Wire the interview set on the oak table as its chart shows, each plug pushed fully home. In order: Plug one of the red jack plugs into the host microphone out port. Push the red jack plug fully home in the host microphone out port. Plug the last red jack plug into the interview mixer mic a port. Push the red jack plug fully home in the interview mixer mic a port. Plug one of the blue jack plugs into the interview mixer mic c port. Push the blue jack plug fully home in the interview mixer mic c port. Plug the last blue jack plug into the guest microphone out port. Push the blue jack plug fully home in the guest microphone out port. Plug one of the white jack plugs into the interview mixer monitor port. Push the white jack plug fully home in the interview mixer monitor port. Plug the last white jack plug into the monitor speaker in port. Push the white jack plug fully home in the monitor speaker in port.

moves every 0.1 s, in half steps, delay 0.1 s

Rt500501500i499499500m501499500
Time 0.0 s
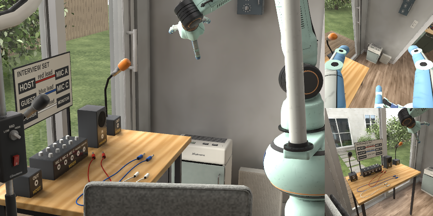C515 R525554718510541591596520480142t500418647i571541647m429541647e597492674

Rt500503500i494497501m506497501
Rt500521506i478488506m522488506
Rt500532507i478488505m522488505
Rt500532505i478487503m522487503
Rt500536499i478487501m522487501
Rt500538492i479487499m521487499
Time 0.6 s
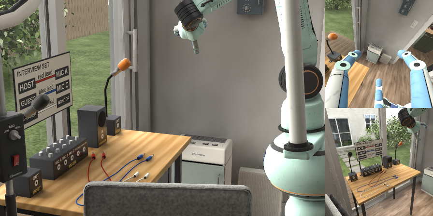C515 R525554718510541591596520480092t500449654i548528652m452528652e597492674

Rt500538486i480488497m520488497
Rt500535480i486492496m514492496
Rt500530476i490495496m510495496
Rt500525475i495497497m505497497
Rt500519478
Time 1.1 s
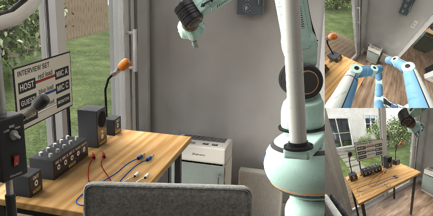C515 R525554718510541591596520480022t500508631i521512648m479512648e597492674

Rt500513483i499499499m501499499
Rt500506487
Rt500502492 B505500506
Rt500500495 B516499520
Rt500499496 B531499538
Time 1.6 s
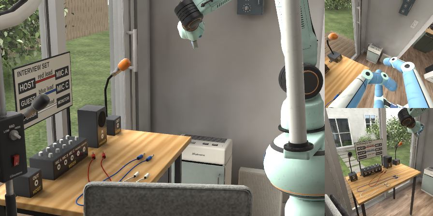C515 R524554717510541591596521481031t500528604i518510647m482510647e596492674

Rt500499497 B542499552
B546499556
B543499553
B533499541
B518499523
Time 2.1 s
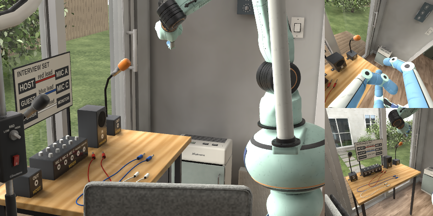C515 R499554713493541591598520498031t500527599i518510647m482510647e578492682

Rt500500501
hold
Rt500501502
hold
Rt500501502
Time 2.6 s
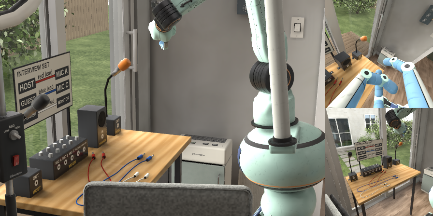C515 R495554710490541591598521502031t500528601i518510647m482510647e574492684

Rt500500501
hold
hold
hold
hold
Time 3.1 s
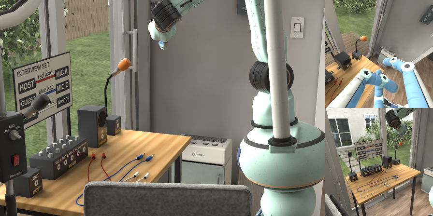C515 R494554710490541591598520502031t500528602i518510647m482510647e574492684

R492512498497502503500
R483524494491504508500
R473540493484508510500
R463554492479512514500
R449574488474518521500
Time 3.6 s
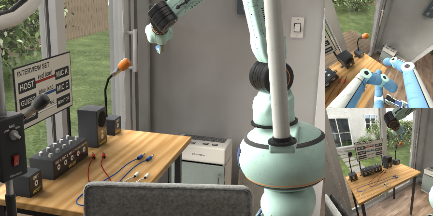C515 R491559709491546588597525497031t500528602i518510647m482510647e570493682

R438590484468524525500
R430600483465528529500
R428604483465530529500
R427608484465532529500
R427610486465534530500
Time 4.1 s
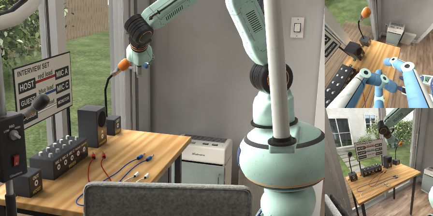C515 R474584705497568573585541465031t500528602i518510647m482510647e550500679

R427606491467534529500
R427606493470536528500
R426608495472536529500
R427608499474534527500
R427610503475534523500
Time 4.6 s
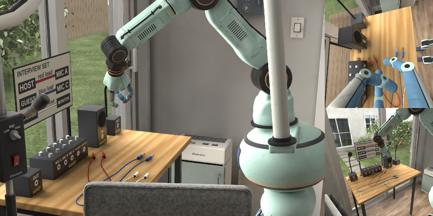C515 R454615701499586552554544429031t500528602i518510647m482510647e529515680

R430610507478532522500
R436610510481528519500
R443606515486522516500
R455590515489516513500
R467572510493510508500
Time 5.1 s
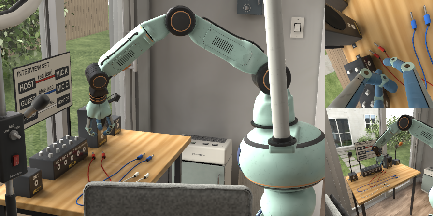C515 R436645703496593536523536410031t500528602i518510647m482510647e511537684

R479550508
R487534506
R495514503
hold
R500500500499500502500
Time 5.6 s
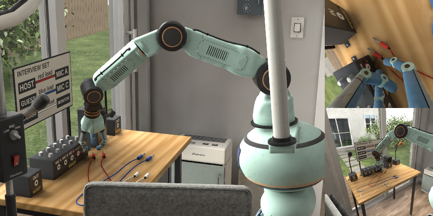C515 R431658705494594534518534408031t500528602i518510647m482510647e506548685

hold
hold
hold
hold
hold
R499506504500498500500
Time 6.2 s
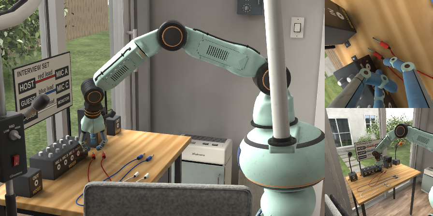C515 R431658705494594533517534408031t500528602i518510647m482510647e506548685

R498514508500496500500
R496524513500494500500
R494530519500492500500
R496532520500494500500
R496532518500496500500
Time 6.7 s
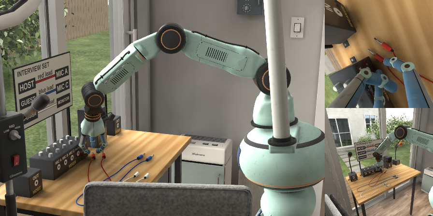C515 R430662708492594533521534408031t500528602i518510647m482510647e505551687

R498528512
R500522506502498501500
R499512502
R498506499
hold
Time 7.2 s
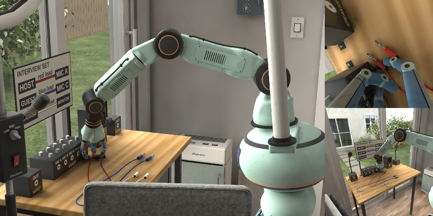C515 R429669710492594533524535409031t500528602i518510646m482510646e503556688

Ri500502501m499502501
Ri500504501
Ri500505502m498503502
Ri500506502m498504502
R500502500i500506502m497504502
R500500500
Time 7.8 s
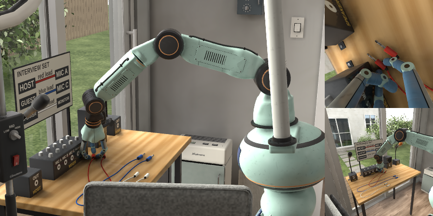C515 R429669711491594534524535409030t500528602i518510647m482511647e503556688

hold
Ri501499499m500498499
Ri502497498m500497498
Ri503496498m501496498
Ri493493500m508494500
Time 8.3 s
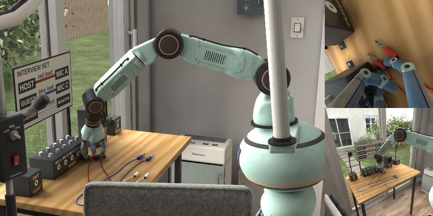C515 R429669711492594534524535409031t500528602i518510646m482510646e503555688

Ri491496501m509496501
Ri491497501m508497501
Ri493499500m505499500
Ri490499498m508498498
Ri486499497m511498497
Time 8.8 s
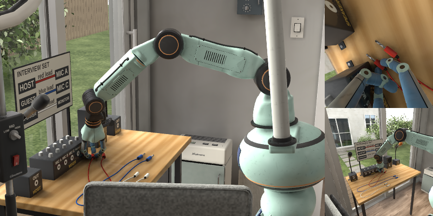C515 R429669710491594534524535409021t500528602i513505648m488506648e503555688

Ri484499495m515497495
Ri482499493m517497492
Ri481500490m519497490
Ri482502491m519499490
hold
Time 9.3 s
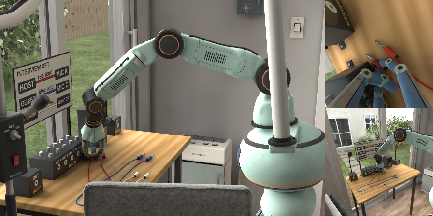C515 R429668710491594534524535409019t500528602i511505649m488505649e503555688

hold
hold
R500494500
R500482500
R499468497
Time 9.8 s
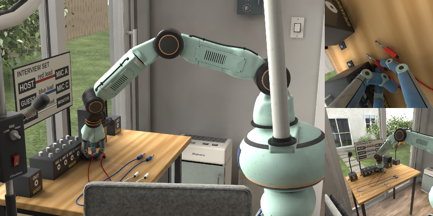C515 R429668711492594534524535409020t500528602i511506648m488506648e503555688

R501458492500498500500
R502456473496492499500
R504456455494484500500
R505460432492478499500
R506466418491474501500
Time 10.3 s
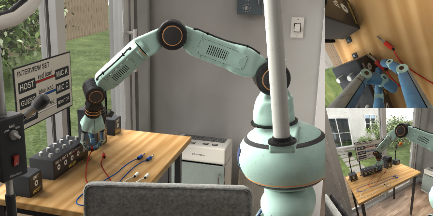C515 R430657705489595531529533410021t500528602i511507648m488507648e507546686

R505468409489472501500
R504470404489470503500
R502478406491468503500
R497486406491468503500
R492494403490468505500
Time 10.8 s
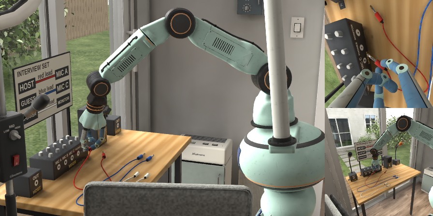C515 R431649680480596518552526419021t500528602i511507648m488507648e512536678

R488500401491468508500
R488506403491466508500
R485508405491466508500
R483510410492468510500
R479514417494470511500
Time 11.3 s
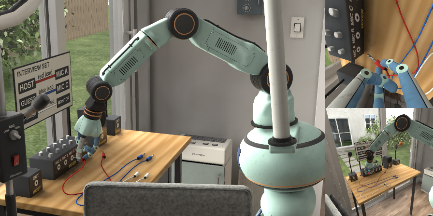C515 R427649653471596503573524437021t500528602i511507648m488507648e513536669

R473518430494474511500
R467524441495478509500
R464526448497480509500
R464528450497480509500
R466526455497482509500
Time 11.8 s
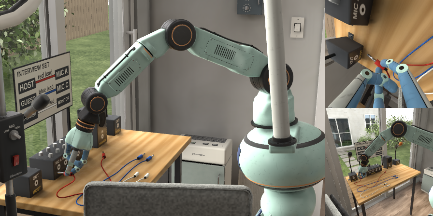C515 R419655634464593492584529455021t500528602i511507648m488507648e509545662

R470522463497484509500
R478516472498488508500
R485510480499494504500
R492504491499498502500
R499502497499498502500
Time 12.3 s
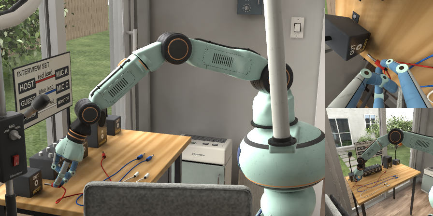C515 R412660625459590485587534465021t500528602i511507648m488507648e506555659

hold
hold
hold
R494500504
R489500507
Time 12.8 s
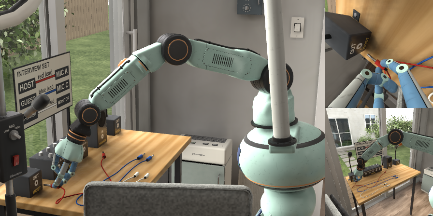C515 R412660624459590485587534466021t500528602i511507648m488507648e506555659

R484500510
R484500511501498503500
R484500510
R487500508
R485500508
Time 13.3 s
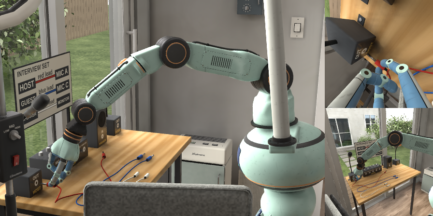C515 R408660627458590485587535466021t500528602i511507648m488507648e505558660

R483500507
R484500505
R485500506
R488500504
R489498503
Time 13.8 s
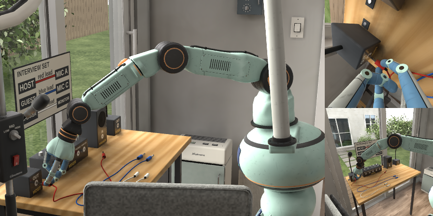C515 R404660628458590485587535466021t500528602i511507648m488507648e504563661

R491500503
R491500503
R491500503
R491498503
R492498504
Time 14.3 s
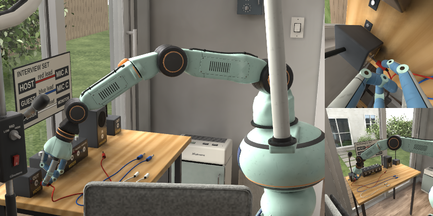C515 R402660629458590485587535467023t500528602i511510648m488510649e503565661

R492500504
R492500504
R492500504
hold
hold
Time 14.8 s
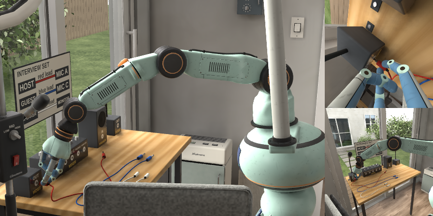C515 R401660629458590485587535467024t500528602i511511648m488510649e503567661

hold
Ri503502500m497502500
Ri504503500m496503500
Ri505503500m495503500
Ri503501500
Ri500499500m500499500
Ri500497499m501497499
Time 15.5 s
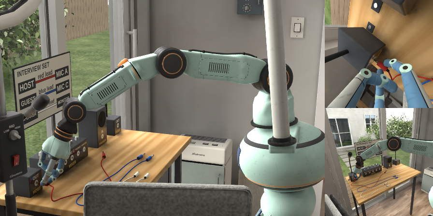C515 R400660630458589485587535466031t500528602i515513649m483514649e503567661

hold
Ri501498498m500498498
Ri501499499
Rm499499499
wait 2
R510506495
R520510490
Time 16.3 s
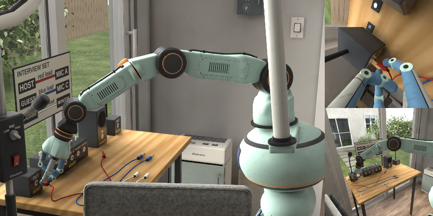C515 R400660630458589485587535466028t500528602i516510647m484510647e503567661

R525510487i501500500
R523508487
R513506492
R505502497
hold
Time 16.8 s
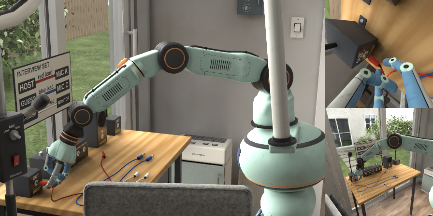C515 R406662627458589485587536466029t500528602i516510647m484510647e504562660

hold
Ri492495500m508495500
Ri489493498m511493498
Ri489493497m511493497
Ri491495497
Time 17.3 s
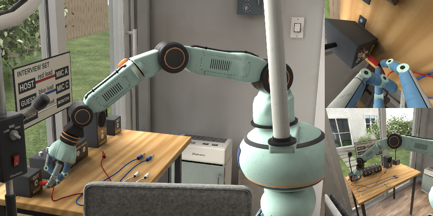C515 R406662627458589485587535466019t500528602i510506647m489506647e504562660

Ri487493494
Ri484492492
Ri482492490m508497497
Rt500500499i481492487m515496494
Ri481493487m519496491
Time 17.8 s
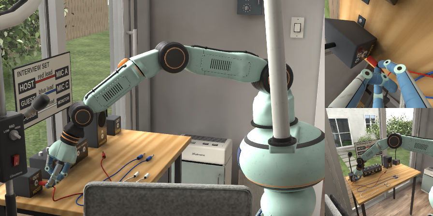C515 R406662627458590485587535466016t500528602i506503646m489503647e504562660

Rm521497490
Ri480495487m523498488
Rt500500501m524499487
R496498501i479496487m524500487
R493498502
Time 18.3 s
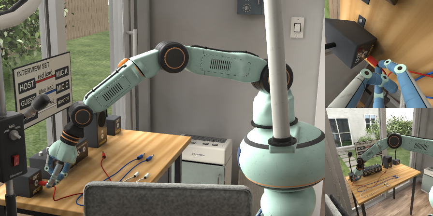C515 R406662627458590485587535466015t500528602i508504646m491504647e504562660

R491498501
R489498503
R488498504
R485498506
R483500507
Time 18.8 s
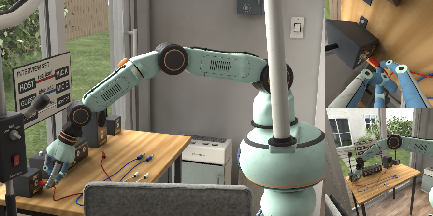C515 R404662627458590485587535466019t500528602i508508647m492509647e504564660

R481500506
R481498506
R481498506
R480500508
R485500506
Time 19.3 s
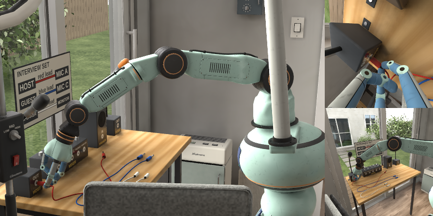C515 R402662628459590485588535466022t500528602i508511647m492512647e503567660

hold
hold
hold
Rt500500499i493496496m507498496
Ri510506500m493504500
Rt500500499i509505499m491505500
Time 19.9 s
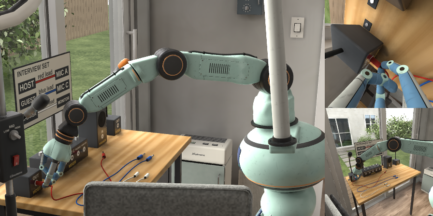C515 R401662628458590485587535466022t500528602i508511647m491512647e502568661

Ri509504499
Ri504500500m498499500
R500500500t500500501i500496500m500495499
hold
Ri499496500m500496499
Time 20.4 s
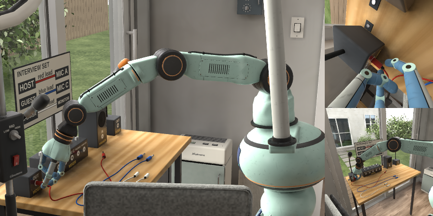C515 R400662629458589485587535466032t500528601i517514646m484514647e502569661

Rm500498500
hold
hold
R501494503
R505486504
R513474511501502498500
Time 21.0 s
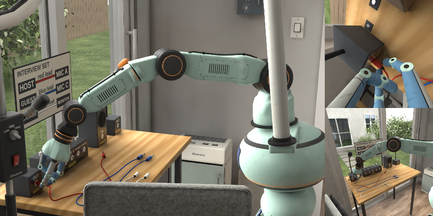C515 R400661629458589485587535466029t500528602i517510646m484510647e502568661

R522466522501506496500
R536464539502516494500
R549466556503524491500
R560472574504532489500
R566482589504538487500
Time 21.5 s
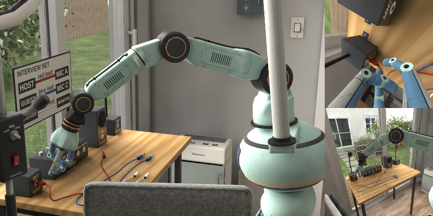C515 R408653637460591491584533457029t500528602i516510646m484510647e506552664

R562488600504542487500
R555492607504546489500
R548498610503546491500
R544502616503546491500
R540508614503546491500
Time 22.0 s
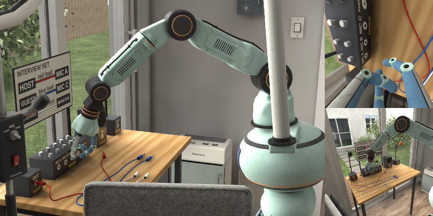C515 R424650665468595507565527429029t500528602i516510646m484510647e512537674

R538516607506544489500
R540526602510542489500
R541534593514542488500
R534534583514538488500
R526530568513530492500
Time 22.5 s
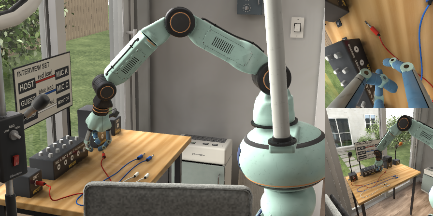C515 R436655694483596523534528410029t500528602i516510646m484510647e511537683

R520524547511520493500
R513514530508512496500
R506506513504506499500
hold
hold
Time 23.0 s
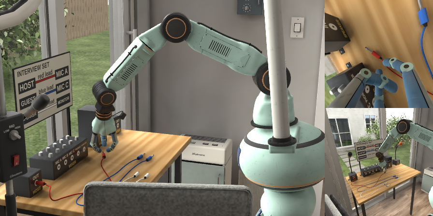C515 R441660706493594533519534408029t500528602i516510646m484510647e509541686

hold
hold
R498506506
R498512514
R497520522
R498526527500502500500
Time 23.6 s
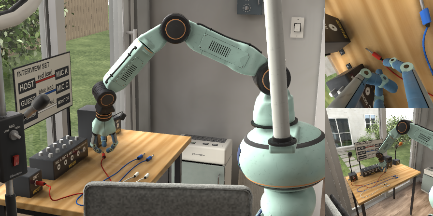C515 R441661707493594533519534408029t500528602i516510646m484510647e508542687

R496530524
R495526515
R499520508
R499512504
hold
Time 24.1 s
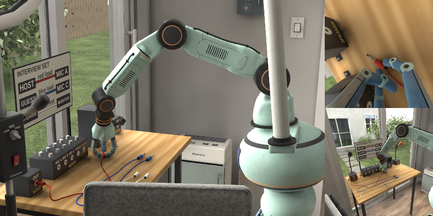C515 R440668712493594533518534408029t500528602i516510646m484510647e506548690

R500502500
hold
Rm499499500
hold
hold
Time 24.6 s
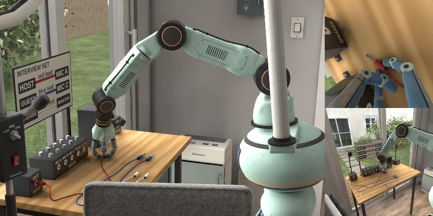C515 R440669712493594533518534408028t500528602i516510646m483509647e506548690

R500498500
Ri501499501
Rm500501500
hold
Ri499500499
Ri493497499m507496500
hold
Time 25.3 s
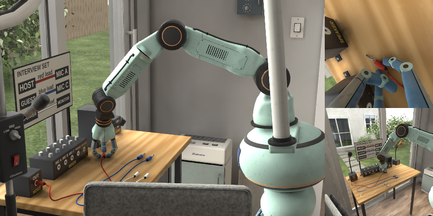C515 R440668712493594533518534408029t500528602i517509647m483510647e506548690

hold
Ri495498500m505498499
Ri493497499m507498498
Ri490497498m509497497
Ri488497496m510497495
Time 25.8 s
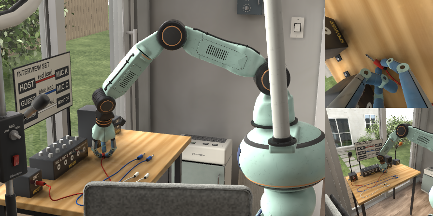C515 R440668712493594533518534408022t500528602i513506648m488506648e506548690

Ri487498494m512498494
Ri487500493m513499493
hold
hold
hold
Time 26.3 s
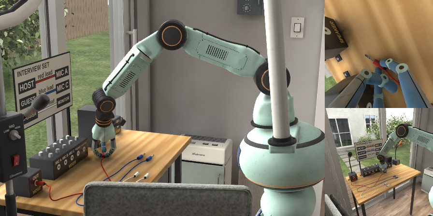C515 R440668712493594533518534408020t500528602i511505647m488505647e506548690

hold
R500492500
R500484500
R501472498
R500460494500496500500
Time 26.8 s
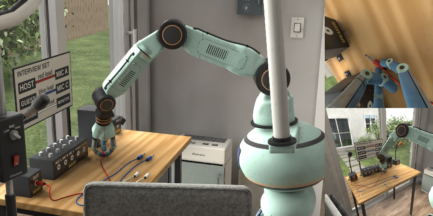C515 R440667712493594533518534408020t500528602i511506647m488505647e506547690

R497456478499488497500
R492456460497480497500
R490460440496468499500
R489464425494458498500
R486474413497454497500
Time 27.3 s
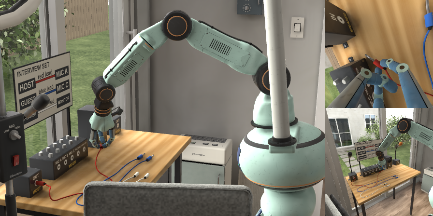C515 R438656704489595530533532411020t500528602i511506647m488505647e510538686

R488486410499452497500
R488496408498450499500
R488504408497452501500
R484512415499454502500
R479518424499456502500
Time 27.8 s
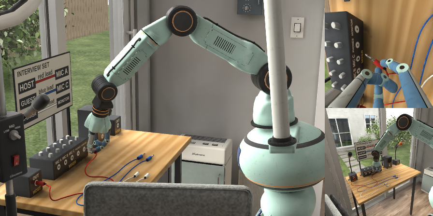C515 R435652679479595521569530434020t500528602i511506647m488505647e513535677

R470520438501462504500
R462522450501468504500
R463522458501472503500
R467522466501476503500
R474516477501484504500
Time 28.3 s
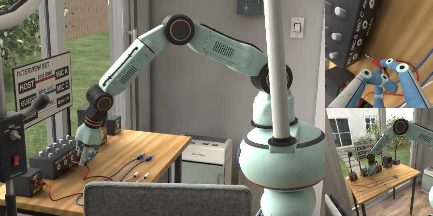C515 R426658662471595513587532462020t500528602i511506647m488505647e509542670

R484510486501490504500
R494504494
R497500497500498500500
hold
hold
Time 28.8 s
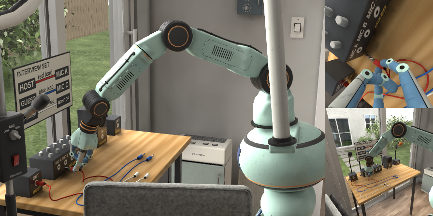C515 R422660659468594511589534470020t500528602i511506647m488505647e508546668

hold
R495500503
R488500504500498500500
R485502506501496498500
R485502506
R484502505500498500500
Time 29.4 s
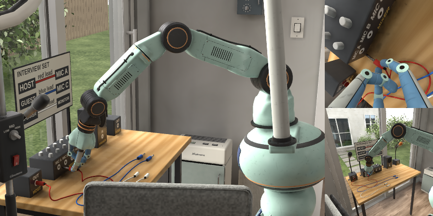C515 R420660659468594511590533471020t500528602i511506647m488505647e507548669

R484500505
R483500507
R484500505
R491500503
hold
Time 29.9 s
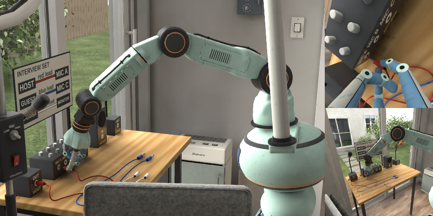C515 R416661661468594511590533472020t500528602i511506647m488505647e505551670

hold
hold
Ri496499499m504499500
Ri494498498m507499500
Rt500500499i491497497m510499499
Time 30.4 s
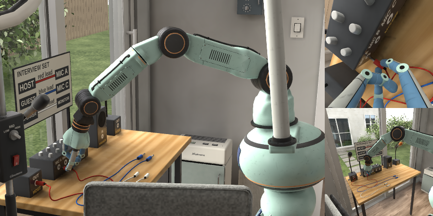C515 R415661661468594511590533472021t500528602i512506648m488506648e505552670

Ri488496496m514498497
Ri485496494m516498494
Ri483496492m517498491
hold
hold
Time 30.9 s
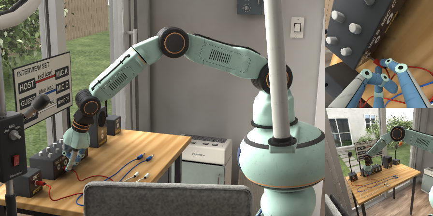C515 R415660661468594511590533472019t500528601i511505648m490505649e505551670

hold
hold
hold
R496500501
R491500501
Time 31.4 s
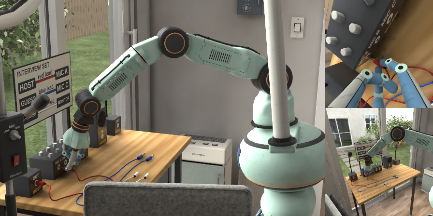C515 R415660661468594511590533472019t500528601i511505648m490505648e505551670

R489500503
R488500504i496499497m504499497
R488500504i494497495m504497496
R488500504i493495494m505495495
Rt500500501i491494494m507494494
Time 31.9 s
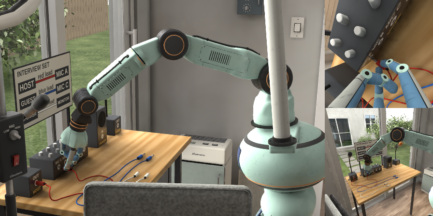C515 R413660662468594511590533472019t500528601i510506647m489506647e505553670

R495502503i490494494m509495494
R493500502i488494495m512496495
R493500502
hold
hold
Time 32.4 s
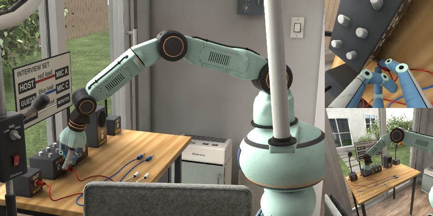C515 R412660662469594511590533472018t500528602i510504647m489504647e504554670

Rt500500498i497501499m504502500
Ri496502499m505503500
Rt500500499i495502498m507503499
Rt500500501i493501498m508502498
Ri491499497m509501497
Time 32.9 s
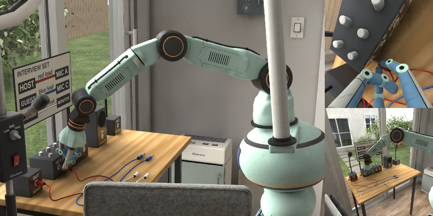C515 R412660662468594511590533472019t500528601i511506647m490506648e504554670

R497504501t500500502i489497496m510499496
R495504503
hold
Ri498497498m501497498
Rt500500498i496495496m502495496
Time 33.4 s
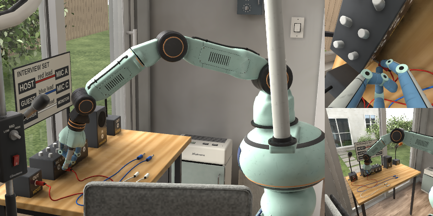C515 R412660662468594511590533472020t500528603i510507648m490507648e504555670

Ri495493495m504494495
Ri493493495m506495495
Ri491495495m508497496
Rt500500501i488497496m511498498
Ri485499497m513501499
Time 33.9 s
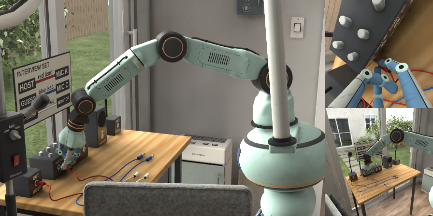C515 R411660662468594511590533472018t500528601i511502646m489503646e504555670

Rt500500501i485502498m514503499
Ri483502496m517504497
Ri481502492m519503493
Ri481502490m518503491
hold
hold
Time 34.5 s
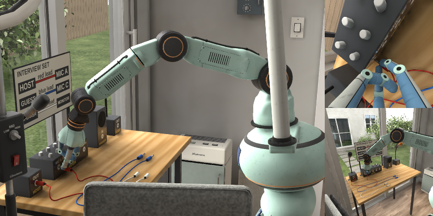C515 R411659662468594511590534472018t500528602i510505649m491505650e504555670

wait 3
R500504500
R497504501
hold
R500506500
hold
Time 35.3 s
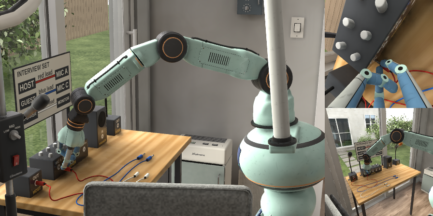C515 R411659662468594511590534472019t500528602i510507649m491507649e504555671

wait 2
Rt500500499i508505501m492505501
Ri509505500m491505500
Ri509505499m491505499
Rt500500501i509505500m492505500
Ri502501499m498501499
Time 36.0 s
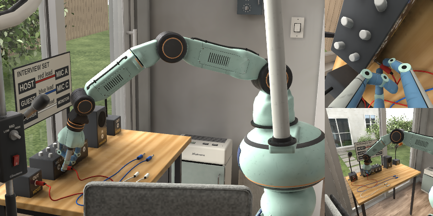C515 R411660662468594511590533472030t500529601i517511649m484511649e504556670

Ri499499499m500499499
Ri498498499m501498499
Ri499498499m501498499
hold
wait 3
R509500497
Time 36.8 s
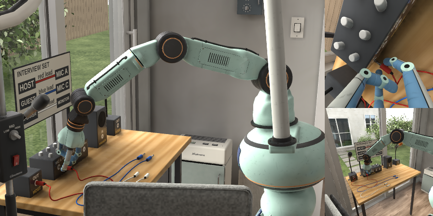C515 R411660662468594511590533472031t500529602i518510647m482511647e504556670

R520502492
R529504488
R532506487
R527510488
R518514491
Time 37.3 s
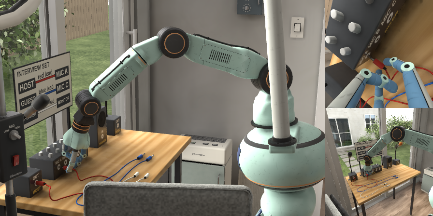C515 R416661660468594511590534472031t500529602i518510647m482511647e505551669

R509510497
hold
hold
hold
Ri489493498m512493498
hold
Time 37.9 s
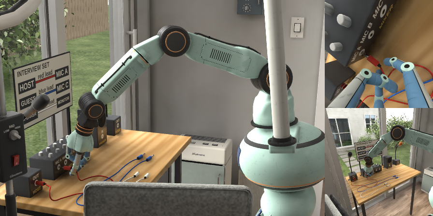C515 R419663659468594511590534472031t500529602i518510647m482511647e506550669

Ri488493497m512493497
Ri492496498
Ri494497498
Ri496498499
Ri497499499
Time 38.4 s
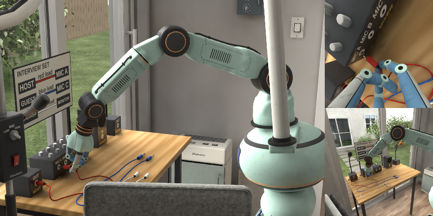C515 R419663659468594511590533472013t500528602i507503645m493503645e506550669

hold
Rt500500499
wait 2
Ri510506501m490507501
hold
Rt500500501i510506501m490506501
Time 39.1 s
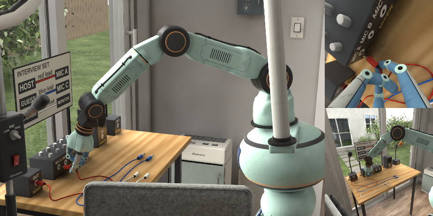C515 R419663659468594511590534472015t500529601i508504646m492504645e506550669

hold
hold
hold
hold
hold
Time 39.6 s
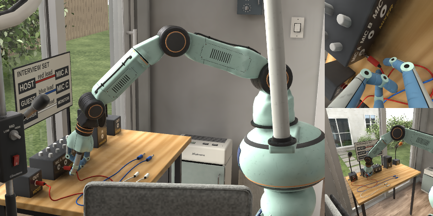C515 R419663659468594511590533472031t500529602i518510647m482510646e506550669

hold
hold
hold
R500498500
R499496502
hold
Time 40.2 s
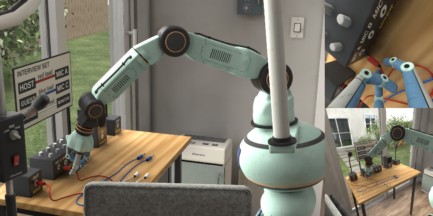C515 R419663659468594511590534472031t500528602i518510647m482510646e506550669

hold
hold
Ri489494498m511494499
hold
Ri488494498m512493498
Ri491495498
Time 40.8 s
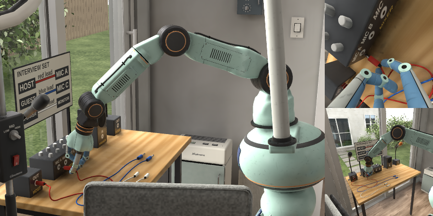C515 R419662659468594511590533472020t500528602i511506646m489506646e506550669

Ri487494496
Ri485494493
Rt500500499i482493491
Ri481493488
R498500499i481494488
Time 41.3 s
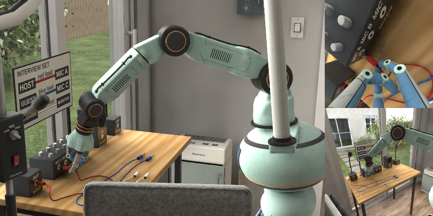C515 R419662659468594511590533472016t500528602i507503647m489504647e506550669

Ri482496489
Ri483497489
Rt500500501i484498490
Ri485499490
R497498501i486499491
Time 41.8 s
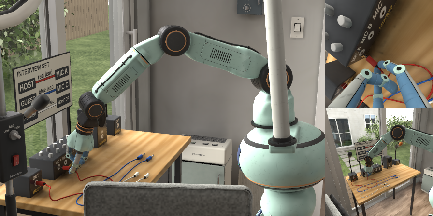C515 R419662660468594511590533472016t500529602i505503646m487504648e506550669

R497494503i487499491m516498493
R493494502i487498491m517497492
R491496503t500500499i487495491
R488496504i487492490
R485496506i486489489
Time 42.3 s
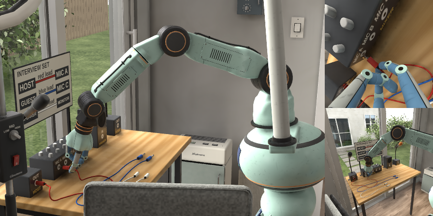C515 R418662660469594511590533472016t500528602i505506645m490506647e506550669

R483498507i486486488
R481496506
R479496506
R477496507t500500501i500490499
R474496508i499483498
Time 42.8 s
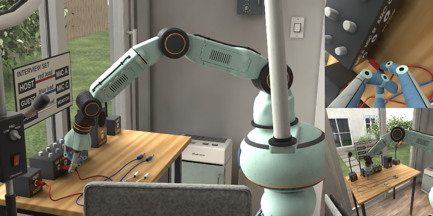C515 R417662661469595511590533472019t500529601i504509644m491510648e505552670

R472496508i496480496
R476496509i493478492
R481496506t500500499i485484488
Ri486490490m509482493
R486494504
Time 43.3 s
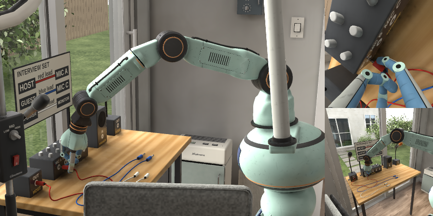C515 R413662662469595511590532472026t500528602i513493646m495519647e504555670

hold
hold
hold
Rt500500501i492497496m507485495
Ri509505500m494503500
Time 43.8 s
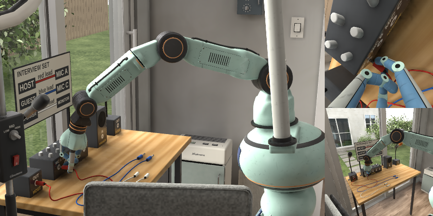C515 R413662662469595511590533472026t500529601i511491645m495520647e504555670

Rm491505500
Ri509505500m490503500
Rt500500499i511506502m494498500
R502500501i506504502m500496500
Ri500508502m500492500
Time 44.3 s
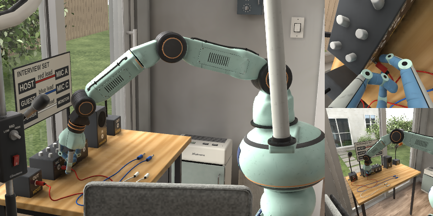C515 R411661662468594511590533472038t500529602i523498645m485524648e504556670

Ri496509501m499490500
Ri496507500m498492499
Rt500500501i497505500m499495499
Rm499497499
Ri499502500
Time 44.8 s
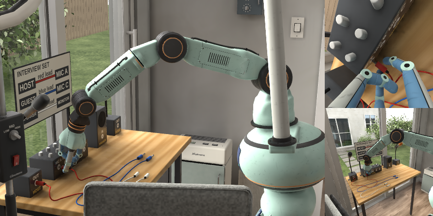C515 R412661662468594511590534472031t500529602i519508647m484512647e504555670

Rm499499500
R503500499m499499500
R510498495
R520498492i500501500
R524496491
R524498491
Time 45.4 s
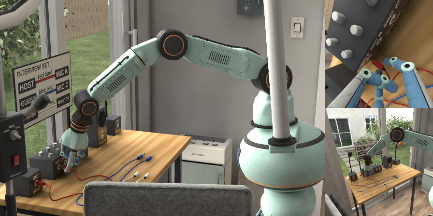C515 R414661661468594511590534472031t500529602i519510647m482510647e505553670

hold
R503498499
hold
hold
Ri492495500m509495500
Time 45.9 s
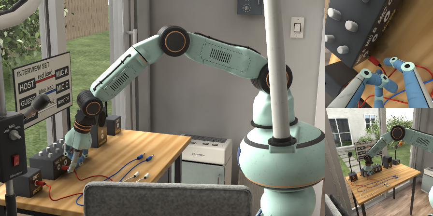C515 R417661660468594511590534472031t500529602i519510647m482510647e506550670

Ri489494499m511494499
Ri488493498m512493497
Ri491495497m508495497
R500500500i490495496
Ri486493493m510495495
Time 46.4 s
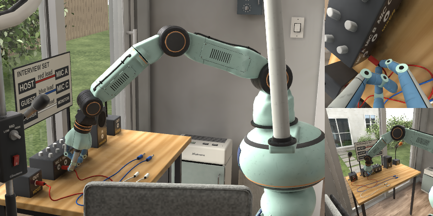C515 R417661660468594511590533472017t500528602i509505646m491505646e506550670

Ri484493492m515493493
Rt500500499i483493490m517493491
Ri481493488m519494490
Ri480494487m521494487
Ri479496487m521496487
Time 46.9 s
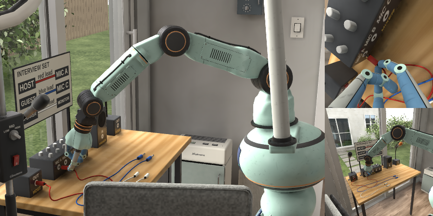C515 R417661660468594511590533472014t500529601i507502646m492503647e506550669

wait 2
R495500503
R492502504
R488502504
R485500506
R484498505
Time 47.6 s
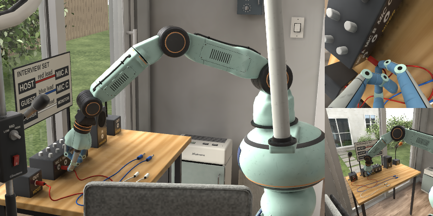C515 R417661661469594511590533472015t500528602i506504646m491504647e505551670

R482498505t500500499i496496497m509494495
R481498506i494492494m513490491
R480500508i491487491m516486488
R480502508t500500501i487482488
R479500508i488480488
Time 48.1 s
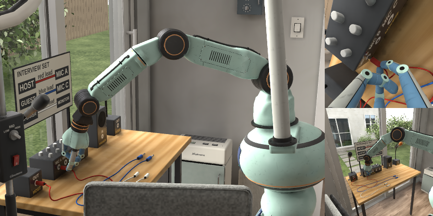C515 R415661661469595511590533472018t500528600i508508646m492508647e505553670

R483500507t500500502i488483489
hold
hold
Ri509505499m491505499
Rt500500498
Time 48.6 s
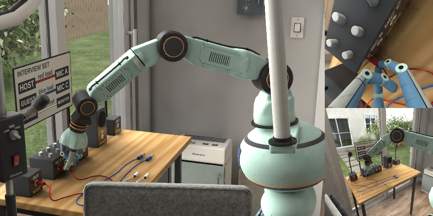C515 R413661662469595511590533472015t500528603i508502645m492503645e504555670

Ri509505499m491505499
Ri510506500m490504499
Ri504503501m494503501
Rt500500501i500501502m499501502
Ri497500502m503500502
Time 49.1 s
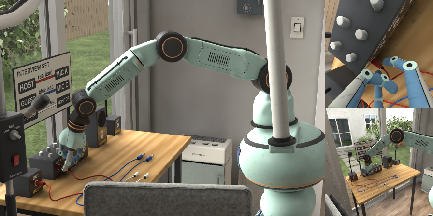C515 R412661663468594511590533472033t500528601i520510644m480510644e504555671

Ri497500502
Rt500500501m503499501
hold
hold
Ri499500500
R500498500
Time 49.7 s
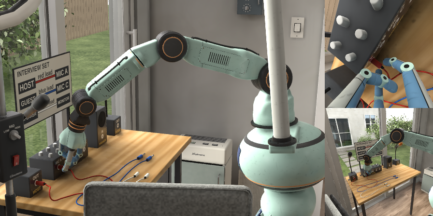C515 R412661663468594511590533472029t500529602i517510647m483509647e504555671

R501492498
R504484499
R512474502497506501500
R522464509496514501500
R543462523491528501500
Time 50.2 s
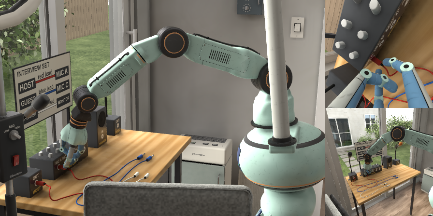C515 R414657663468594511589534469029t500529603i517510646m483509647e505551671

R561464537486544504500
R579472553482560503500
R593482564480572502500
R600490569480578502500
R601496569481580500500
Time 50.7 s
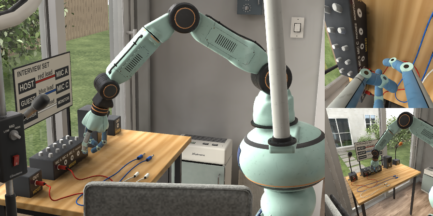C515 R434649676470595513559528424029t500529603i516510646m483509647e514532677

R598506568485582495500
R596516565490582491500
R589526561499578483500
R582536557505574478500
R568540548512564477500
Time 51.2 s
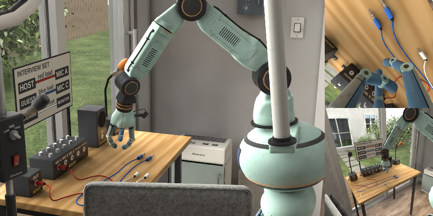C515 R460652694490597521492520402029t500529602i516510646m483509647e521523684

R555538537516554478500
R538530525514540482500
R524518516510524489500
R512508508506510496500
R503504503
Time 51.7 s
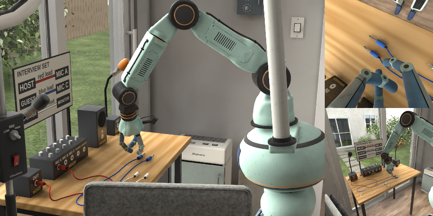C515 R473660702514594531461534414029t500529603i516510646m483509647e516530685

R500502500501500498500
hold
hold
R502506507
R505512516
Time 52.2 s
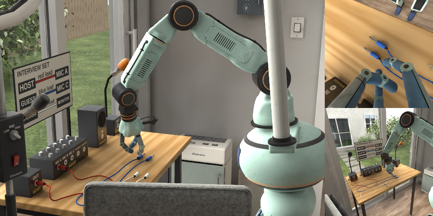C515 R473660702514594531461534415029t500529603i516510646m483509647e515531685

R509522524
R512528529
R509530524
R506528515
R502520507
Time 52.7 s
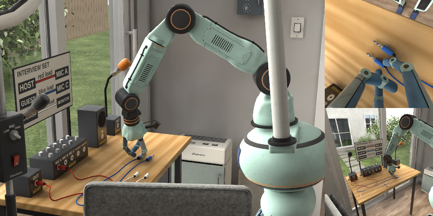C515 R475667708515594531461534415029t500529602i516510646m483509647e513534689

R501510503
R502504501
R502504501500502500500m500501501
Ri501501502m500502501
R502504501500500500500i502502502m499503501
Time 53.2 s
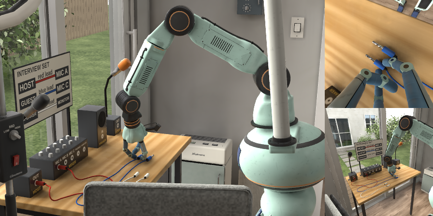C515 R475669709515594531460534415028t500529602i516509646m484509646e512535689

Rm499504501
Ri504503502m499505501
R499502502i505503502
R500498500
hold
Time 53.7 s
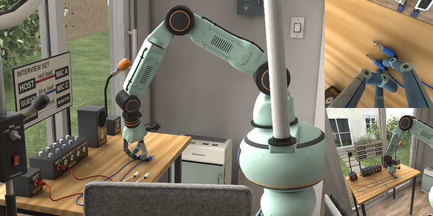C515 R475668709514594531460534415029t500529603i516510647m484511647e512535689

Ri499499499m499497499
Ri497498498m499494499
Ri496497498m500494499
Ri491494500m509495500
Ri493496500
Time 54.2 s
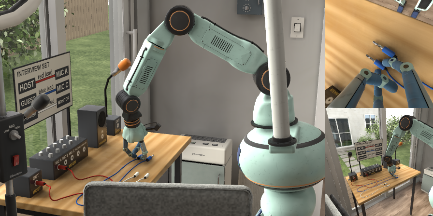C515 R475668709514594531460534415027t500529603i515508646m483507646e512535689

Ri495497500m507499500
Ri494498499m508499499
Ri491497498m512499497
Ri488497497m515499496
Ri485497495m517500493
Rt500500499i482497492m518500491
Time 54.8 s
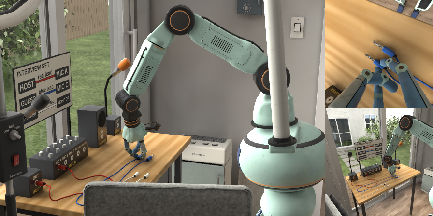C515 R475668709514594531460534415020t500529603i512505649m489504649e513535689

Ri480497489m518502491
hold
hold
hold
hold
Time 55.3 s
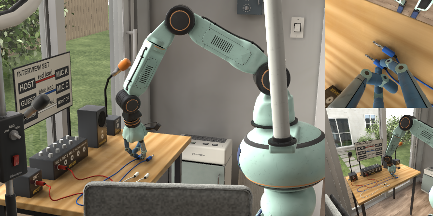C515 R475668709514594531460534415019t500529602i511505648m489505648e513535689

R500494500
R500484500
R498470499
R497460497498496499500
R490458492496486499500
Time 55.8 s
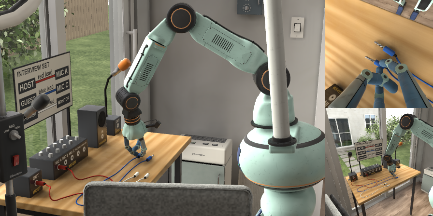C515 R475664709514594531460534415019t500528602i510504648m491507648e514532689

R478460489494478500500
R466468481492466499500
R458474476492456499500
R454480474491452501500
R452482474491450501500
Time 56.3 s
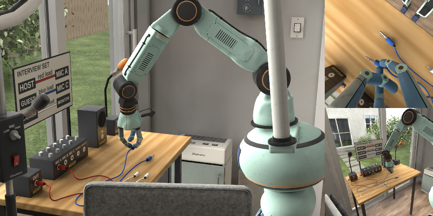C515 R468655705507596528484529406019t500529602i510504648m491507648e518527688

R454486472493448502500
R454492472495448503500
R452498472497448503500
R452502472497450503500
R452504472499450504500
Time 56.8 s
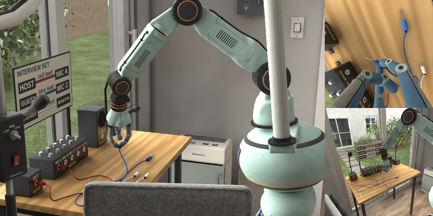C515 R455652697494597522530523408019t500529602i510504648m491508648e518527685

R454508472501448504500
R455510470503448505500
R453510470504450508500
R454516472504450508500
R454520472506450508500
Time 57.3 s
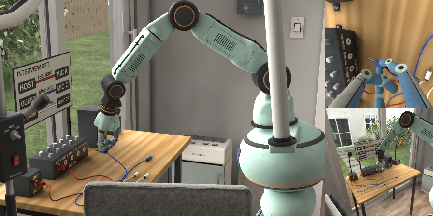C515 R442654689480597517569526432019t500529602i510504648m491508648e515531683

R458522474506454508500
R462520475506458508500
R474516483504470506500
R482510490505482504500
R493506496501492503500
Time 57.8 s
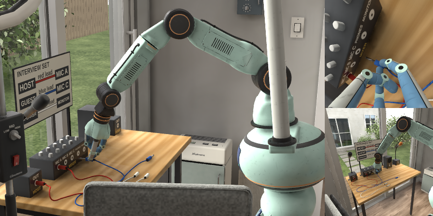C515 R431660682469594511588533466019t500529602i510504648m491508648e511538681

hold
R500498500
hold
hold
hold
hold
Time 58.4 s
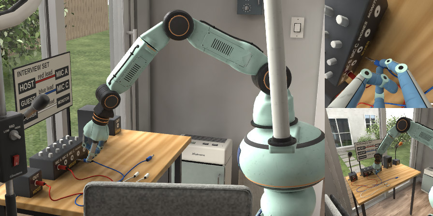C515 R430660681468594511589534469019t500529602i510504648m491508648e510538681

R497498503500506500500
R492498504499512497500
R488498504499516496500
R488496504499518496500
R490496505499516497500
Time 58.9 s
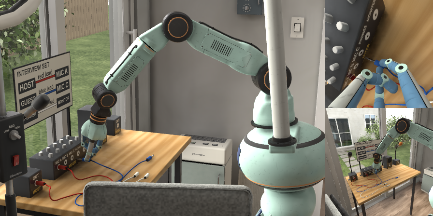C515 R428660682471595513586532461019t500529602i511504648m491508648e510540680

R490498505501514498500
R487498506
R484500505500502500500
R484502505
R484500505
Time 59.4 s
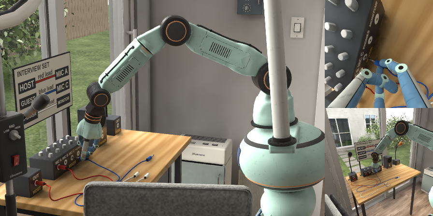C515 R424659683473595515583531454019t500529602i511504648m491508648e508543680

R485498506
R491500503
R491500501
R491498503
R491498503
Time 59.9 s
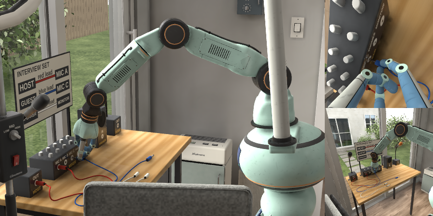C515 R421659684473595515583531454020t500529602i511506648m491509648e507545681

R491498503
R491498503
hold
R493500502
R493500502
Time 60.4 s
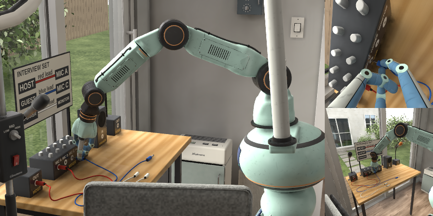C515 R420659685473595515583531454022t500529602i511506648m492514648e506546681

R493500502
hold
hold
hold
R494500500
R493500502
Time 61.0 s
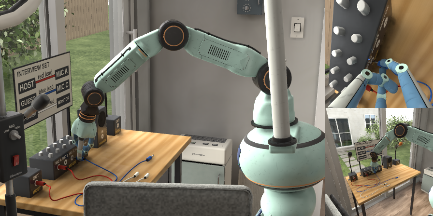C515 R420659685473595515583531454023t500529602i511505648m493515648e506547681

R493500502
hold
hold
hold
Rt500500501i507502503m496488499
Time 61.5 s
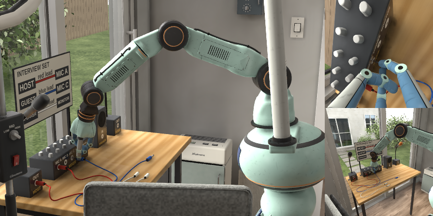C515 R419658685473595515583531453015t500529602i502503643m495514647e506547681

Rm494485499
Rt500500499m493485499
Rm499494499
Ri509505500m492508501
Ri509505499m493511501
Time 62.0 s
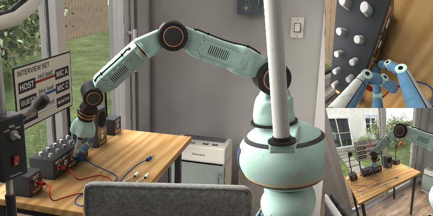C515 R419659686473595515583531454016t500529601i508503646m489499646e506547681

Rt500500501i509505499
Ri507505501
Rt500500501i503503502
hold
hold
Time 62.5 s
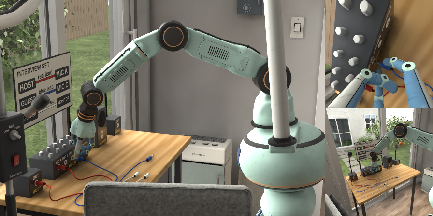C515 R419659685473595515583531454031t500529602i519511646m482510647e506547681

hold
hold
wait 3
R509500497500494500500
R520502492500486500500
R527506490500480500500
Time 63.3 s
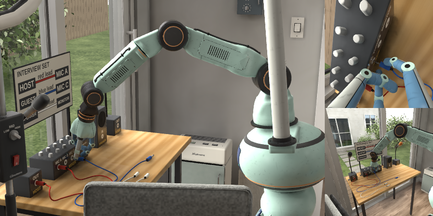C515 R420659685473595515584531455031t500529602i518511646m482510647e506547681

R529510488500480500500
R523514493500484500500
R515516494500490500500
R507512498498496499500
hold
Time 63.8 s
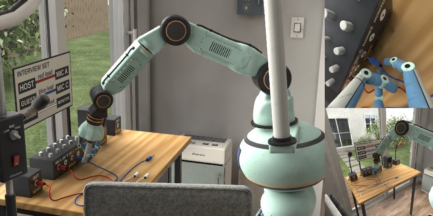C515 R426662683471595511590531468031t500529602i518511646m482510647e508543681

hold
R500500500
Ri492495500m508495500
Ri489494499m512494498
Ri488493498m513493497
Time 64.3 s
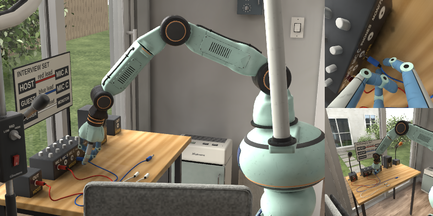C515 R426662682471595510590531468026t500529602i515509647m486508647e508543682

Ri491495497
Ri488493495
Ri485493493m506497497
Ri484493492m511495495
Ri482493489m516494491
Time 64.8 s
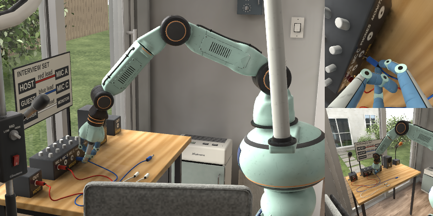C515 R426662682471595510590531468016t500529602i508503647m490504646e508543682

Rt500500499i480493487m519494490
Ri480494487m520495488
Ri479496487m522496487
Ri478497487m522498487
hold
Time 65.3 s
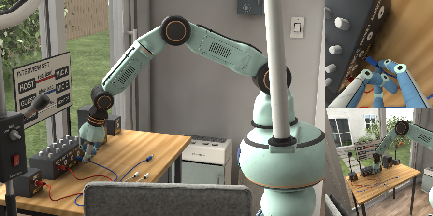C515 R426662682471595510590531468015t500529601i508503646m492503646e508543682

hold
R496498501
R495496503
R491496503
R488496504
R486496504
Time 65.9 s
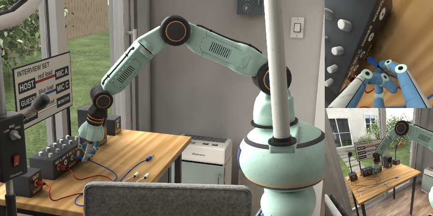C515 R425662683471595510590531468016t500528601i508505646m492506646e508543682

R484498505
R481498506
R482498505
R484498505
R481498506
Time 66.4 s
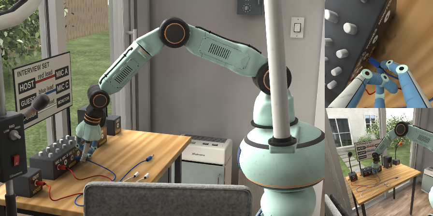C515 R423662684471595510590530468019t500529601i508509647m492509646e507545682

R479498506t500500501i494491496m506490496
R479498506i491484492m509484494
R479498508i490482491m509484494
Ri489484491m510487494
Rt500500499m510491494
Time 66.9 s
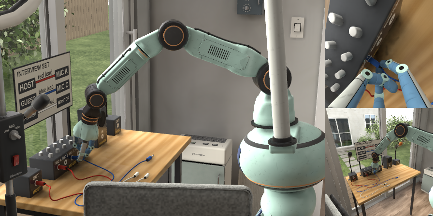C515 R421662684472595510590530468017t500528602i509506647m492506647e506547683

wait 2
Ri504501499m495503500
Ri509505499m491505499
R491496503501500503500t500500501i509505499m491504499
Ri510504498m490503498
Ri503501501m496501501
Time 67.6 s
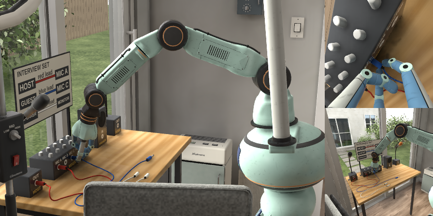C515 R419661685471595510590531468028t500529601i516510646m485510646e506547683

Ri499499501m500500501
Rm503499501
Ri497499500
Ri498499500
hold
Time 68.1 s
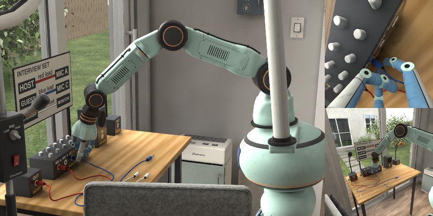C515 R419661685470595510590531469030t500529602i517510646m483510647e506547683

hold
R502494501
R504484499
R511472499497504501500
R523464501496512501500
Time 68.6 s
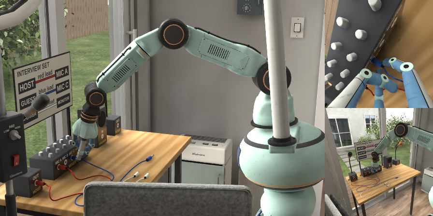C515 R420659685470595510589531468029t500529602i516510646m483510647e507546683

R544462508493528502500
R561464512488544504500
R582472519482560505500
R597482524480572504500
R604490524480578502500
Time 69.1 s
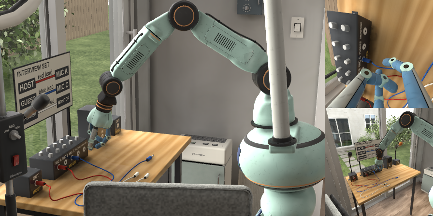C515 R436650688471595511569529433029t500529602i516510646m483510647e515531684

R604496524481580500500
R602506523487580496500
R598516522493580489500
R593526518499578483500
R585534517507574479500
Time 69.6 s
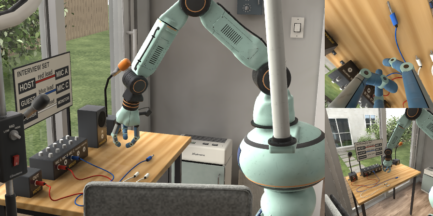C515 R464651695484597518504519402029t500529602i516510646m483510647e525519686

R573540514512564477500
R558538511514552477500
R540528507514538482500
R524518504510522489500
R512508502504510495500
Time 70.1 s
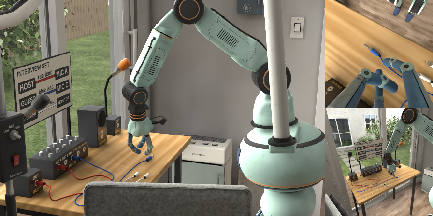C515 R481659698512595530462532413029t500529602i516509646m483510647e519525684

hold
hold
hold
hold
R502504507
R506510515
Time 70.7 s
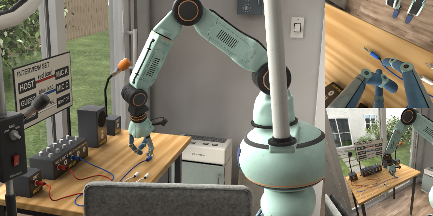C515 R482660698514594530460534414029t500529602i516509646m483510647e518526684

R509518524
R510524528503500499500
R509528524
R506526515
R504520508
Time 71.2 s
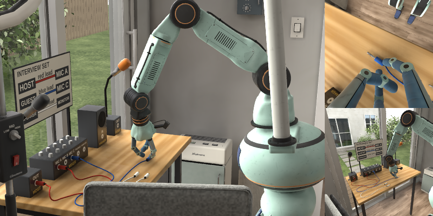C515 R484665704515594531461535415029t500529602i516509646m483510647e516529687

R503512503
hold
R500502500
hold
hold
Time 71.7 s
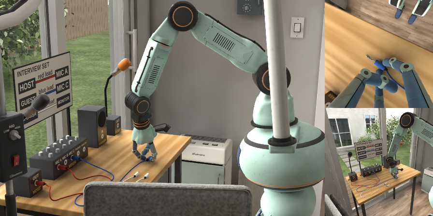C515 R484668705515594531461535415029t500529602i516509646m483510647e515531687

R500498500m500499500
R500496500
hold
hold
hold
Ri492495500m508496500
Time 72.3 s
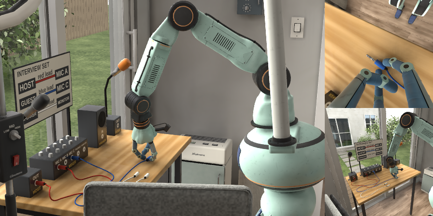C515 R484668705515594531461535415029t500529602i516509646m483509647e515531687

hold
hold
Ri494497499m506497499
Ri491497497m510497497
Ri488497496m513496496
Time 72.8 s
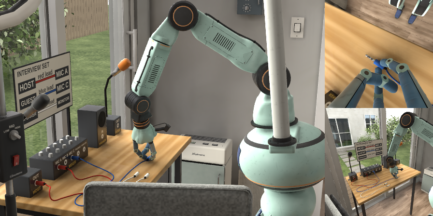C515 R484668705515594531461535415021t500529602i512505648m488505648e515531687

Ri486498495m515497494
Ri484498493m516497492
Rt500500499i482499491m517499491
hold
hold
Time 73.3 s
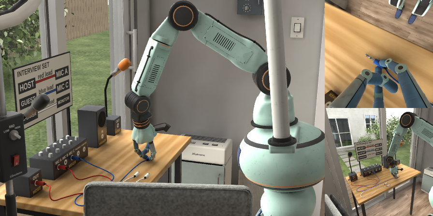C515 R484668705515594531461535415018t500529602i511504648m490504648e515531687

hold
R500494500
R500484500
R499470502500498500500
R498460506500496500500
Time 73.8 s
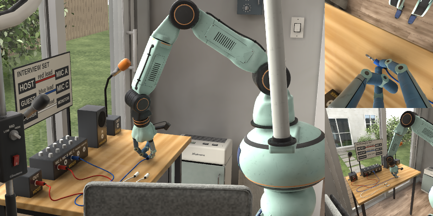C515 R484665705515594531461535415018t500528601i510504647m490504647e516530687

R496458520501488498500
R493458535499478496500
R486464554499466496500
R482470568500456494500
R479474575501452492500
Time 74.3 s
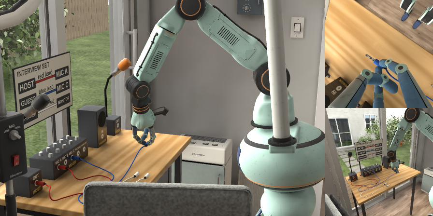C515 R482655714510594533480535408018t500529601i510504647m490505647e522522691

R479474577502450492500
R479480577502448492500
R479486575504450493500
R479494577505450491500
R481500578507450492500
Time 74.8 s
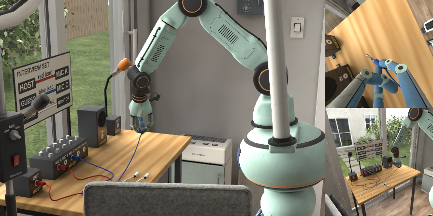C515 R476649735501593537527535410018t500528601i510504647m490505647e525520700

R481504578508450490500
R479506575509450490500
R480508573509452490500
R481510572509452490500
R482514568511456491500
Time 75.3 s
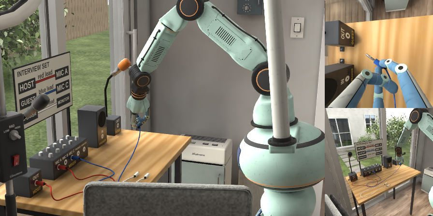C515 R470651756492591541567536435018t500529601i510505647m490505648e525524709

R483518564511458491500
R483522560511462491500
R485526558511464493500
R487526553511468493500
R488522544511472493500
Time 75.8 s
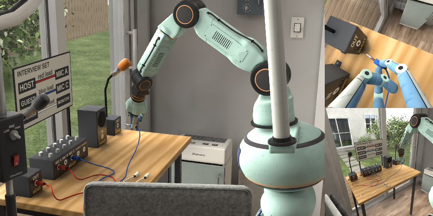C515 R465657773483588544589533468018t500528601i510505647m490505648e523532718

R489516532508478494500
R495510522505486497500
hold
R499500502
hold
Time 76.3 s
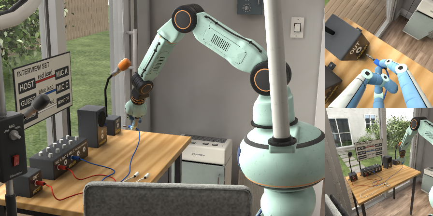C515 R463660779480586546593531482018t500529601i510505647m490505648e522537723

hold
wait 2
R493500502500498500500
R486498504
R484498503499498497500
R484498503
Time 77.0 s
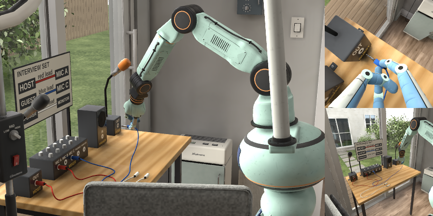C515 R461660780479586546593531483018t500528601i510505647m490505648e521537723

R484498505
R481498506500498500500
R482500505
R484500505
R488500504
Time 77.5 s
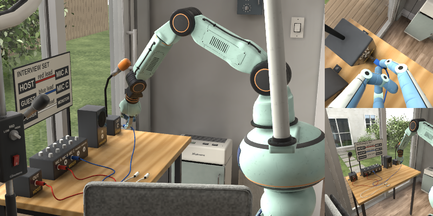C515 R457660781480587545594530484018t500529601i510505647m490504648e520540723

R491500503
R491500503
R491498503
R491498503
R491498503
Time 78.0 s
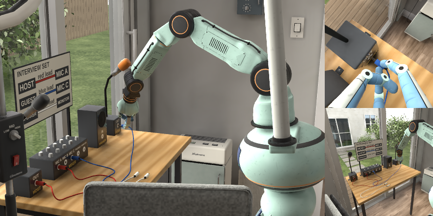C515 R455660782480587545594530484020t500528601i509507648m489507648e519542723

R491498503
R491498503
R491500503
hold
hold
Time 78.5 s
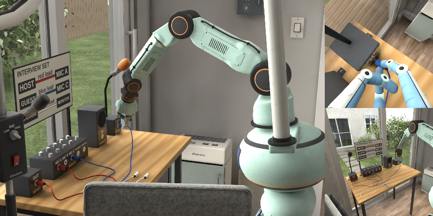C515 R453660782480587545594530484020t500529601i509508648m489508648e518542723

hold
hold
Rt500500501i506504500m496503500
Rt500499500i510506500m493504500
Ri509505499m490505500
Rt500500499i506503500m494503500
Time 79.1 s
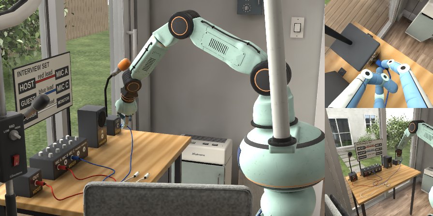C515 R453659782480587545594530484025t500528602i513511647m487510648e518543723

Ri501498500m499499500
Rt500501500i499497500m502498499
Rt500500501m502498499
hold
Rt500500501i499499500
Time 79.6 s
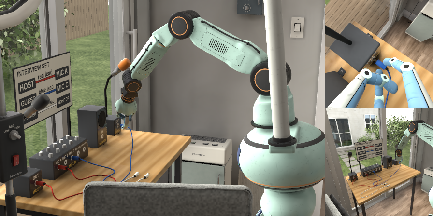C515 R453660782480587545594530484030t500528602i517510647m483510647e518543723

Rm500499500
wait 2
R509504499
R518510497
R522512497
R520510496
R513504498
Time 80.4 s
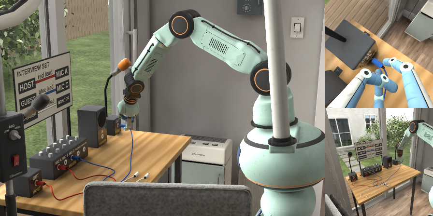C515 R456661782480587545594530484029t500528602i516510647m483510647e519542724

hold
hold
hold
Ri488493497m512493498
hold
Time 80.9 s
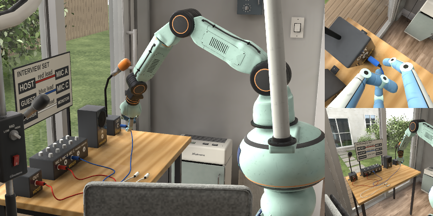C515 R458662782480587545594530484028t500529602i516510647m484509647e519541724

Ri490494497m511494497
Ri490494497
Ri486493494
Ri485493493m508496496
Rt500500499i483492490m514495493
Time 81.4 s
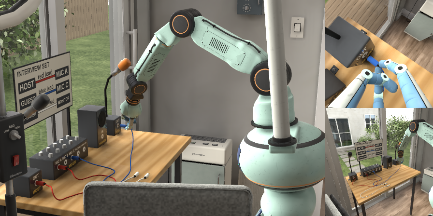C515 R458662782480587545594530484016t500528602i507504647m489504647e519541724

Rt500500498i481491487m519494490
Rm520495489
Rm521496488
Rt500500501i480494487m522497487
Rm523498487
R494500500
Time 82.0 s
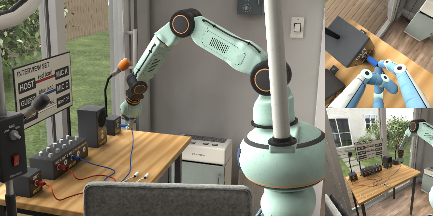C515 R458662782480587545594530484015t500529601i507503646m491503646e519541724

R491500501
R491500501
R487500502
R484500503
R482498505
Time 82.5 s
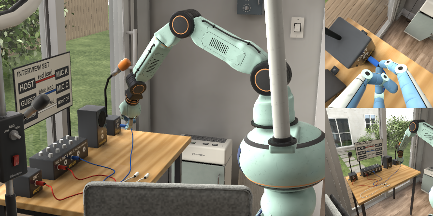C515 R457662782480587545594530484017t500528602i508506647m492506646e519542724

R481498506
R479500506
R477500505
R477500505t500500501i493488494m506490497
R484502505i489484490
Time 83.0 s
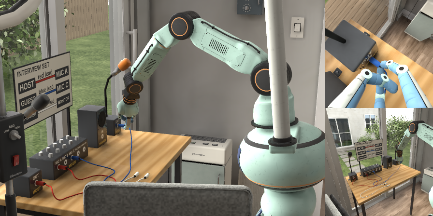C515 R454662783480587545594530483019t500529602i508508647m492509647e518543724

R489500503i487481487
Ri487480487m507493496
Ri488480487m506493496
Rt500500499
Rt500499498i506495497m494503500
Ri512500499m491506500
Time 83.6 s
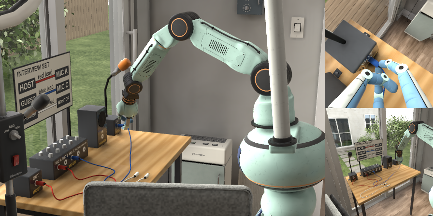C515 R454662783481587545594530483017t500529602i509504646m490505647e518544724

Ri512500499m491506499
Rt500500501i510506500m493505500
Ri502507501m499501500
Ri497505502m502499500
Rt500501501m503498500
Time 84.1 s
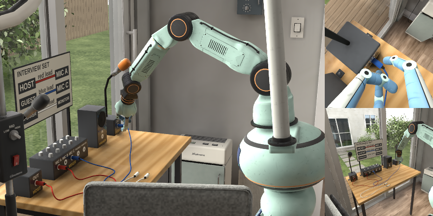C515 R452662783480587545594530484033t500528602i521509645m481511647e518545724

Ri496500501
hold
hold
hold
R501494498
R502486492
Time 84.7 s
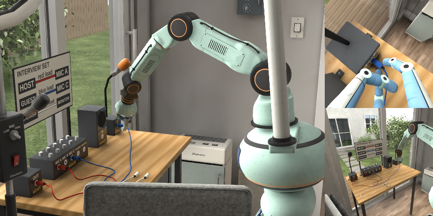C515 R452662783480587545594530484029t500529602i516509646m483510647e518544724

R504476482497502501500
R508470469494506504500
R514468450487512506500
R519470430480518510500
R523476411472526516500
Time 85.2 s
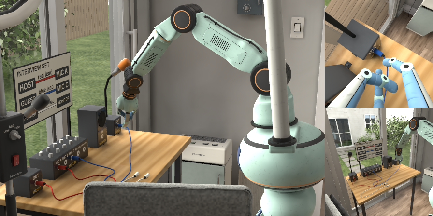C515 R455654774479589541591533476029t500529602i516509646m483510647e520537720

R530484396467532518500
R530488390465536516500
R527490385463540515500
R524494384468542513500
R520498382474542508500
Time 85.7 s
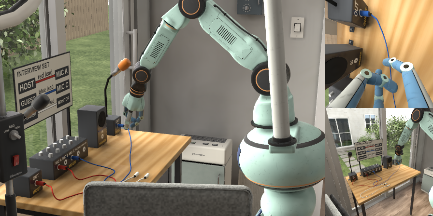C515 R462650745474594522571534438029t500529603i516509646m483510647e527523711

R515500379477544505500
R510500375480548504500
R510502375482550503500
R508504379485548501500
R510508381490546499500
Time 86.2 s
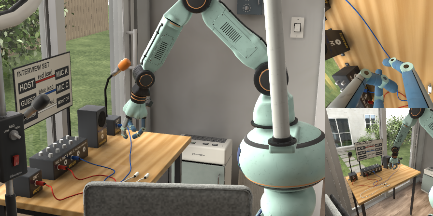C515 R466650712477596516536523410029t500529603i516509646m483510647e528517697

R510514381493546496500
R510520385499546491500
R513524391502546486500
R512528392507544485500
R511530396509542484500
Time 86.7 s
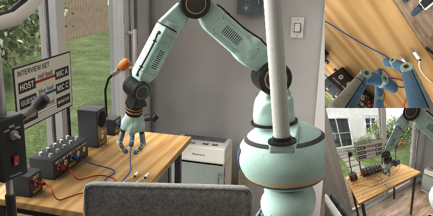C515 R469654681492597522495522403029t500529602i516509646m483510647e523520680

R511526409511538487500
R509522423512532489500
R507516446509522492500
R505512466504514495500
R503506484
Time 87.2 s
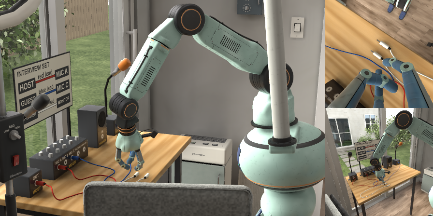C515 R473660661510594532471534411029t500529602i516509646m483510647e517532663

hold
R500500500500500500500
hold
hold
hold
R501506509
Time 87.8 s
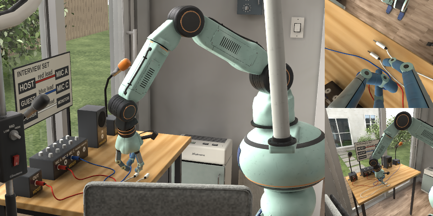C515 R473660660511594532469534411029t500529603i516509646m483510647e516533662

R505512518
R506520525500498500500
R507526530
R505526525
R503524516
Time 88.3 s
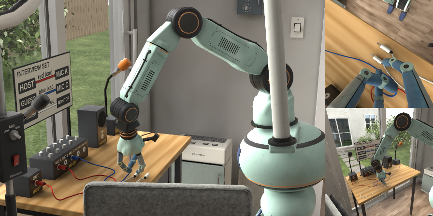C515 R474665665511594532470534411029t500529602i516509646m483510647e515535664

R502518507
R502512501
hold
hold
Ri501501501m500502500
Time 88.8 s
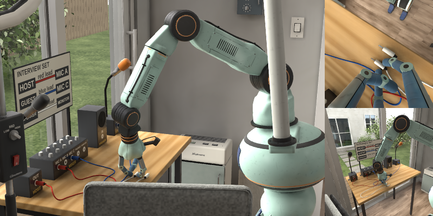C515 R474669667511594532470534411028t500529602i516509646m483509646e513537665

Ri501502501m501502500
Ri502502502m501503501
R500500500i502503502
R500498500i503503502m500503501
hold
Ri500500499m499498499
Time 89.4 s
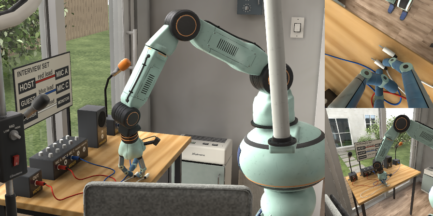C515 R474668667511594532470534411029t500529602i516510647m484511647e513537665

Ri500499498m498497499
hold
Ri492495500m508495500
Ri491495501m509496501
Rm509496500
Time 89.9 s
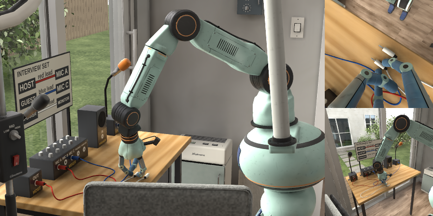C515 R474668667511594532470534411024t500529603i513507646m486507647e513537665

hold
Ri493497499m508497498
Ri490496497m511497497
Ri487496495m513497495
Rt500499499i485496493m515498494
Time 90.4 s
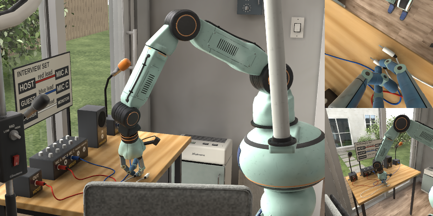C515 R474668667511594532470534411017t500529603i510503648m491503648e513537665

Ri483498491m516499492
Ri484500491m515501492
hold
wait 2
R500494500
R499484502
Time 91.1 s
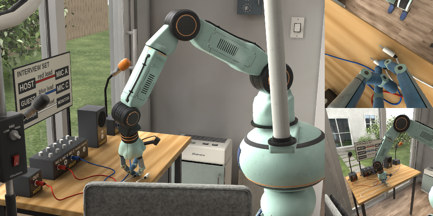C515 R474668667511594532470534411015t500528602i509503647m492504647e513537665

R499472502500498500500
R497462503500496500500
R491458510498490499500
R484460518496480499500
R474466529494470498500
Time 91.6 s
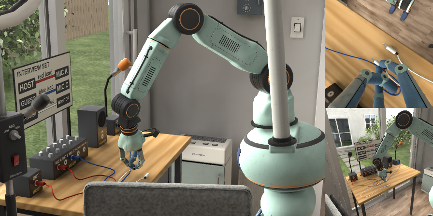C515 R473660668509594532474533409016t500528602i509505647m492505647e517531666

R462470538492460499500
R458476543492454499500
R458478543494452500500
R459484541496452501500
R457490543496450501500
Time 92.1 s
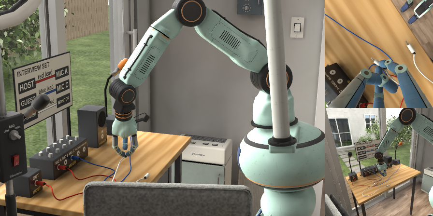C515 R463653678500596527509527404016t500528602i509505647m492505647e519526674

R457498543497450501500
R457502543499450504500
R457504543499450504500
R457506543501450504500
R457510541503452505500
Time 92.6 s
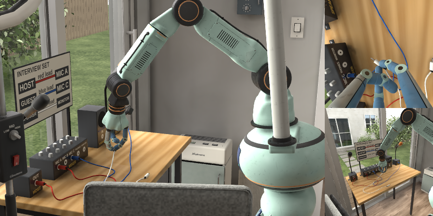C515 R451652689487597520552524418016t500528602i509505647m492505647e518527682

R459512541504452506500
R459516541504452508500
R460520539506454508500
R465524537506456506500
R469522532506462506500
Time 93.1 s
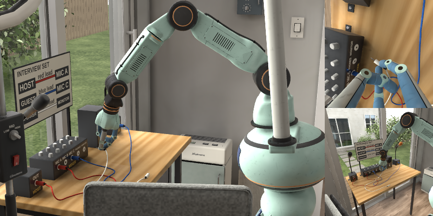C515 R439656700474596514581529449016t500528602i509505647m492505647e515532690

R477516524504474506500
R487508515503484503500
R494504506
R497502501501498503500
hold
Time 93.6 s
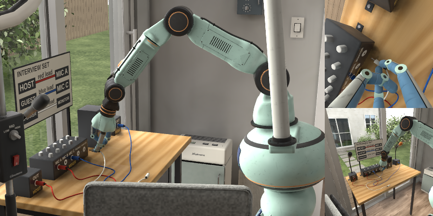C515 R434660705468594511589534470016t500528602i508505647m492505647e512536693

hold
hold
R496500501
R489500503
R486498504499500497500
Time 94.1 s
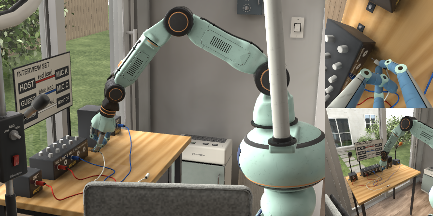C515 R433660705467594511589535470016t500528602i508505647m492505647e512536693

R486498504
R488500504
R488500504
R488500504
R488500504
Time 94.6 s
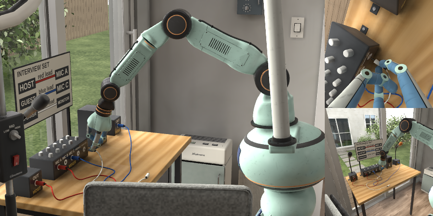C515 R429660706468594511589533470016t500528602i508505647m492505647e511539694

R490500505
R491498503
R492498504
R491500503
R491500503
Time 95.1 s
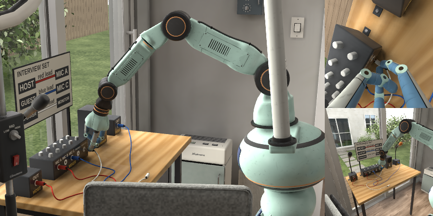C515 R427660707469594511589533470018t500528602i508507648m491507648e510540694

hold
R493498502
R493500502
hold
hold
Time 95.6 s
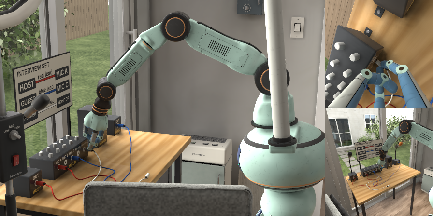C515 R426660708469594511589533470019t500528602i508509648m491508648e510541694

hold
Ri508505500m492505500
Rt500501501i509505499m491505499
Ri509505499m491505499
Ri506502500m494502500
Ri501498500m499499500
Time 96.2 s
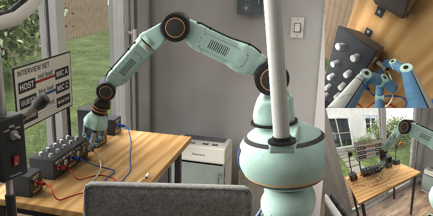C515 R426660708468594511589533470030t500529602i515513646m484512647e510541695

Rt500499498m501497500
Ri499497500
hold
Rm500499500
Rt500500501
hold
Rt500501502
hold
R509504497
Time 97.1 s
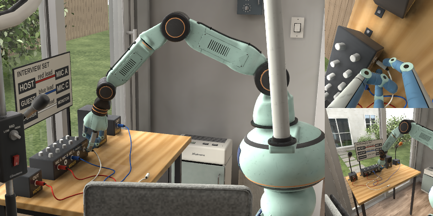C515 R426660708468594511589533470029t500528602i516510647m483510647e510541695

R519508494
R522510490
R520510492
R512506496
hold
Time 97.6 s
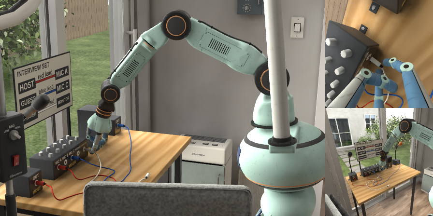C515 R430661706468594511589534470029t500529603i516510647m483510647e510540694

hold
hold
Ri492495500m508495500
Ri489493498m512493498
Ri489493497m512493497
Ri490494496
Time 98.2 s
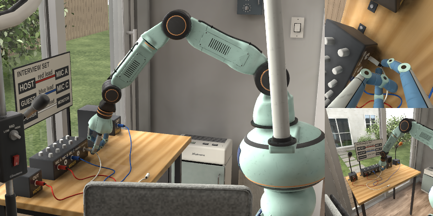C515 R431662706468594511589533470021t500529603i511506647m489506647e510539694

R498500499i485493493m506497497
Ri484493492
Ri483493490m510496495
Rt500499498i482493488m517495491
Ri481493487m520495489
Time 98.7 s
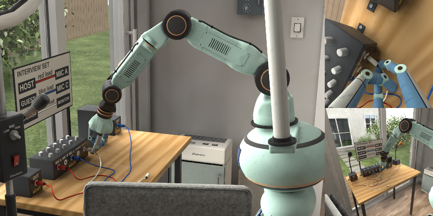C515 R431662706469594511589533470016t500529603i507503646m489504647e511539694

Ri481493487
Rt500500501i480494487m519495490
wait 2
R493498502
R490498505
R487498506
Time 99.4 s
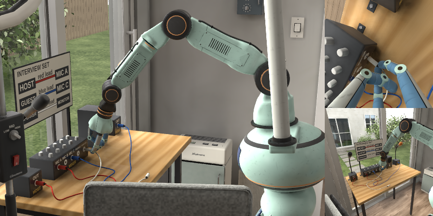C515 R431662706469594511589533470015t500528602i506503645m490504647e510539694

R484498505
R482498505
R479500506
R477500507
hold
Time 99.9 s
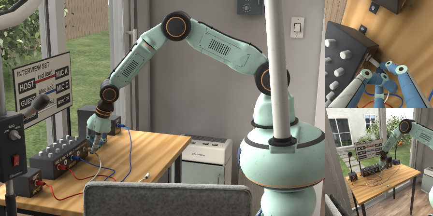C515 R429662707469595511590532470019t500528602i505509646m489509648e510541694

R484500505i498488497
R484500503499500502500i497481494
Ri494479492
Ri491477489
Ri490478488
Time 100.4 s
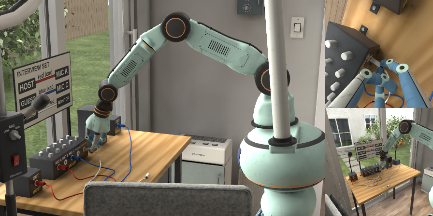C515 R428661707470595510590532470017t500528602i511504647m494506646e509542694

Rt500500499i487482488
Ri498495497m501500498
Rt500500499i508506499m491506500
R488498504i508506499
Ri508507499m491504499
Rt500500501i504504501m492503500
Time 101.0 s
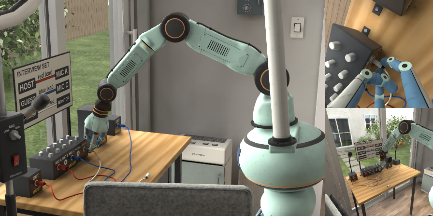C515 R427661707469594510589533470025t500528601i517506645m488509646e509542695

Ri499501502m497500501
Rt500500501i497500501
Ri496500500
hold
Rm501499500
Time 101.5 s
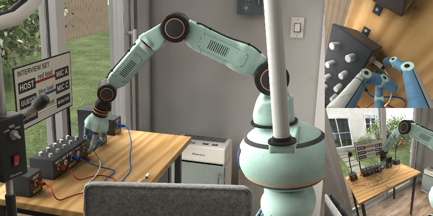C515 R427661707469594511589533470030t500528602i518510646m483510646e509542695

Ri499500500
hold
hold
R502492501
R504484499
R511472493498504499500
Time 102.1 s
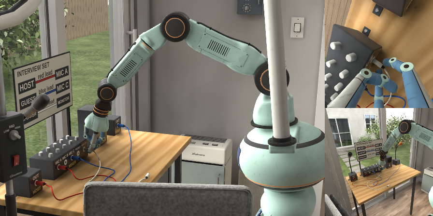C515 R427660707469594511589533470029t500528602i517510646m483510646e510541695

R523464482496512501500
R540462467489524501500
R556464451483536501500
R572472433479550501500
R584484423479562499500
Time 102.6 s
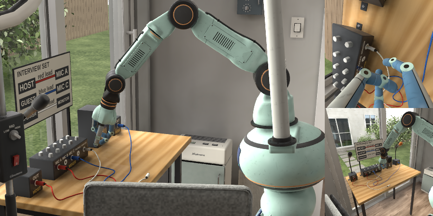C515 R437651699470595508580530448029t500528602i517510646m483510646e516530692

R591492416480566498500
R591498414482568496500
R589506416488568492500
R586514417496568488500
R581526419505566485500
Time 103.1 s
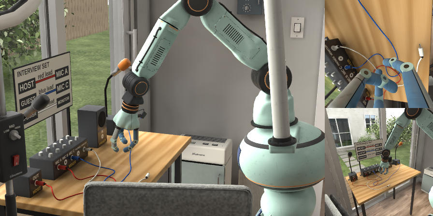C515 R462650676478597512533518407029t500528602i517510646m483510646e525518680

R576536422512564483500
R564540433516556482500
R553540442518546483500
R538530460515532486500
R525518475511520491500
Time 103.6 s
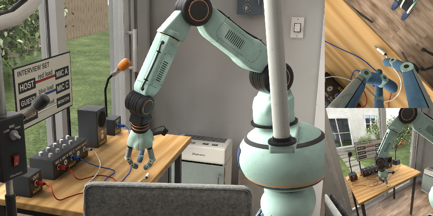C515 R481659659502595531486531406029t500528602i517510646m483510646e522525663

R510510489506510496500
R501504496
hold
hold
hold
R501506509
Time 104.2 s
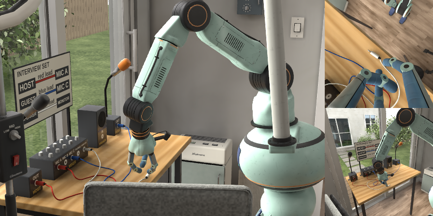C515 R483661657507594534481535408029t500528602i517510646m483510646e520529659

R505512518
R506520525
R505526529498498499500
R505528523
R504524514
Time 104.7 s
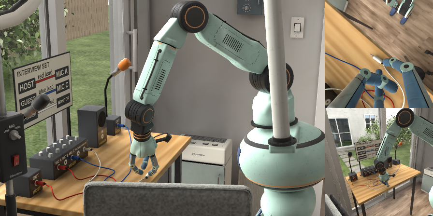C515 R484665662507594533481534408029t500528602i517510646m483510646e518530661

R502518507
R499510502
hold
Ri500501501m499500501
Rm499501502
Ri500502502
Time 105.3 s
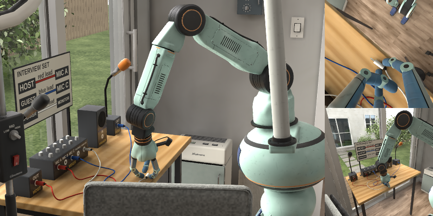C515 R484668664507594533482534408028t500528602i516509646m484509646e517532662

Ri500503502m498502502
R499502502
R499500502i501504501m497503501
hold
Ri501500499m500500499
Ri501499498m500499498
Rm500498498
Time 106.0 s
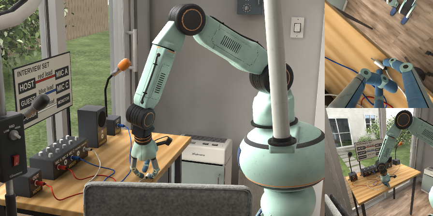C515 R485668664507594533482534408029t500528602i516510647m483510647e517532662

Ri492495499m508494499
Ri491495501m509495501
Ri491495500
Ri495497500
Ri492497499m507498499
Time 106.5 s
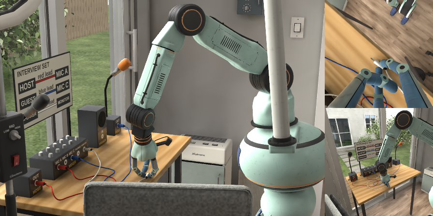C515 R484668664507594533482534408019t500528602i511505647m490505647e517532662

R500500500i490497498m510497498
Rt500500499i487497496m513497496
Ri486497494m515498494
Ri484498492m516499492
Ri485501492m515501492
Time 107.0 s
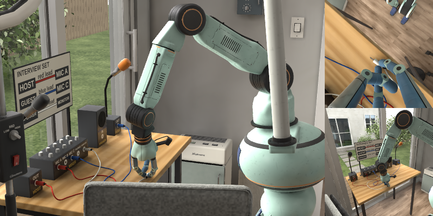C515 R484668664507594533482534408016t500528601i509503649m491503649e517532662

hold
hold
hold
R500494500
R499484502
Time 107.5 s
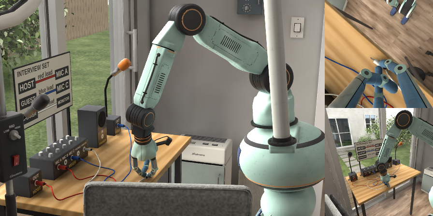C515 R484668664507594533482534408016t500528601i509504648m492504647e517532662

R499470504500498500500
R498460508500496500500
R491456522498490499500
R483456539497480497500
R474460559497470497500
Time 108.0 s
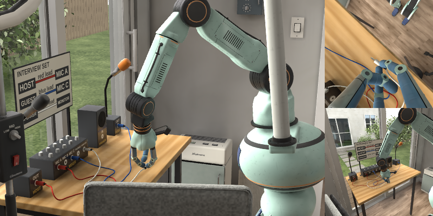C515 R483658667505594532488533406016t500528601i508505648m492505648e521526665

R467466575497462497500
R462468584499458497500
R462472584499458497500
R462478584501456498500
R461484588501454498500
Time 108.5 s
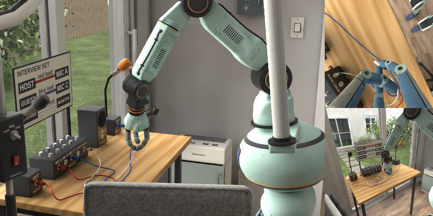C515 R473650688497595530523530407016t500528601i508505648m492505648e525519678

R461494588501454498500
R459502587503454499500
R459506587504454499500
R461506588504454499500
R462508582506456500500
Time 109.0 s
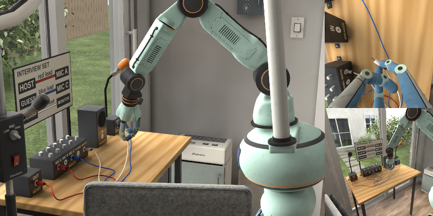C515 R461649712486595527561529426016t500528601i508505648m492505648e524520691

R464512577506458500500
R469518570506462500500
R471524562506468500500
R472526558506470502500
R476526555506470502500
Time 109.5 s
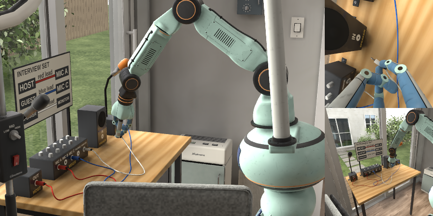C515 R452654731478594525583531453016t500528601i508505648m492505648e520527702

R479524552506474502500
R479522546506478502500
R485516533504484501500
R491510520504488501500
R495504509502494501500
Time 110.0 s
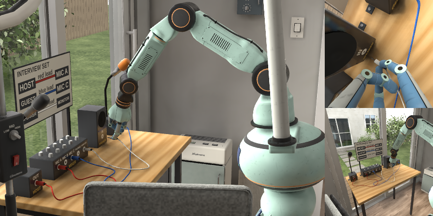C515 R447660743472593523590534473016t500528601i508505648m492505648e517534709

hold
hold
hold
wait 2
R495500503
R490498505501500503500
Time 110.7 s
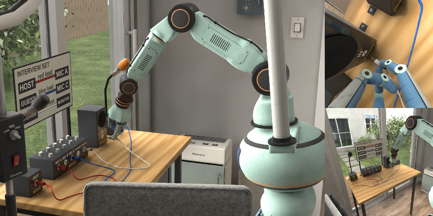C515 R446660743472593523590534474016t500528601i508505648m492505648e517535710

R488498504
R487500502
R486500504
R486500504
R488500504
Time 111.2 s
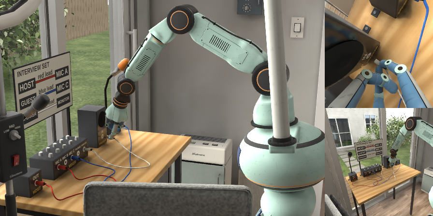C515 R443660744471593524590535474016t500528601i508505648m492505648e516537710

R490498505
R491498503
R491500503
R491500503
R491498503
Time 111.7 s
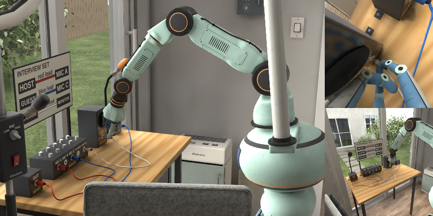C515 R440660745471593524590535474018t500528601i508507648m491507648e515538711

R491498503
hold
R492500504
hold
hold
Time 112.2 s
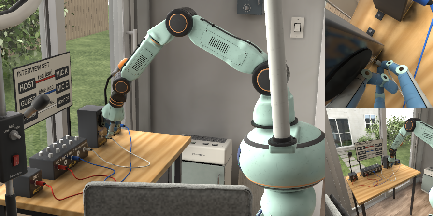C515 R440660746471593523590534474020t500528601i508510648m491510648e515539711

R493498502
hold
hold
hold
hold
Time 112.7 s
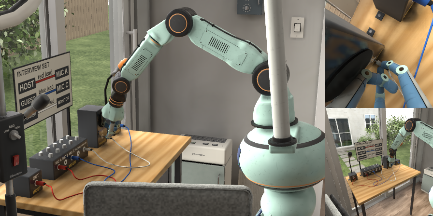C515 R439660746471593523590534474021t500528601i508510648m491510648e515539711

Rt500500499i504502500m496503500
Ri507504500m493504500
Ri509505500m490505500
Rt500500501i505503501m494503501
R500500500t500499500i501499500m499499500
Rt500498498i498497500m503497500
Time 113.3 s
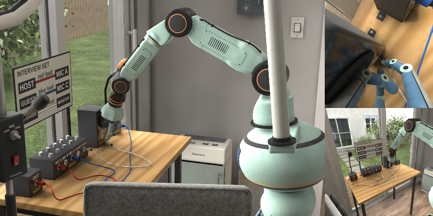C515 R439660746471593524590535474032t500528600i515515648m483515648e515539711

Rt500497497
Rt500497497i498498500
Rt500498500
Rt500499504
Rt500500510
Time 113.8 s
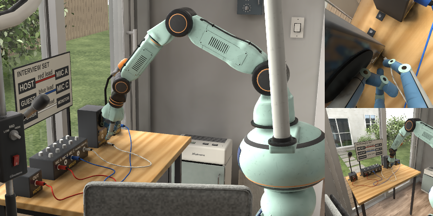C515 R439660746470593524590535474026t500526595i513511648m486512648e515539711

Rt500500515
R497498501t500500517
R504496499t500500513
R514494496498502499500t500501502
R521494492495510503500t500501491i501499499m499499499
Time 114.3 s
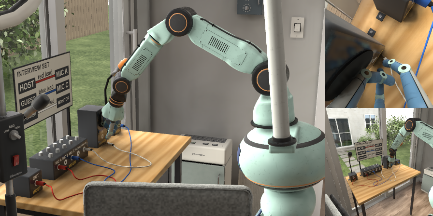C515 R439659746470592524590536474026t500527616i513511648m486512648e515538711

R528496492491520503500t500501489i502499499m498498499
R528502492488530504500t500500492i503499499
R523508493486532504500t500500496m498499499
R517510493488528504500
R512508496491522503500
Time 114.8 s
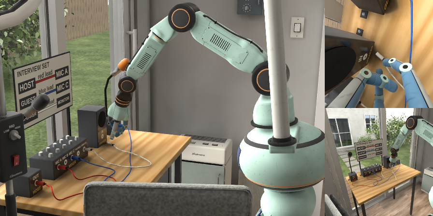C515 R446659744472594521580535451028t500529603i515510647m484510647e517535711

R505506497496512501500i501500500
R502502501498504499500
hold
hold
hold
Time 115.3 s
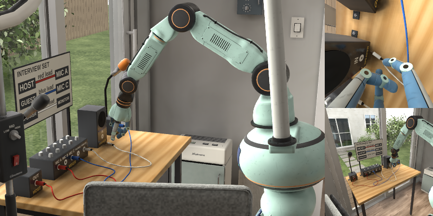C515 R447660744473594520576534444029t500529603i516510647m484510647e518535711

hold
R494506504
R489514509
R486524512
R482528515
R487528513
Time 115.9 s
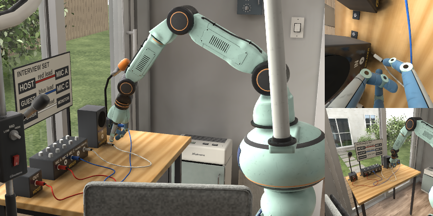C515 R445663745473594520576534444029t500529603i516510647m484510647e516538712

R491524508
R497516503
R499510502
hold
Ri501500500
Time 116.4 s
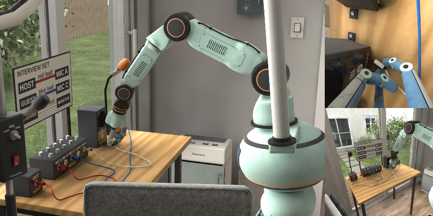C515 R443669747473594520576534444028t500529603i516510647m484510647e513543714

hold
Ri502500500m499500500
hold
R500500500i503501500m498501501
R500498500
Ri501501501m497502502
Ri499500501m499501501
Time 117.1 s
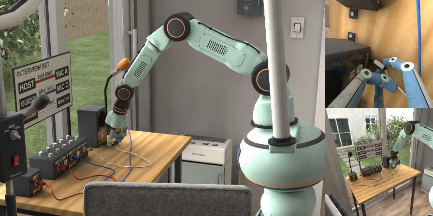C515 R443669747473594520576534444030t500529603i518510646m483510647e513543714

Ri498500500m500501500
Rm501500499
Rm502500499
hold
R500498500m500499500
hold
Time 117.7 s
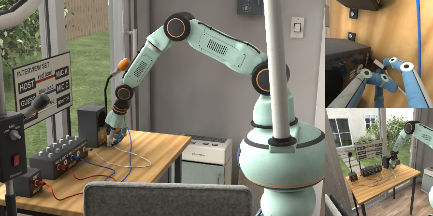C515 R443669747473594520576534444029t500529603i517510647m484510646e514543714

hold
Ri498499500m503498500
Ri491494500m510495500
Ri491494500m509495500
Ri492495500
Ri494497499m504498499
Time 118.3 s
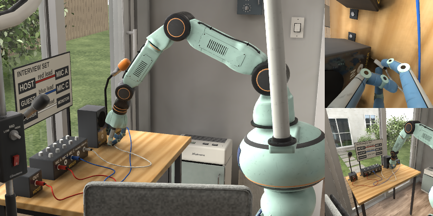C515 R443668747473594520576534444020t500529603i511506647m490506647e514543713

Ri492497497m506498498
Ri489497496m509498497
Ri488497495m511498496
Rt500500499i488498494m512499495
Rt500499498i487499492m514499493
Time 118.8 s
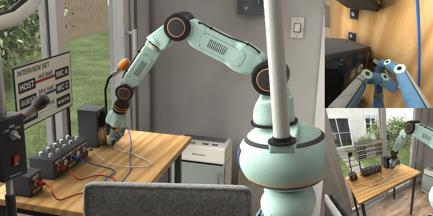C515 R443668747473594520576534444015t500529603i508503648m491503648e514543713

Ri488501493m515500492
hold
R500500500
R500492500
R500484500
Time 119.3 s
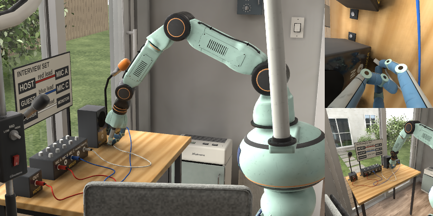C515 R443668747473594520576534444016t500528601i509504647m492504647e514543713

R503470499
R508460496500498500500
R522458490503492499500
R535466484508484496500
R534480480510476495500
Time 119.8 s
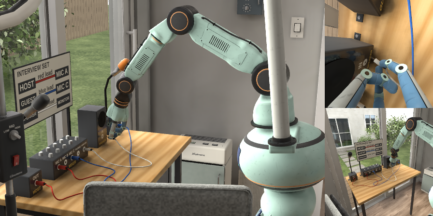C515 R446660746472594520577534446016t500528601i509505647m492505647e517536712

R527496482511472493500
R506508489511472493500
R484514499510476495500
R476512503508484496500
R480506504503492497500
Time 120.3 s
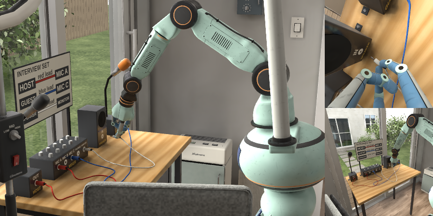C515 R449659743472593523589534470016t500528601i509505647m492505647e519533710

R489502503503496499500
hold
hold
hold
hold
R497500503505500504500
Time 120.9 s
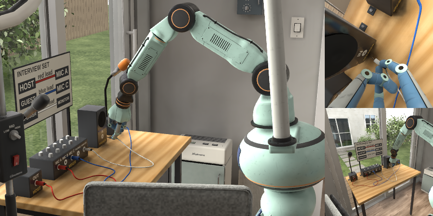C515 R447660743472593524591534474016t500528601i509505647m492505647e517535710

R491502501513502506500
R490502499515502507500
R488502498514500509500
R487500502
R486500504
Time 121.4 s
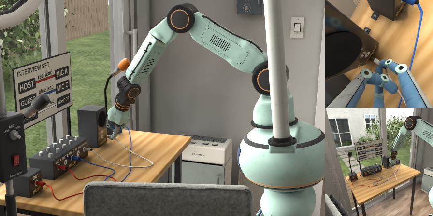C515 R444660744467589533588541477016t500528601i509505647m492505647e516535708

R486498504502500501500
R489498503
R491498503
R491498503
R491498503
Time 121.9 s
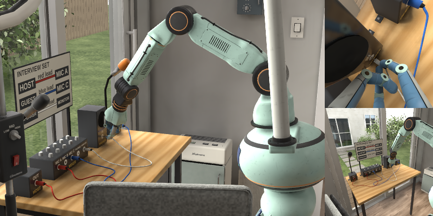C515 R441660745467588534588542478017t500528601i509506647m492506647e515537707

R491500503
R491500501
R491498501
hold
R492500504
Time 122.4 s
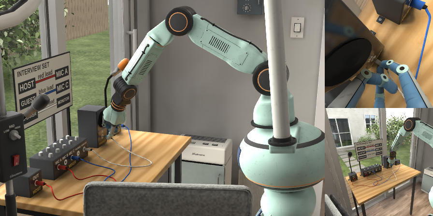C515 R440660745467588534588542478019t500528601i509509648m492508648e514538707

hold
hold
hold
hold
R495502503
hold
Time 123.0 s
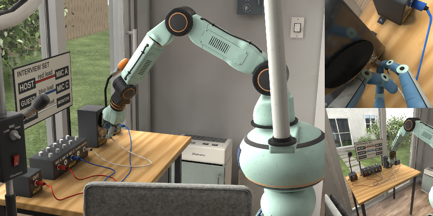C515 R439660745467588534588542478019t500528601i509509648m492508648e514538708

hold
hold
Rt500501502i506503500m492505500
Ri508505500m491505499
Ri511506500m491505499
Ri507503501m495502501
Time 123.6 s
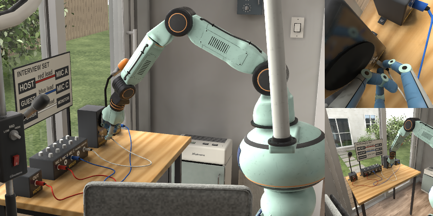C515 R439660745466588534588542478028t500528603i514513647m486512647e514538708

Rt500500499i501498500m499499501
Rt500499498i498496499m500497500
Ri498496499
hold
Rt500500501m500499500
hold
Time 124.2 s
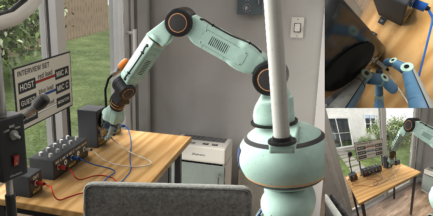C515 R439660745466588534588542478029t500528601i517510647m483510647e514538708

hold
R509504497
R518508495t500500501
R523510495
R523510495
R514506496
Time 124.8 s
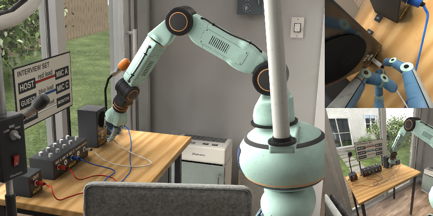C515 R443662744466588534588542478029t500528603i517510647m483510647e515537708

hold
hold
hold
Ri492495500m508495500
Ri489493498m512493498
Ri488493497m511493497
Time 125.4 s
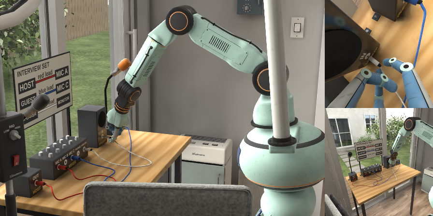C515 R444662744466588534588542478027t500528603i515509647m485509647e515537708

Ri490494496
Ri485492493
hold
Rt500500499m510496496
Rm516495493
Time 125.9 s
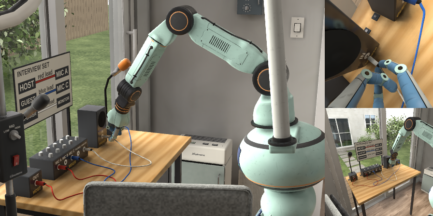C515 R444662744467588534588542478016t500528603i507504647m489504647e515537708

Rt500500499m519495490
Rm521495488
Rm522496487
Rt500500501m522497487
hold
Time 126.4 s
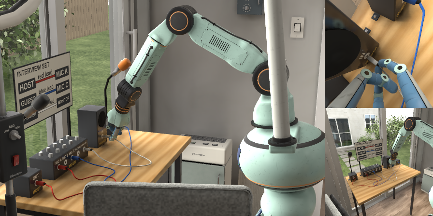C515 R444662744467588534588542478015t500528602i509503647m493503646e515537708

R493498502
R491498503
R488498504
R485498506
R484498505
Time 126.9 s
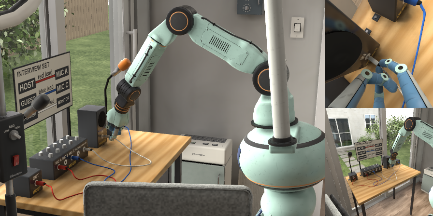C515 R443662744467588534588542478016t500528603i510505647m494505646e515537708

R482500505
R479500506t500500499m501493498
R481498506499498502500m499486497
Rt500500501m501481494
Rt500500501m508478490
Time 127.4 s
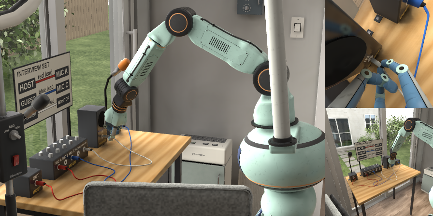C515 R441662745467588534588542477019t500528602i510509648m492508647e514538708

Rm511479488
Rm512481488
Rt500500498i509506500m495493496
Ri508506500m487498499
Ri508506499m490503499
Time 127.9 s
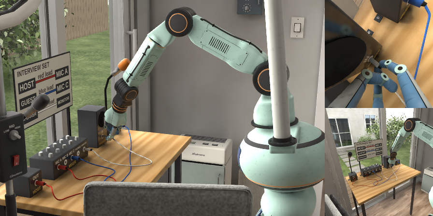C515 R441662745467588533588542478018t500528602i509507647m489499645e514539708

Ri507504499m493511503
Rt500500501i503500500m501509503
Ri500498500m503507502
Rt500500501m504503501
Rt500500501
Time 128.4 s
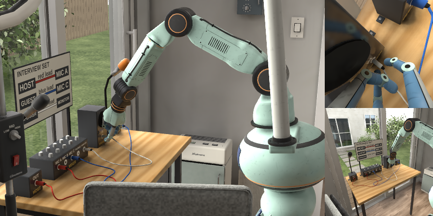C515 R440661746466588534588542478031t500528602i518511647m481508646e514539708

Rm501501500
hold
hold
R501492498
R506482494
R517466487
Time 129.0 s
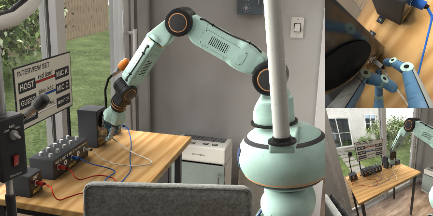C515 R440660745466588534588542478029t500528602i517510646m483510647e514538708

R527452482
R545442477497500501500
R566438473496500501500
R581434472494498500500
R588436470494498500500
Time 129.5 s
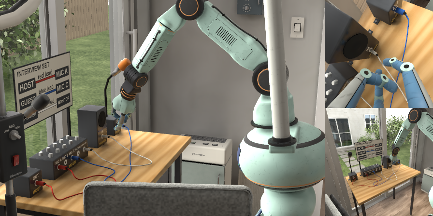C515 R452645739465588532588543478029t500528602i517510646m483510647e524524704

R585442471494500500500
R578448473494500500500
R559464481
R538478487496500499500
R519492494
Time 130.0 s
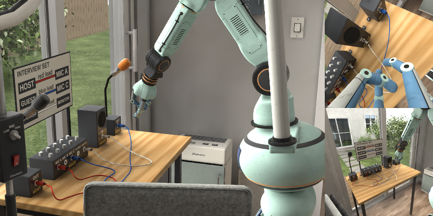C515 R471631733464589528587543477029t500528603i517510646m483510647e543506700

hold
hold
hold
Rt500488520i501500500m499501500
Rt500455540i511506500m489507500
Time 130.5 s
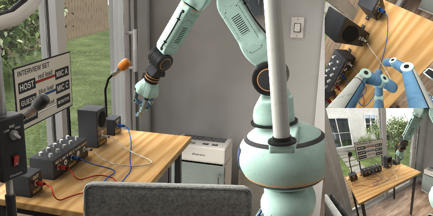C515 R473631733464589527587542476029t500528604i517510646m483510647e545505699

Rt500434538i521512500m480512500
Rt500433521i528516500m472516500
Rt500450506i528516501m472516501
Rt500458501i534520499m466520499
Rt500472500i523513500m477513500
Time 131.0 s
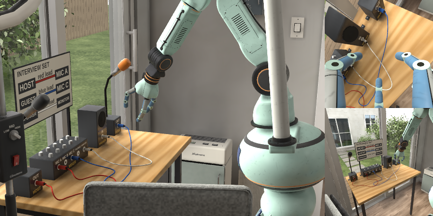C515 R473631732464589527587542476098t500443647i549528648m451528648e545505699

hold
Rt500494500i507504499m493504499
Rt500496500
hold
Rt500498499
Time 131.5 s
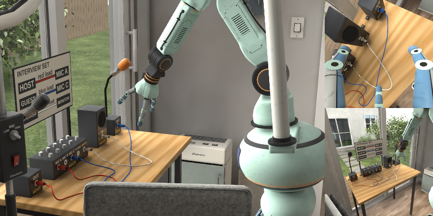C515 R473631732464589527587542476142t500418647i571541647m429541647e545505699

Rt500500499
hold
hold
hold
hold
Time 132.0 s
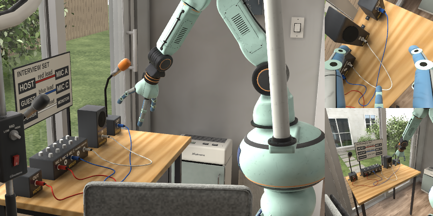C515 R473631732464589527587542476142t500418646i571541647m429541647e545505699

hold
hold
hold
hold
hold
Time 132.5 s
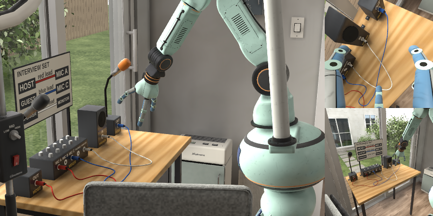C515 R473631732464589527587542476142t500418646i571541647m429541647e545505699

done
